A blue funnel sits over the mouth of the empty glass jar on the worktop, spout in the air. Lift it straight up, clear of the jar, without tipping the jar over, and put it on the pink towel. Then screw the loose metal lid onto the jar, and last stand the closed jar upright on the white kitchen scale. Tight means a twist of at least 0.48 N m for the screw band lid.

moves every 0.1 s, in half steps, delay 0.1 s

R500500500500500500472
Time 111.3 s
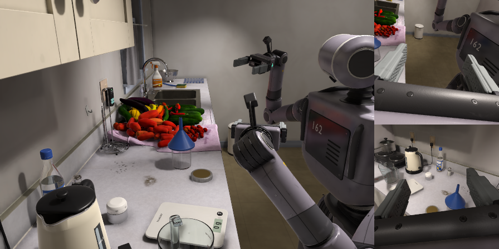C519 R556539536418510443442480579094e604604583 L545564425531510595595499469094e575610353

R490506498500502498500
R477514494499508494500
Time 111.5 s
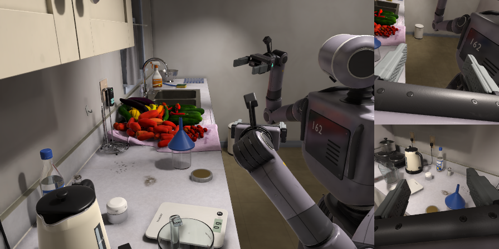C519 R554540536418511444443480580094e605604583 L545564425531510595595499469094e575610353

R447534489500518484500
R415556484500530475500
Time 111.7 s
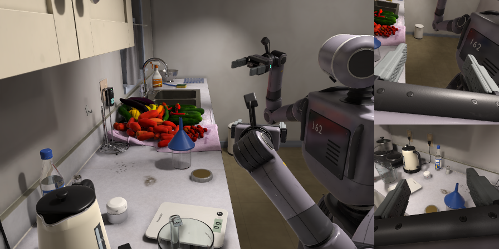C519 R550542535416514448446483583094e606603583 L545564425531510595595499469094e575610353

R398572479499536469500
R396578479498540467500
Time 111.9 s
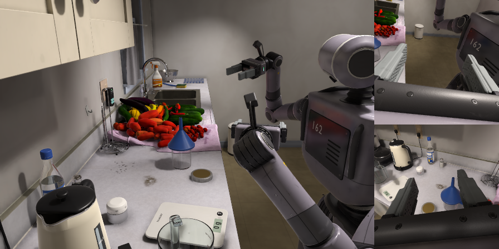C519 R539549533412524459456489589066e608599585 L545564425531510595595499469094e575610353

R404576481498538467500
R414572483499536469500
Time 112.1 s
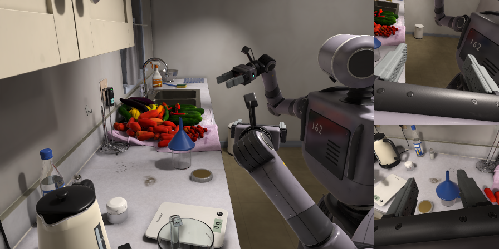C519 R526559530411537474470495595066e611586588 L545564425531511595595499469094e575610353

R421568487499536471500e514312495
R424568484499538471500e476310463
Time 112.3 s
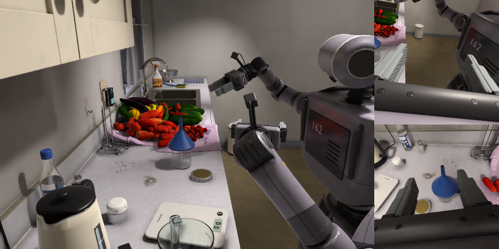C519 R518566529413547485482498598066e614567589 L546564425531511595595499469094e576610353

R424572475499536469500e437328435
R430566475499534471500e420364421
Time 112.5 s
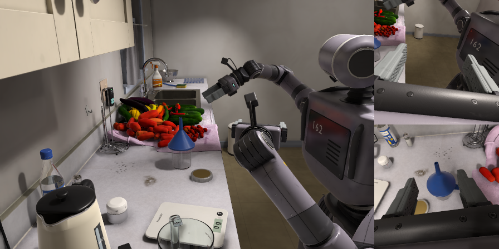C519 R510574526418556497495499600066e608548582 L545564424531510595595499469094e576610353

R443554480498530475500e423410426
R466532488497518485500
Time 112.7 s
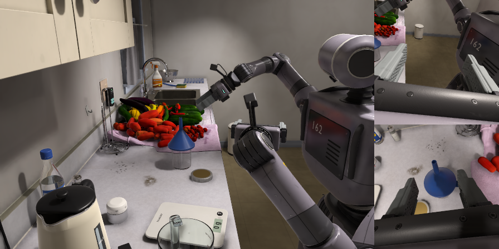C519 R506578524422562503503500600066e600538574 L545564424531510595595499469094e576610353

R487514495499508494500
hold
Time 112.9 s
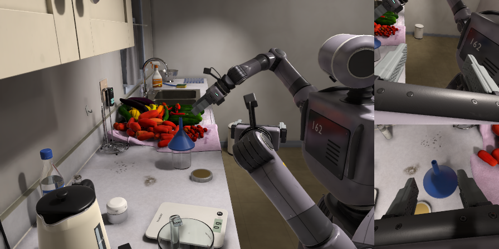C519 R504580524424564505507500600066e597536572 L545564424531510595595499469094e576610353

hold
hold
R492506500500500500476
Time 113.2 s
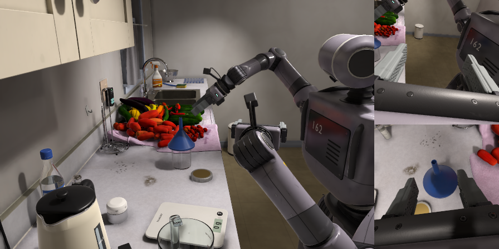C519 R504580524424564505507500600066e597536572 L545564424531510595595499469094e576610353

R484514500
R467528500
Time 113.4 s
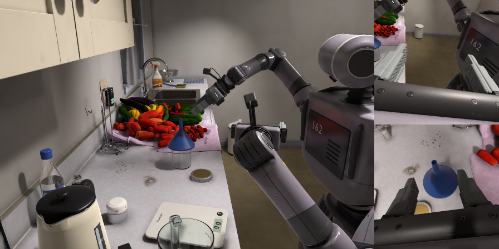C519 R503581524424564505507500600066e595536571 L545564425531511595595499469094e576610353

R452538501
R444546503
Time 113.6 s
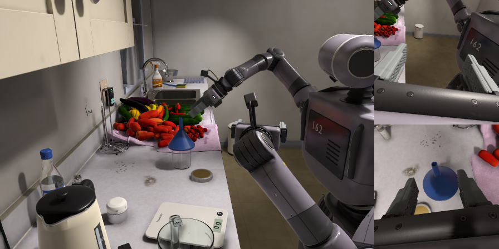C519 R498585524424564505507500600042e592536569 L545564425531511595595499469094e576610353

R442546502
R448542502
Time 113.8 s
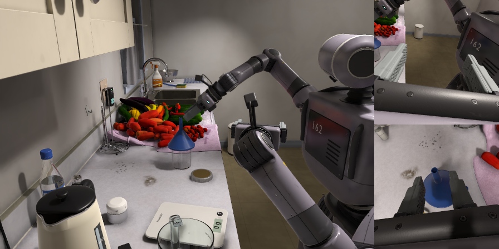C519 R491590524424564505507500600042e586537567 L545564425531511595595499469094e576610353

R457536500
R475522500
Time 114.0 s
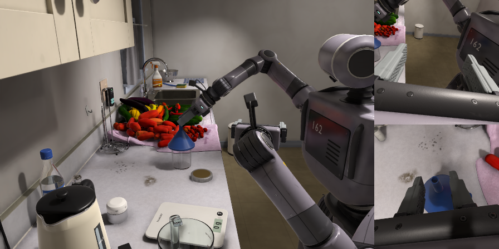C519 R488593524424565505507500600042e582538564 L545564425531511595595499469094e576610353

R489508502
hold
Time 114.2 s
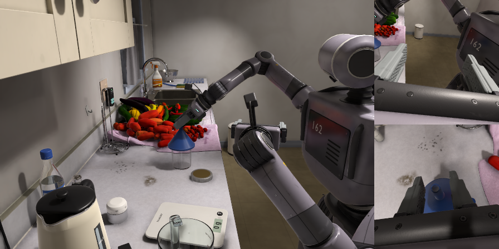C519 R485595524424564505507500600042e581538564 L545564425531510595595499469094e576610353

hold
R500500498500500500471
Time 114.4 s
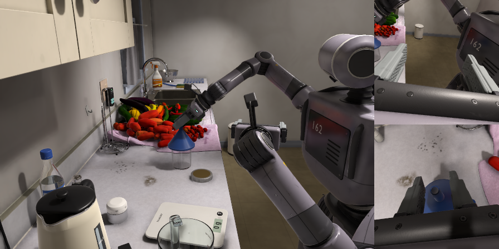C519 R485595524424564505507500600042e581538564 L545564425531510595595499469094e576610353

hold
hold
hold
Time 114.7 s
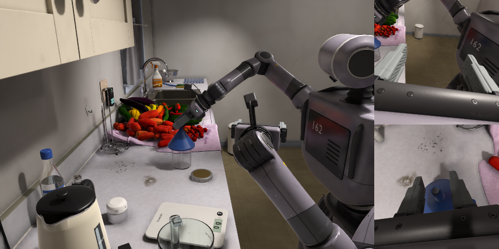C519 R485595524424564505507500600018e581538564 L545564424531510595595499469094e576610353

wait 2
R500500502500500500493
R500492502500500500504
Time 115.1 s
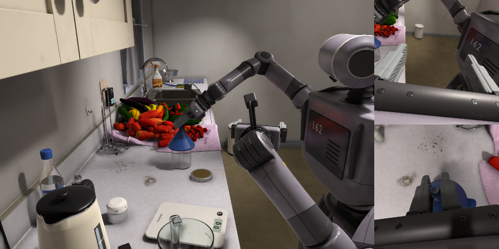C519 R485595524424564505507500600018e581538564 L545564424531510595595499469094e576610353

R500482500
R500462500
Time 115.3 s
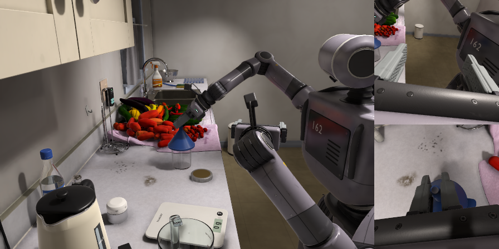C519 R485594524424564505507500600018e582538564 L545564425531510595595499469094e576610353

R500448500
R500446500
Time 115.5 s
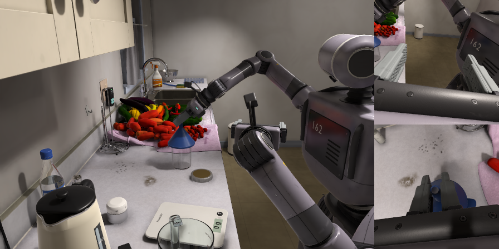C519 R485590524424564505507500600018e583536564 L545564425531510595595499469094e576610353

R500458500
R500476500
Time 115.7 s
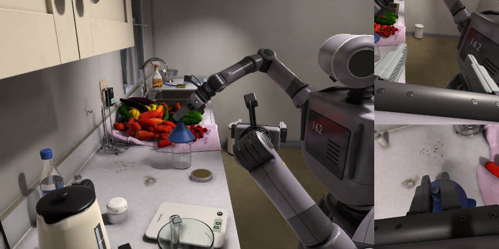C519 R485584524424564505507500600018e584535563 L545564425531510595595499469094e576610353

R500490500
hold
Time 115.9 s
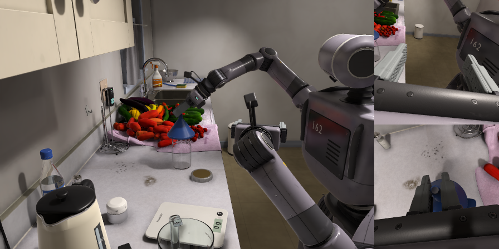C519 R485582524424564505507500600018e585534563 L545564424531510595595499469094e576610353

hold
hold
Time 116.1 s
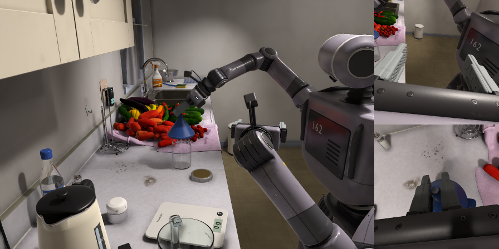C519 R485582524424564505507500600018e585534563 L545564425531510595595499469094e576610353

R505500514500502500500
R513500530500506500500
R526500562500512500500
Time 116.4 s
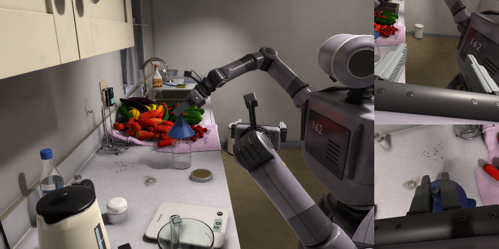C519 R486582527424564507509500600018e586535565 L545564424531510595595499469094e576610353

R538502588500518500500
R547502604500520500500e556536557
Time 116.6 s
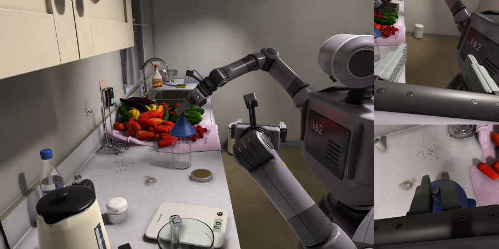C519 R489582533424564510513500599018e591537570 L545564424531510595595499469094e576610353

R548504606500522498500e559544555
R548516608500522498500
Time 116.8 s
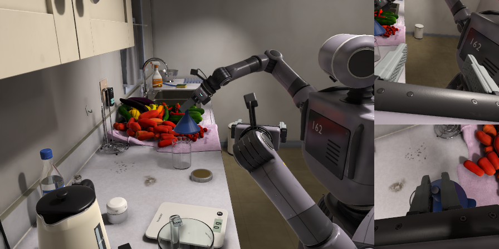C519 R494582544425564515520500598018e598542576 L545564424531510595595499469094e576610353

R546534606500522498500
R544564599500520500500
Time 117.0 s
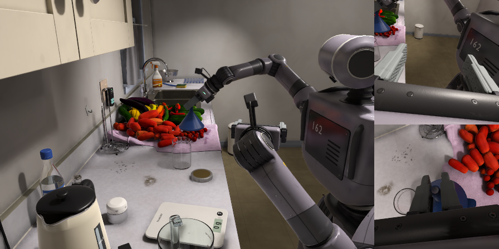C519 R500585559427564523530500595018e604548581 L545564424531510595595499469094e575610353

R538590588502518500500
R526604556502512500500
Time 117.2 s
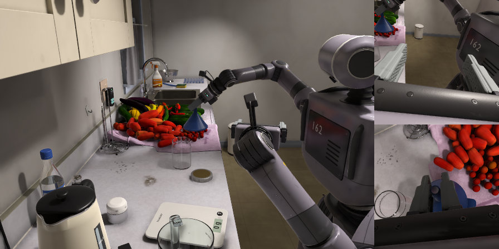C519 R504595568428564528536500593018e608559586 L545564425531510595595499469094e575610353

R513602524500506500500
R505588505
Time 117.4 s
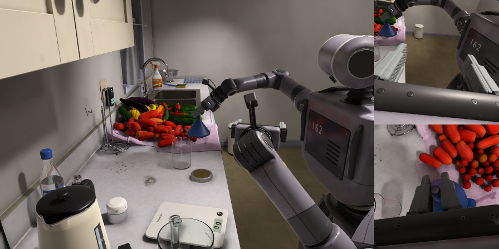C519 R506603571429564529538500592018e609565588 L545564425531511595595499469094e575610353

R501570502
R500548500
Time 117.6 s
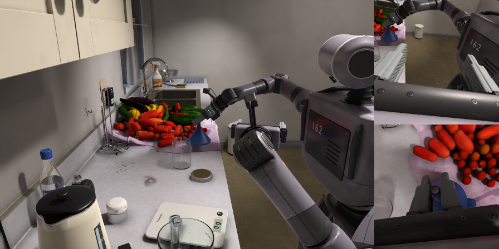C519 R506612572429564530539500592018e608567588 L545564425531510595595499469094e575610353

R500526500
R500512500
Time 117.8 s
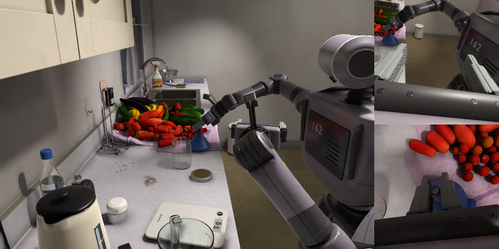C519 R506617572429564530539500592018e608567588 L545564425531511595595499469094e575610353

R500508500500500500533
hold
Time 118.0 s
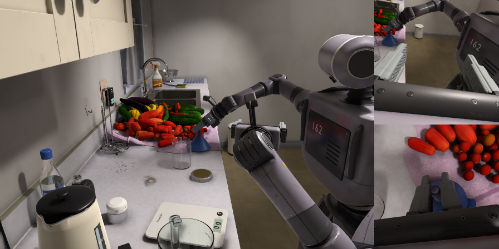C519 R506617572429564530539500592018e608567588 L545564425531511595595499469094e575610353

R500502500
hold
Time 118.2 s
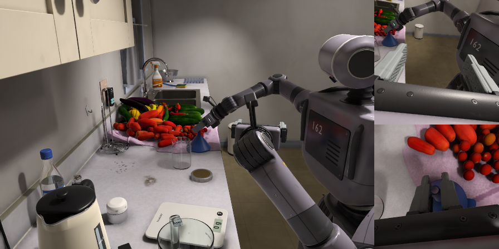C519 R506617572429564530539500592018e608567588 L545564424531510595595499469094e575610353

R500502500
hold
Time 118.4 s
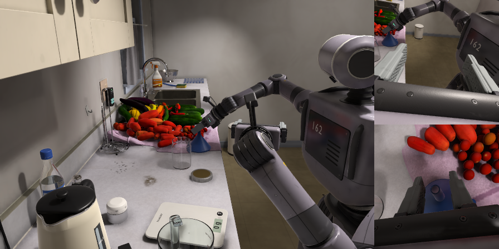C519 R506618572429564530539500592051e608567588 L545564424531510595595499469094e575610353

hold
hold
R502488499
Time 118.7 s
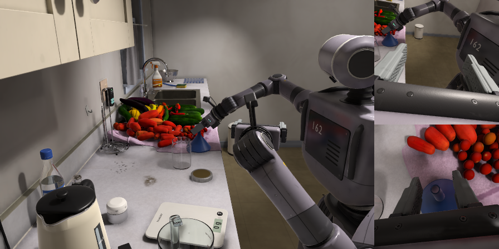C519 R506618572429564530539500592051e608567588 L545564425531510595595499469094e575610353

R507472496
R516444492
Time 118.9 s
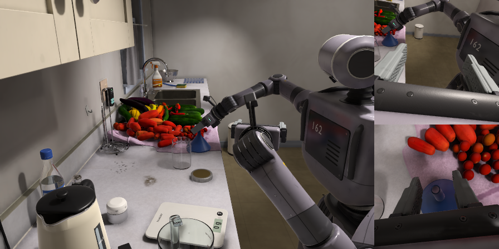C519 R507615571429564530539500592051e609568588 L545564425531510595595499469094e575610353

R524424485503498497500
R523426473511486488500
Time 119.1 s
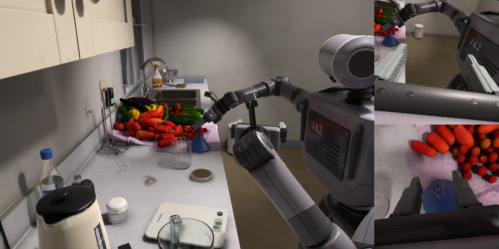C519 R509607570429564530538499592051e611571589 L545564425531511595595499469094e575610353

R517444457525472475540e488434489
R509470436538452462540e468388470
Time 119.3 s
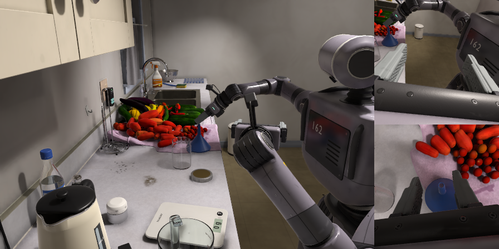C519 R511601566432567528529489595051e610565588 L545564425531511595595499469094e575610353

R503494418547434450540e450372451
R499504411550422446540e442388441
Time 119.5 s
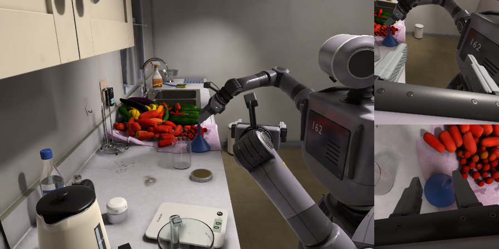C519 R512600555440576525495465593054e605551583 L545564425531510595595499469094e575610353

R499504411546418445540e439412436
R499504411541414448525e441436438
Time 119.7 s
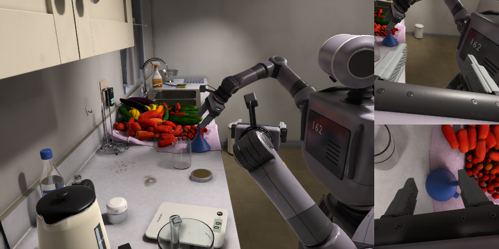C519 R512600548447582523468456584092e599541576 L545564425531510595595499469094e575610353

R501504410537410449500e442456443
R501504410532406452500
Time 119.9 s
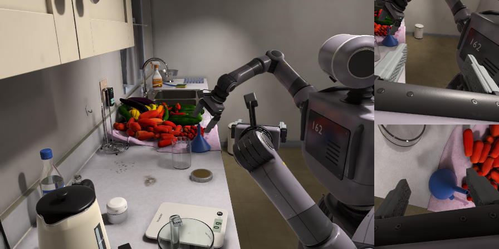C519 R512601536459589518429456555094e592536569 L545564425531511595595499469094e575610353

R499504409525402455500
R499506409521400456500e439502454
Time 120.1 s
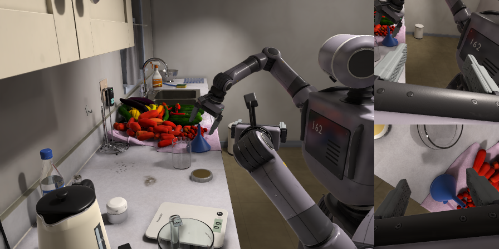C519 R512601528466593514413463531094e586534564 L545564424531511595595499469094e576610353

R501514410518400459500e433524461
R501540410511398462500e429536460
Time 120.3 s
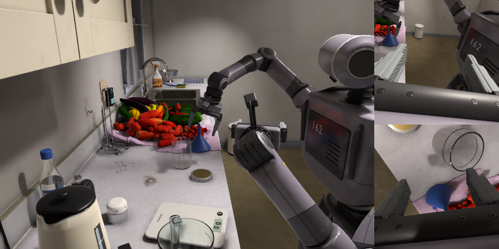C519 R512603516478597509403480486094e579536559 L545564424531511595595499469094e575610353

R501568412505396464500e427542453
R500584414500400467500e429548452
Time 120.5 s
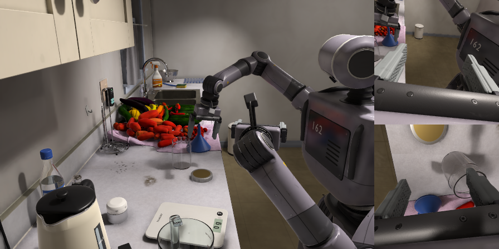C519 R512612507489599504413493450094e571540554 L545564425531511595595499469094e575610353

R502586422496408472500e434566459
R503568447496436483500e452566478
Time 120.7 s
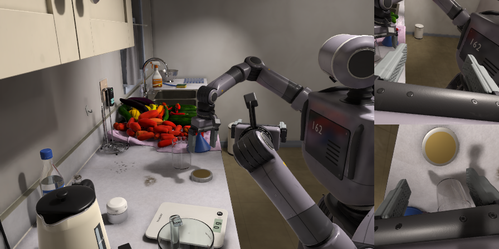C519 R512621499498600501433500426094e564547549 L545564424531510595595499469094e575610353

R500542473498466491500e473550493
R500518490499486498500e490524500
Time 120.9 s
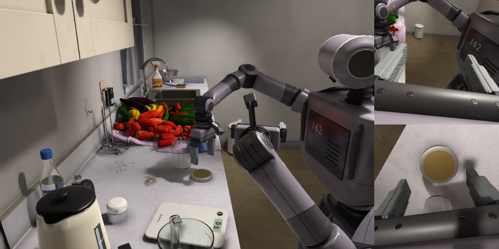C519 R512623497500600501438500421094e561552548 L545564425531510595595499469094e575610353

hold
hold
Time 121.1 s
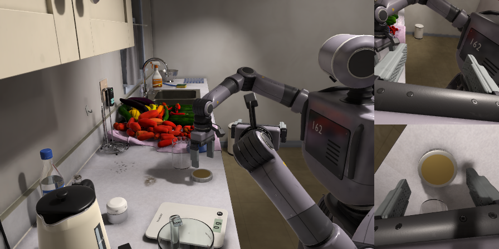C519 R512624497500600500440500420094e560553548 L545564424531510595595499469094e575610353

hold
R498500500499490504500
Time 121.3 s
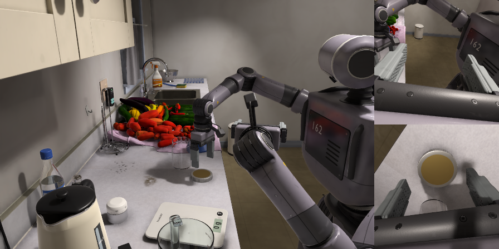C519 R512624497500600500441500420094e560553549 L545564424531510595595499469094e575610353

R496500499498476508500
R496498501497450514500
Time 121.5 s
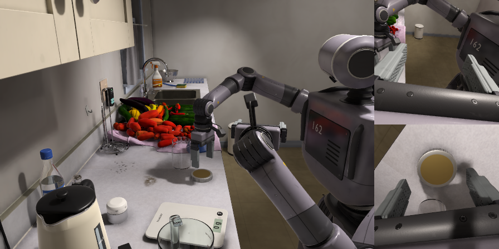C519 R512624497497600500447498415094e561553549 L545564424531510595595499469094e575610353

R493498502497428520500e515492522
R491500502502416525500
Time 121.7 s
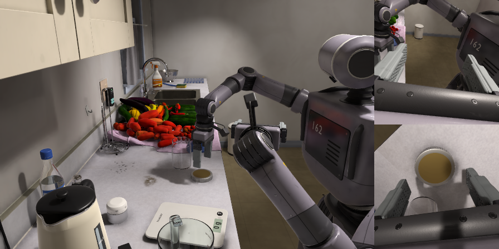C519 R511624497489599496478494403094e563553552 L545564425531510595595499469094e575610353

R491506502504416526500
R494518501506422524500e514494518
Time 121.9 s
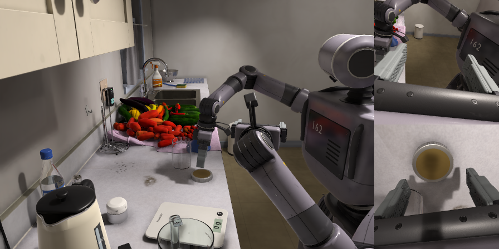C519 R510625497481598493508495400094e564553555 L545564424531510595595499469094e576610353

R494532501507436522500e510496511
R498542500505462514500e499510504
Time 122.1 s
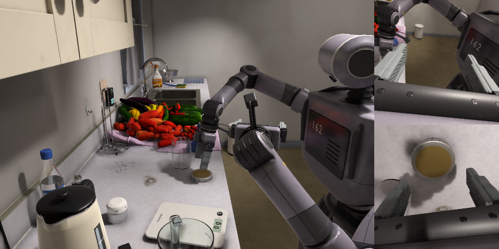C519 R510628497476597492526498403094e565552556 L545564425531510595595499469094e576610353

R500550502503484505500
R500550502
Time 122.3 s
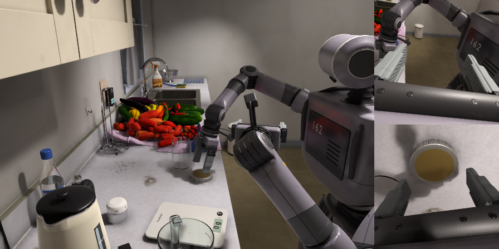C519 R510633497474596491533500405094e565554556 L545564425531510595595499469094e575610353

R500544500
R500530500
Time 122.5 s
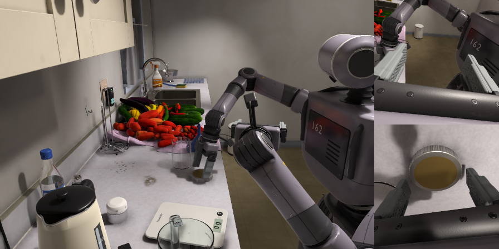C519 R510638497474596491533500406094e563556555 L545564424531510595595499469094e575610353

R500514500500500500460
R500504500500500500460
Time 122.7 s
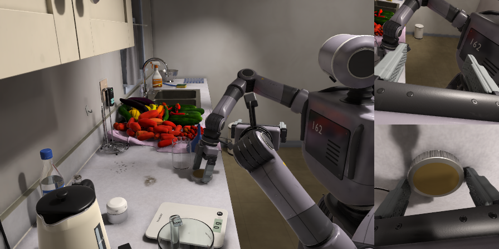C519 R510639497474596491533500406094e563556555 L545564425531511595595499469094e575610353

R500502500500500500460
R500500500500500500460
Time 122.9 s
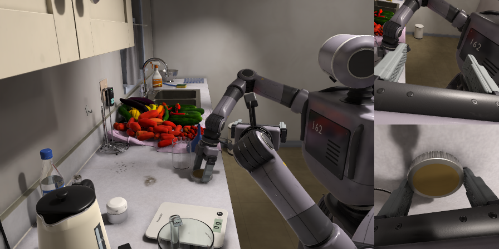C519 R510639497474596491533500406084e563556555 L545564425531510595595499469094e576610353

R500500500500500500490
R500500500500502500490
R500500500500502500490
R500500500500500500500
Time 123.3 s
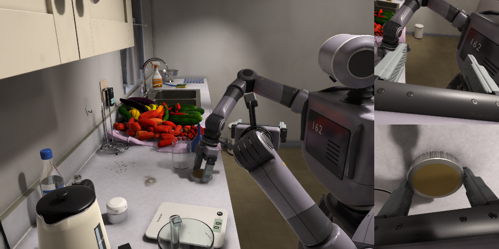C519 R510639497474596491532500405084e563556555 L545564425531510595595499469094e576610353

hold
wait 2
R500488500
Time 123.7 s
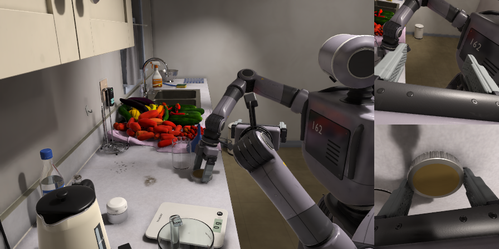C519 R510639497474596491532500405084e563556555 L545564425531510595595499469094e576610353

R500468500
R500434500
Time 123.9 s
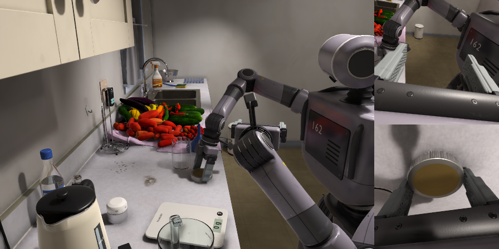C519 R510637497474596491532500405084e564555555 L545564425531510595595499469094e575610353

R498406500
R492390508
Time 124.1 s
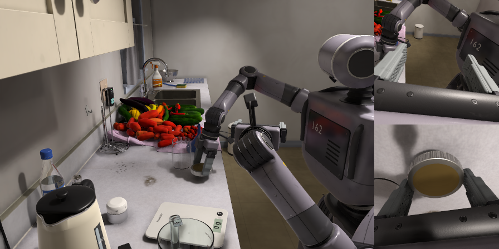C519 R510627497474596491533500405084e566551556 L545564425531510595595499469094e575610353

R482390522e525472514
R464402547e520486517
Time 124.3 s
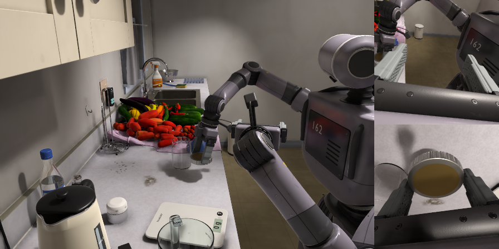C519 R508615499474596491533500405084e569547557 L545564424531510595595499469094e575610353

R447420567e515496514
R437450579
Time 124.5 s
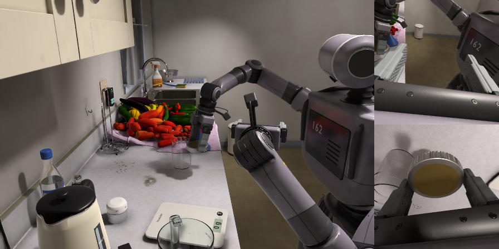C519 R501605508474596491533500406084e571547559 L545564425531511595595499469094e576610353

R437482581
R445502573
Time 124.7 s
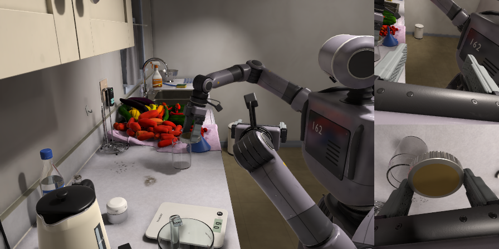C519 R496603515474596491533500406084e570548560 L545564424531510595595499469094e575610353

R455508559
R473510535
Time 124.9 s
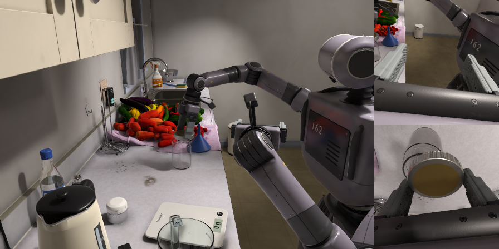C519 R490604522474596491533500405084e569550559 L545564425531511595595499469094e575610353

R488510514
hold
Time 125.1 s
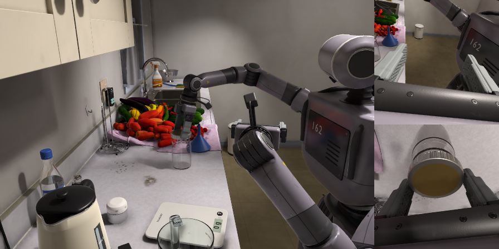C519 R490605523474596491533500405084e569550559 L545564425531511595595499469094e575610353

R500502500
hold
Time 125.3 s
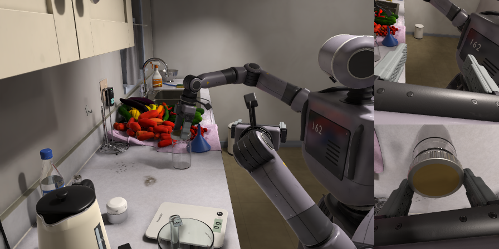C519 R490606523474596491533500405084e569550559 L545564425531510595595499469094e575610353

hold
R500504500
R500508502
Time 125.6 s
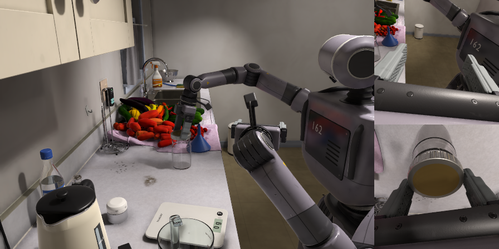C519 R490606523474596491533500405084e569551559 L545564425531510595595499469094e575610353

R500516502
R502520500
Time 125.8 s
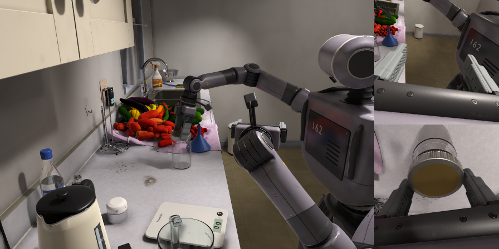C519 R489607523474596491533500405084e569551560 L545564425531510595595499469094e575610353

R502524500
R500522500
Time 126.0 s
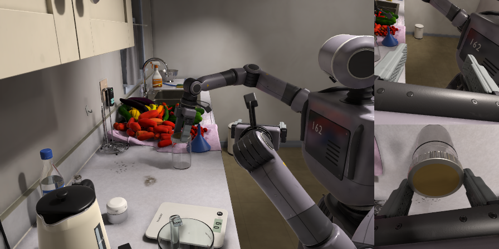C519 R490610523474596491533500405084e569552560 L545564425531510595595499469094e575610353

R500518500
R500514500
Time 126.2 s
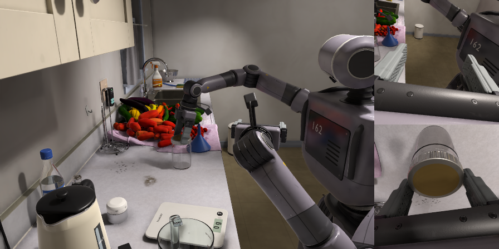C519 R490612523474596491533500405084e569552560 L545564425531510595595499469094e575610353

R500508500
hold
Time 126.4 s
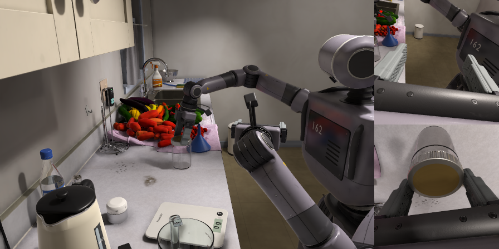C519 R490612523474596491533500405084e568553560 L545564424531510595595499469094e575610353

hold
R500506500500508500500
R500506502500520500500
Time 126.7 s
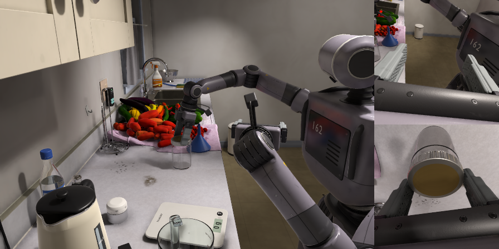C519 R490612523474596492531500405084e568552560 L545564424531510595595499469094e575610353

R500506502500538500500e497496495
R499506504500554500500
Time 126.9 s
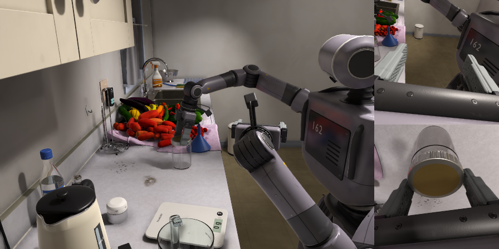C519 R490612523473596495519500402084e568552559 L545564424531510595595499469094e575610353

R499506504500564500500
R499506504500568500500
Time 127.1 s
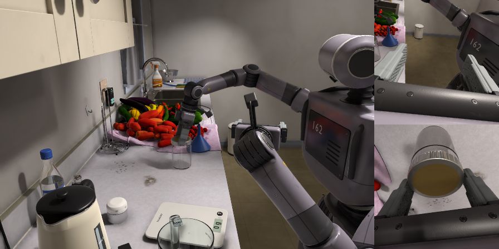C519 R489612524472596499503500400084e568550558 L545564425531510595595499469094e576610353

R501506504500568500500
R501506504500568500500
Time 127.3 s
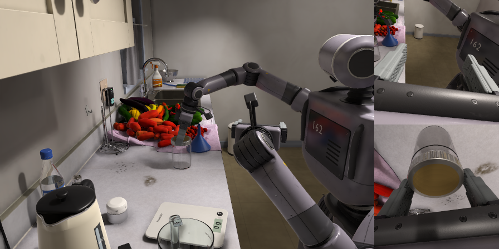C519 R489612524473596506478500402084e567548555 L546564424531510595595499469094e576610353

R503506505500568500500e484494471
R503506503500568500500
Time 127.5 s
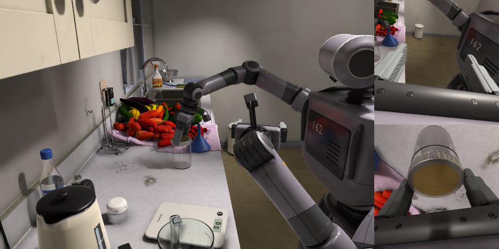C519 R490612524475596512456500410084e565547552 L545564424531510595595499469094e576610353

R503506503500564500500e480516481
R501506502500556500500e480530491
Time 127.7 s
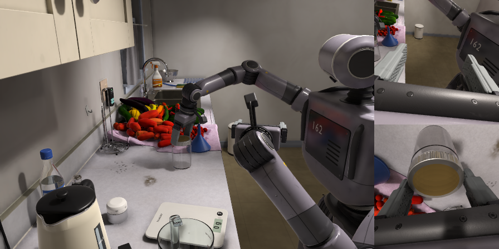C519 R490612525480596519432500427084e563548549 L545564424531510595595499469094e575610353

R501506504500536500500
R500506502500518500500
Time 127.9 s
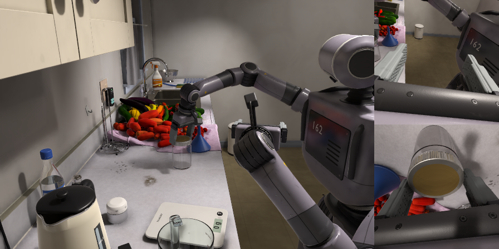C519 R490612525482596522423500436084e562550549 L545564424531510595595499469094e575610353

hold
Re497510503
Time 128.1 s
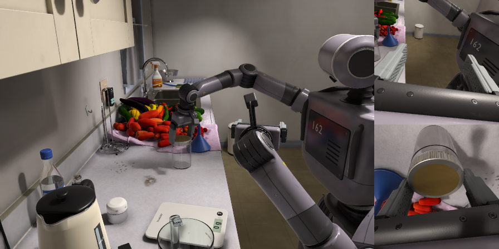C519 R490612525483596522420500440084e562550548 L546564424531511595595499469094e576610353

hold
hold
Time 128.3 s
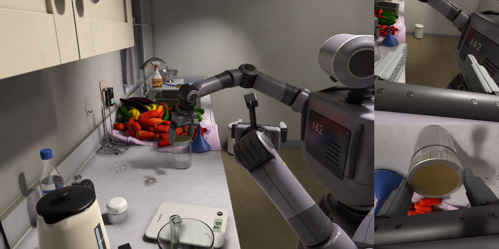C519 R490612525483596522420500440084e561551549 L545564425531511595595499469094e576610353

R500498498 L498504508500498500500
R500490498 L495510521500494500500
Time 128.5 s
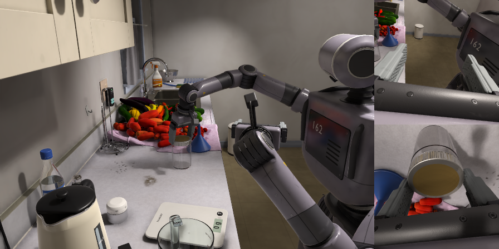C519 R490612525483596522420500440084e561551549 L545564425530510595595499470094e576610353

R500470500 L488524549500488500500
R500450500e504490499 L484536576498480500500
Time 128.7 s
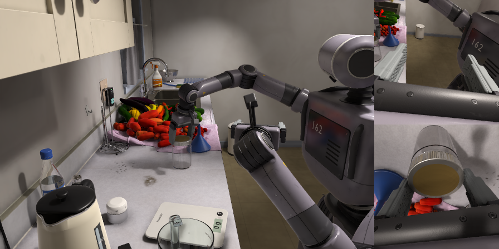C519 R490610525483596522420500440084e562550549 L544567430526511596596499474094e576611354

R505448497500496500500e507490504 L481546594498474500500
R511458497500488500500 L477550602500472500500
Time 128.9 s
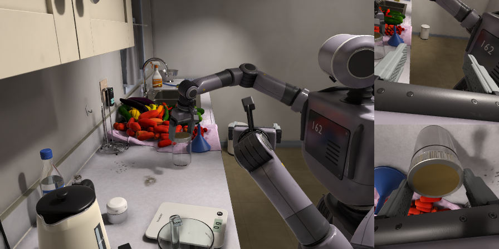C519 R491605525483596522421500439084e562549549 L542571439518512598598498482094e576615356

R525474492500470500500 L475552603500472500500
R540490487498452500500 L475552603498470500500
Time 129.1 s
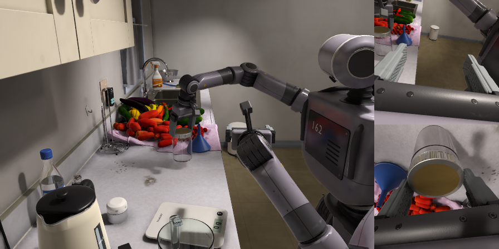C519 R493602524481596521427500432084e565548551 L540577450508512599600499492094e577618360

R551498484498442500500 L475552603498470500500
R556498483500440500500 L475552601500470502500e497526547
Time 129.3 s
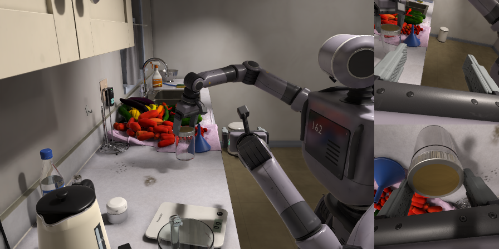C519 R498602523477596516443500418084e569547557 L537582461497512599600498503094e576620363

R556498483500440498500 L476552597500470500500e497526553
R556498483500440498500e540498540 L477552595498470500500e498524559
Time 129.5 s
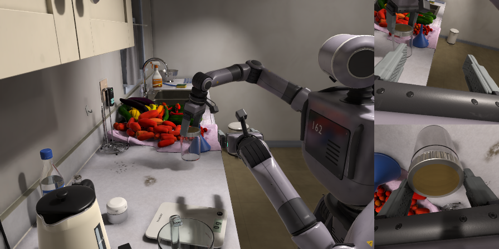C519 R502602521474596512457500409084e573548562 L535586469489512599599499511094e576623369

R556500483499438498500 L475554595498470500500
R556500483498440500500 L475552593500470500500
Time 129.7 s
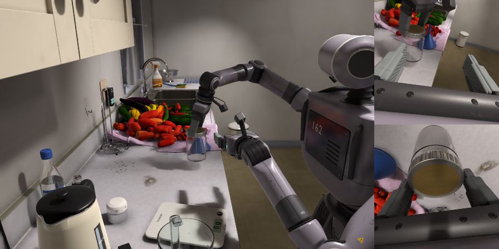C519 R510602519473596504484500401084e577547566 L532593482477513596597499524094e576625376

R549500485500448500500 L478552589498470500500
R538498487500458500500 L480548582498472500500
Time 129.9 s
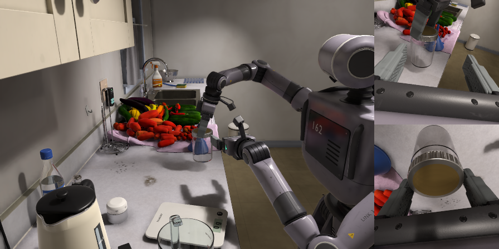C519 R515602518472596499504500400084e581549570 L530598491467513593594499534094e577629385

R523498491500476498500 L483536560498480500500
R509498498 L489526538498488500500
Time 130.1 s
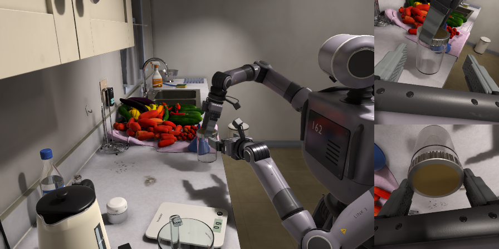C519 R518602517473596496515500401084e582550572 L529602498460514590591500541094e580631393

R502498500500498500500 L494514517500492500500
L499506504500496500500
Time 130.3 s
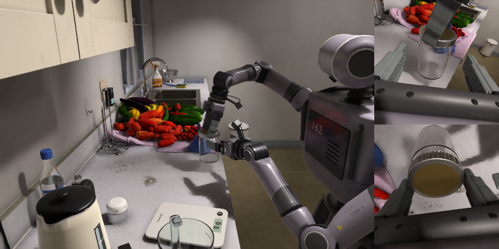C519 R518602517473596496515500401084e583550572 L528604500457514589590500543094e581632396

L500500500
hold
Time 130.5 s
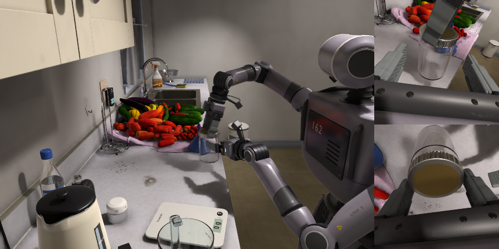C519 R518602517473596496516500401084e583550572 L528604501457514589590500544094e581632396

hold
Le485488484
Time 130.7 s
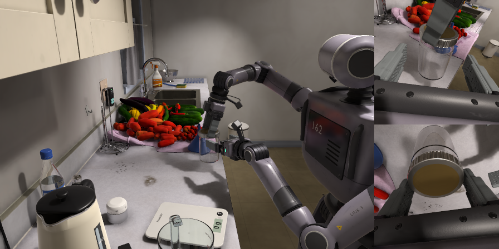C519 R518602517473596496516500401084e583550572 L528604501457514589590500544094e581632396

Le472474471
Le465466465
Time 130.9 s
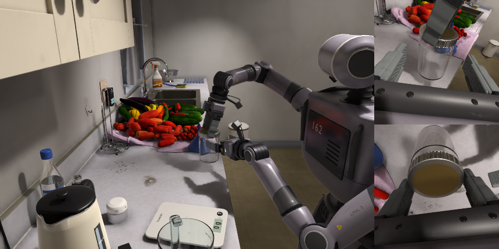C519 R518602517473596496516500401084e583550572 L528604501456514589590500544094e579630393

Le468466470
L499506504
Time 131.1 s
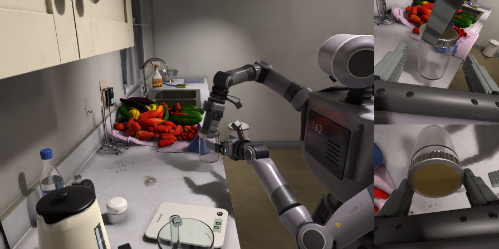C519 R518602517473596496516500401084e583550572 L528604501456514589590500544094e575626390

L495516511
L488534524
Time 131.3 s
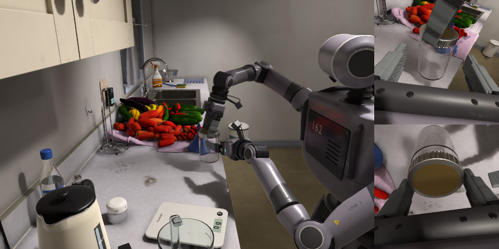C519 R518602517473596496516500401084e583550572 L527605501456514589590500544094e575626390

L483548535
L480554540
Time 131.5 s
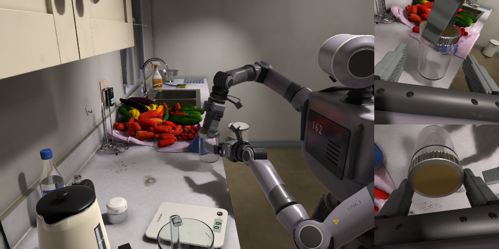C519 R518602517473596496516500401084e583550572 L526609504457514589590500544094e575627393

L480552540
L480534540
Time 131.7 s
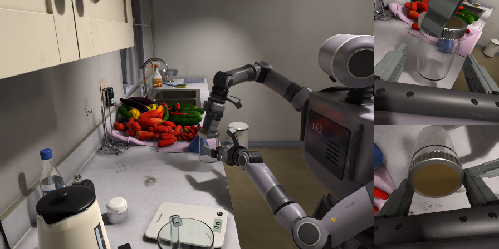C519 R518602517473596496516500401084e583550572 L524615508457514589590500544094e576627396

L479516542
L479504542
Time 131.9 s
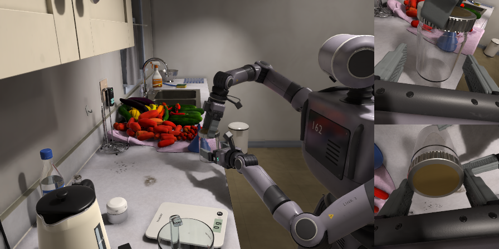C519 R518602517473596496516500401084e583550572 L521618514457514589590500544094e575625401

L480502538
L487500528e488478524
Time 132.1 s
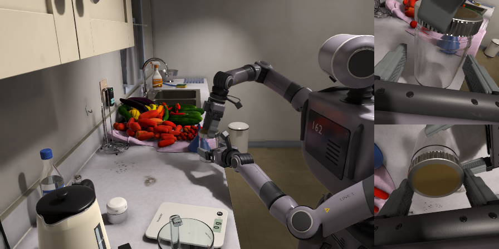C519 R518602517473596496516500401084e583550572 L519618518457514589590500544094e574623405

L492500517
hold
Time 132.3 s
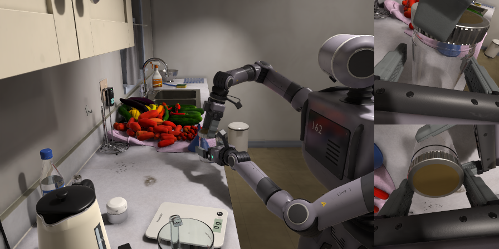C519 R518602517473596496516500401084e583550572 L518618520457514589590500544094e573621406

L500498502
hold
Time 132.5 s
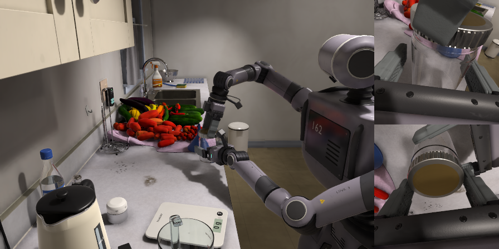C519 R518602517473596496516500401084e583550572 L518618521457514589590500544094e573620407

L502498500500500500460
L500500500500500500460
L500500500500500500460
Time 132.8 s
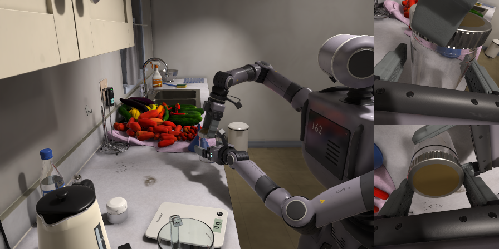C519 R518602517473596496516500401084e583550572 L518618521457514589590500544094e573620407

hold
L500500500500500500460
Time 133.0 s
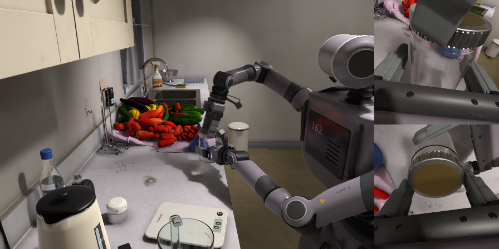C519 R518601517472596495516500401084e583550572 L518618521457514589590500543082e573620407

L499500498500500500490
L499500498500500500490
L499498498500500500490
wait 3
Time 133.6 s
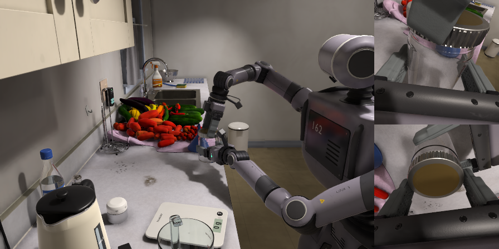C519 R518601517472596495515500401084e583550572 L518618521457514589590501543082e573620407

hold
R502500500502510499500
R501500502502524499500
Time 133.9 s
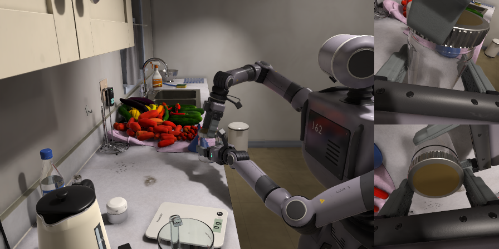C519 R518601517472596496513500401084e583549572 L518618521457514589590500543082e573620407

R501500502500548498500
R503500505500570498500e483482477 L499500498500498500500
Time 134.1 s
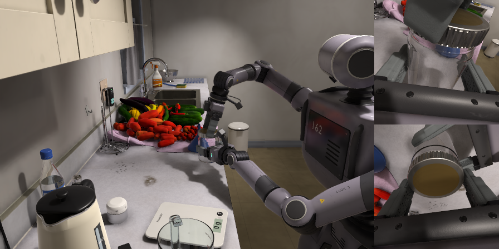C519 R518601517472596500498499400084e582548570 L518618521457514589590500543082e572620406

R505500505502582499500
R502500507502586499500
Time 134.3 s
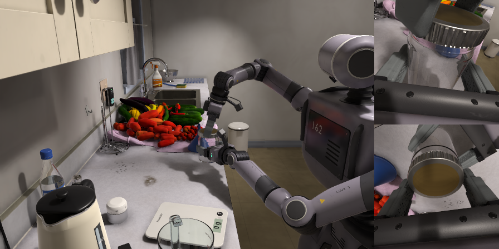C519 R518601517473596508469499405084e580546568 L518618521457514589590500543082e573621407

R504500507502588499500 L496500499
R504500507502588499500e476480463
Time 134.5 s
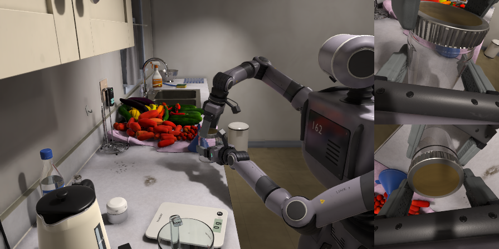C519 R518602518479596517435499424084e578543564 L518618521457513589590500543082e573620407

R505500505502588499500
R505500505502586499500
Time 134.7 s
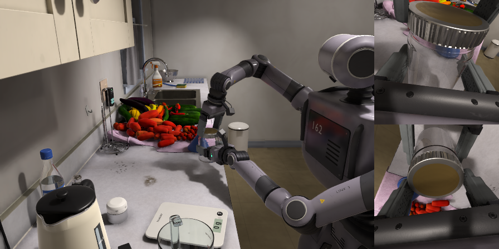C519 R519602518485596522414499448084e575541560 L518618521457514589590500543082e573620407

R507500504502586499500
R507500504502588499500e479492466
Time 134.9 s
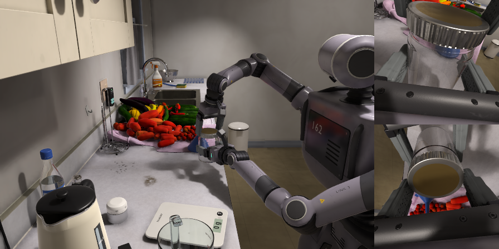C519 R519602518493596526403499477084e573539556 L518618521457514589590500543082e573620407

R508500502502588499500e478498470
R508500502502588499500
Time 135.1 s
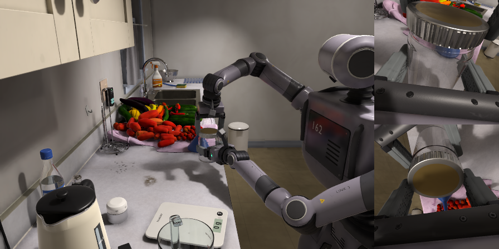C519 R520602518501596527400499508084e571539553 L518618521457514589590500543082e573620407

R508500500502586499500
R508500500500586498500
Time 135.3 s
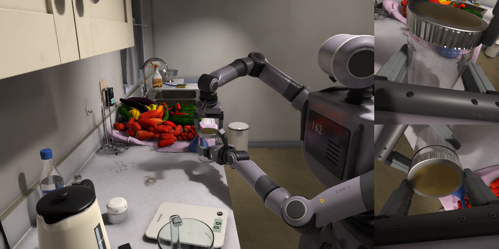C519 R520602518510596525408499538084e570538551 L518618521457514589590501543082e573620407

R506500499500586498500e488510491
R506500499500588498500 L497500497
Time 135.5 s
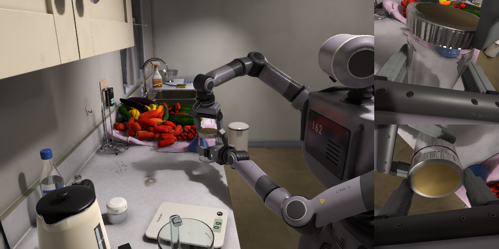C519 R521602518517596520424500565084e569539550 L518618521457514589590501543082e573620407

R505500497500588498500
R505500497502588499500e498504501
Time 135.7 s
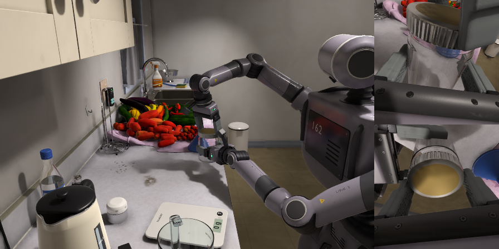C519 R521602518522596515442501581084e568540549 L518618521457514589590501543082e573620407

R505500497502586499500
R505502497502586499500
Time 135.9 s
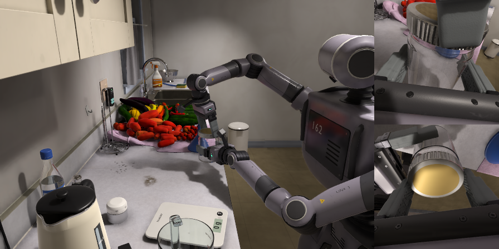C519 R521602517526596508469501595084e568540550 L518618521457514589590501543082e573620407

R503500497502588499500
R503500497502586499500
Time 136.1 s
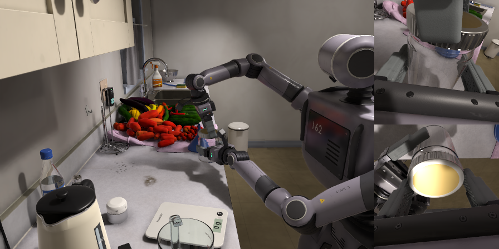C519 R521602516527596499500501600084e569540551 L518618521457513589590501543082e573620407

R502500499502582499500e516500520
R500502498502574499500
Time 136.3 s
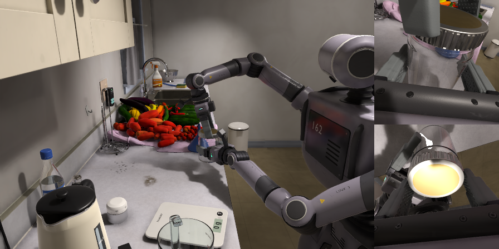C519 R521602516525596491530501595084e571539553 L518618521457513589590500543082e573620407

R500500500502552499500
R502500500502528499500
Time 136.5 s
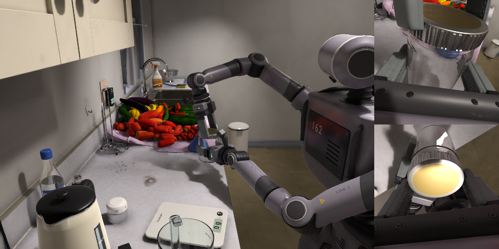C519 R521602516523596486548501588084e572539555 L518618521457514589590500543082e573620407

R501500502502512499500
hold
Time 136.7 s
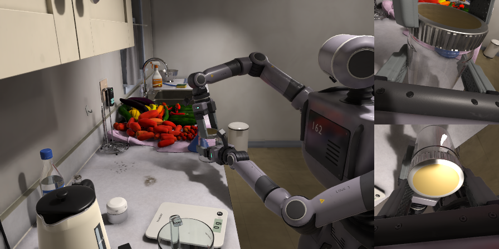C519 R521602516523596485552501585084e573539555 L519618521458514590590500543082e572620406

R501500502
hold
R501500502502506499500
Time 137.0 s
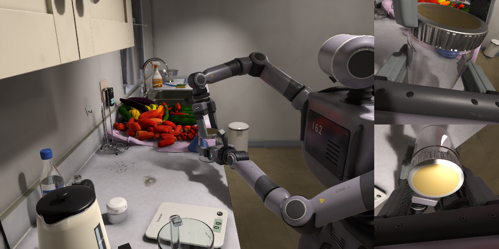C519 R521602516523596485552501585084e573539555 L519618521458514590590500543082e572620406

R501502502502528499500
R500502500502550499500
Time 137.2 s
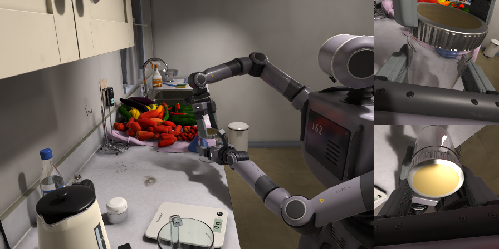C519 R521602516521596482562501579084e574539556 L519618521458514590591500542082e572620406

R500500500502548499500
R500500500500534498500
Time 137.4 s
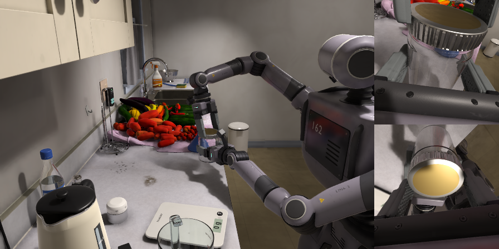C519 R521602516518596481571501570084e575538557 L519618521458514590591500542082e572620406

hold
R501500502500510498500
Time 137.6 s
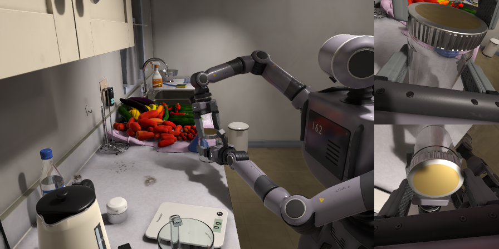C519 R521602516517596479575501567084e576537557 L519618521459514590591500542081e571619406

hold
hold
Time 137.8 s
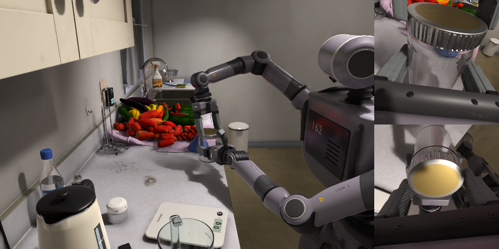C519 R521602516517596479575501566084e576537557 L519618521459514590591500541081e571619406

R500500500500530498500e504512517
R498500500500548498500
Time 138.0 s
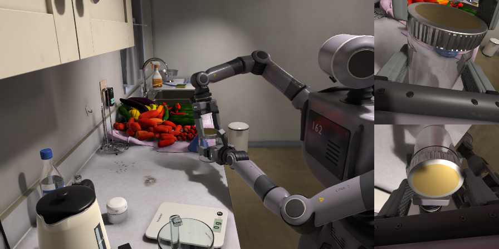C519 R521602515516596478579501562084e576538558 L519618521459514590591500541081e571619406

R500500500500540498500 L494500499500494500500
R500500500
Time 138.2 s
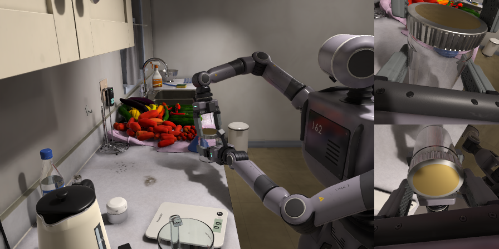C519 R520602515513596476586501551084e577538560 L519618521460514591592500540082e570618405

hold
hold
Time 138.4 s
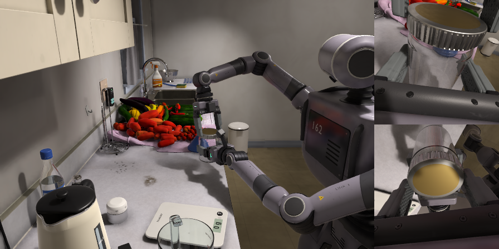C519 R520602515513596476586501551084e577538560 L519618521461514591592500540082e570617405

hold
R502502500500510498510
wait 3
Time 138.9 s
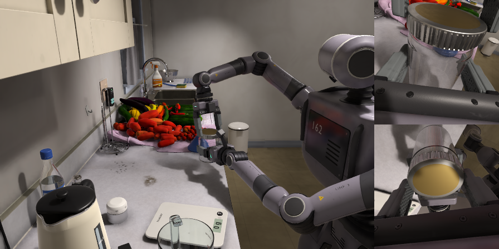C519 R520602515513596476586501551084e577538560 L519618521460514591592500540082e570618405

R500500500
hold
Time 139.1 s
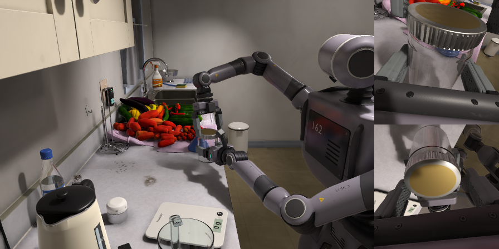C519 R521602515513596476588500548094e577538560 L518618521457514589590500544082e573620407

R500498500
R500488500
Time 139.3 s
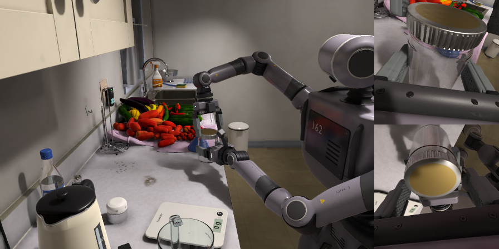C519 R520602515513596476588500547094e578538560 L518618521457514589590500544082e573621407

R500474500 L500498498
R501454504e508492502 L497498487500498500500
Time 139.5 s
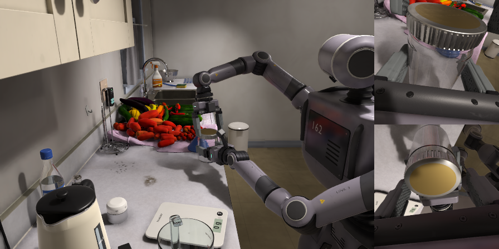C519 R521600516513596476588500547094e578537560 L518618521457514589590500544082e573621407

R504442515 L491498471500496500500
R515444549 L483498442502490500500
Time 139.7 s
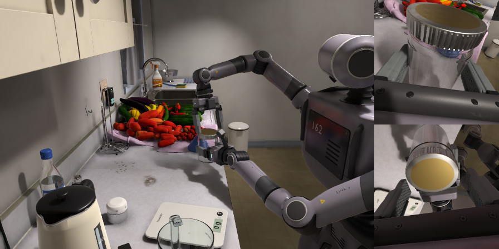C519 R521594517513596476588500547094e579536560 L517618518455514588589500545082e573621405

R526454578 L475500416500486500500
R534458597 L473500401500484500500
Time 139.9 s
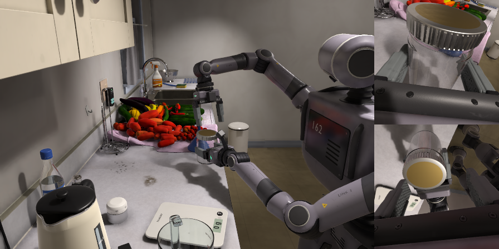C519 R523590522513596476588500547094e584536564 L515618512452514587587499548082e575625399

R532462596 L471498398500484502500
R523472574 L469498398500484502500e515520432
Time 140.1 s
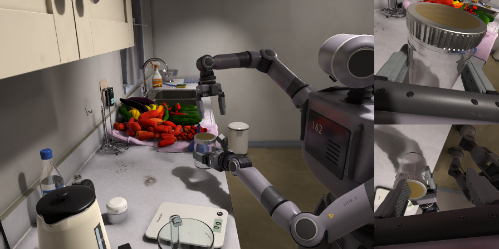C519 R526585533513596476588500547094e589537569 L512618501447514584585500553082e577629392

R514484543 L469498398502484500500e513512431
R506494518 L470498396502484500500
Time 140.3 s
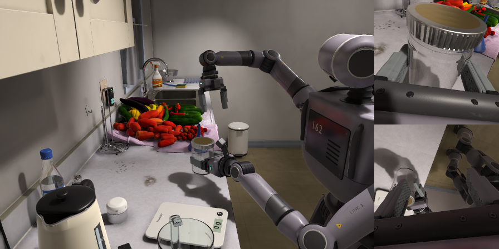C519 R528583540513596476588500547094e591538570 L508618488441514580580500560082e579630385

L470498396500484500500
L469498398500484500500
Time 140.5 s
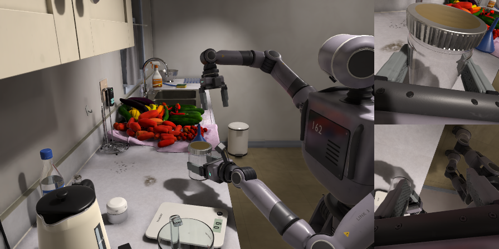C519 R529582541513596476588500547094e592538571 L506618479438514577578500563082e581631378

R500500500 L469498398500484500500
L471498398500482502500
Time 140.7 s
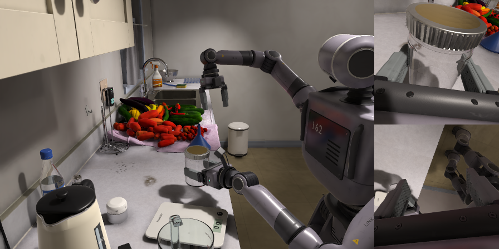C519 R529582541513596476588500547094e592538571 L502618468433514573574499568082e583631372

L471498398500482502500e521496446
L471500398500484500500
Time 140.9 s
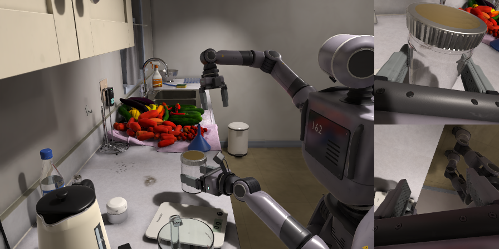C519 R529582541513596476588500547094e592538571 L499618455427514567568500573082e585631366

L470496396502484500500
L471500398500484500500
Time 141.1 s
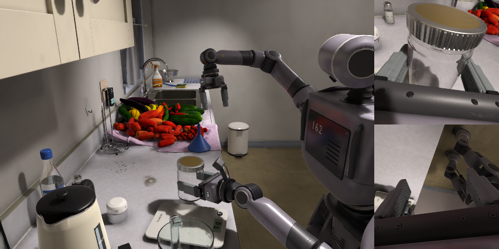C519 R529582541513596476588500547094e592538571 L496618447425514564565500576082e588630360

L472502405500484500500
L479510427500488502500
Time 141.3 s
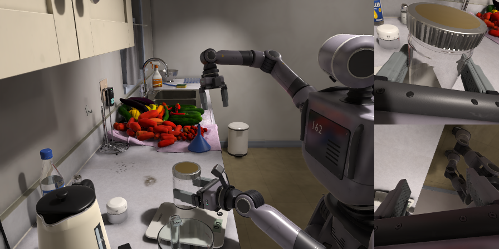C519 R529582541513596476588500547094e592538571 L493619436421514560560500580082e590629356

L487518454500492500500
L493524478500496500500
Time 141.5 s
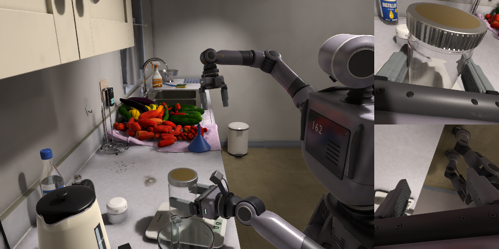C519 R529582541513596476588500547094e592538571 L491621428418514556557500582082e591629354

L498522493
L500518500
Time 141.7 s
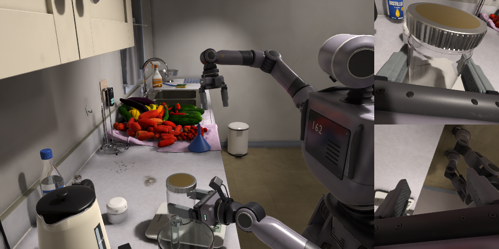C519 R529582541513596476588500547094e592538571 L491623427418514556556500583082e592629353

L500508502
hold
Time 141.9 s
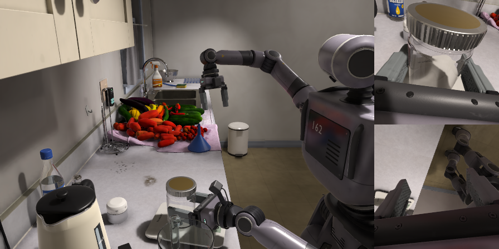C519 R529582541513596476588500547094e592538571 L490624427418514556556500583082e593630354

L502500500
hold
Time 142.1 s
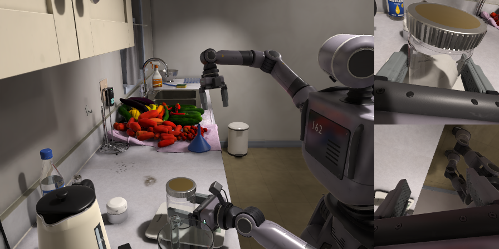C519 R529582541513596476588500547094e592538571 L490625427418514556556500583082e593630354

hold
hold
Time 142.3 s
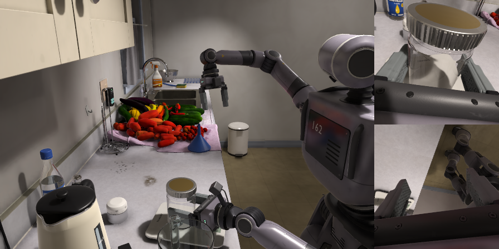C519 R529582541513596476588500547094e592538571 L491625427418514556556500583082e593630354

hold
L500500500
L500502500499500498500
L500504500
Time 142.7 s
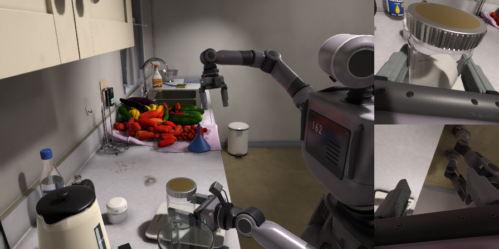C519 R529582541513596476588500547094e592538571 L491625427418515556556500583082e593629354

L500506500499500498500e497496497
Le499498498
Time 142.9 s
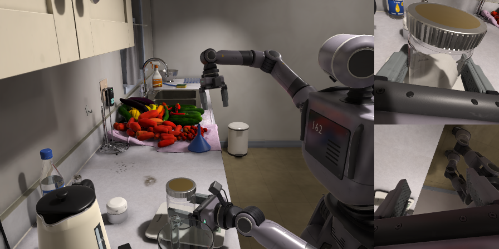C519 R529582541513596476588500547094e592538571 L490625427418516556556500583082e592629353

hold
hold
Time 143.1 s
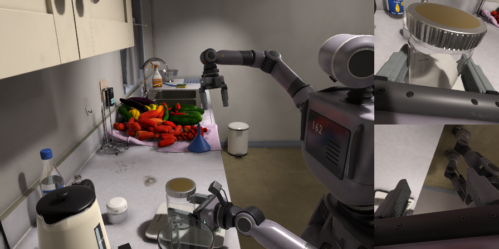C519 R529582541513596476588500547094e592538571 L490625427418516556556500583082e592629353

hold
L502504500500500498512
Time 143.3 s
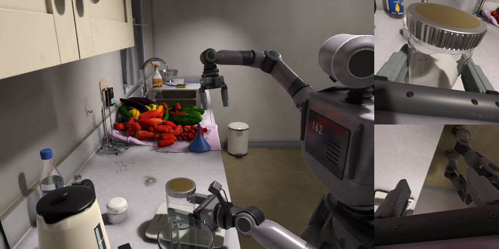C519 R529582541513596476588500547094e592538571 L490625427418516556556500583082e592629353

hold
hold
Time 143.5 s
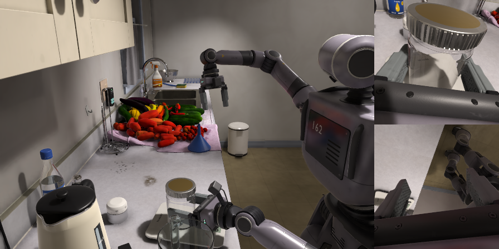C519 R529582541513596476588500547094e592538571 L490625427418516556556499583083e592629353

L500504500
L500500498
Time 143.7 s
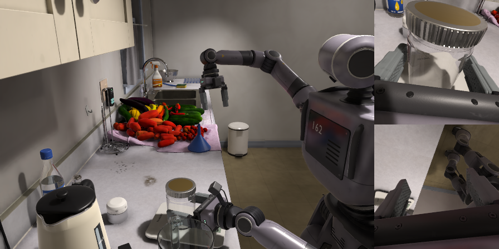C519 R529582541513596476588500547094e592538571 L491625427419516556556499583094e592629353

L510500494
L522498485
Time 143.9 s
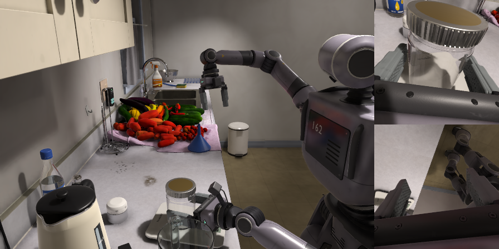C519 R529582541513596476588500547094e592538571 L491625427419516556556499583094e593629353

L544496470
L564494458
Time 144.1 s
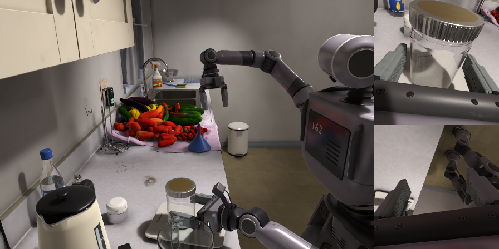C519 R529582541513596476588500547094e592538571 L497625423418516556556499583094e597630350

L579486455
L585474457
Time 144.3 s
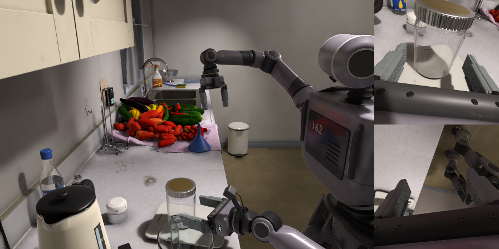C519 R529582541513596476588500547094e592538571 L504624419418516555556499583094e604629344

L589456462
L589446466
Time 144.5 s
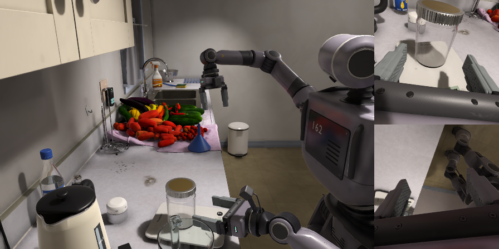C519 R529582541513596476588500547094e592538571 L513620414418516555556499583094e612628339

L572452476
L549466485
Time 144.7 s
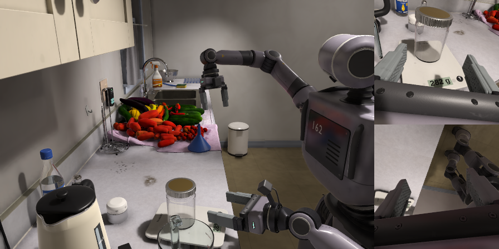C519 R529582541513596476588500547094e592538571 L522613411418516555556499583094e618625334

L524482494
L507494498498500501500
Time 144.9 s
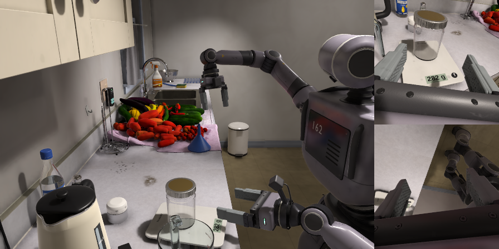C519 R529582541513596476588500547094e592538571 L524612410418516555556499583094e620624333

hold
L498500500500500500500
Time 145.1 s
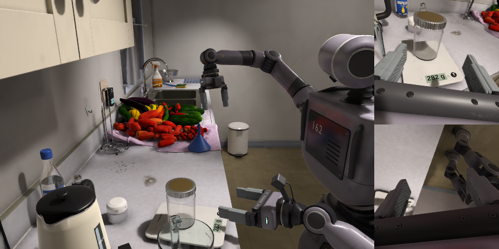C519 R529582541513596476588500547094e592538571 L524612410418516555556500583094e620624333

L500500500
hold
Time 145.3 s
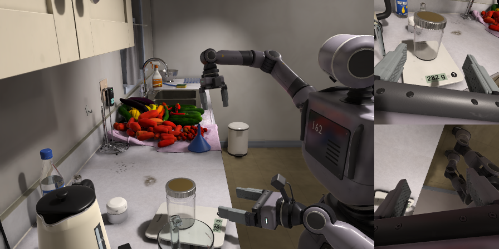C519 R529582541513596476588500547094e592538571 L524612410418516555556500583094e620624333

hold
hold
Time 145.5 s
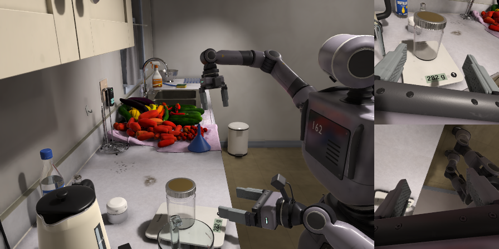C519 R529582541513596476588500547094e592538571 L524612410418516555556500583094e620624333

hold
hold
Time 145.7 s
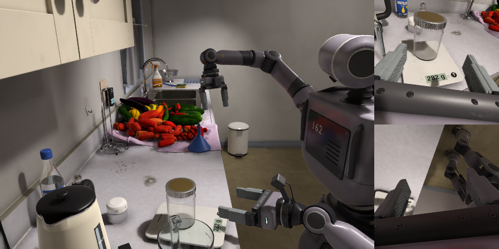C519 R529582541513596476588500547094e592538571 L524612410418516555556499583094e620624333

hold
hold
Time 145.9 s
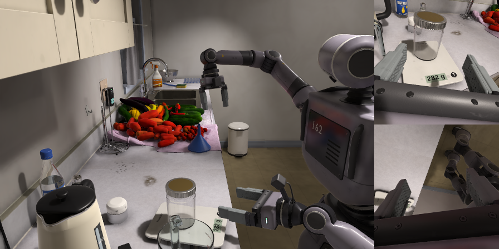C519 R529582541513596476588500547094e592538571 L524612410418516555556499583094e620624333

done
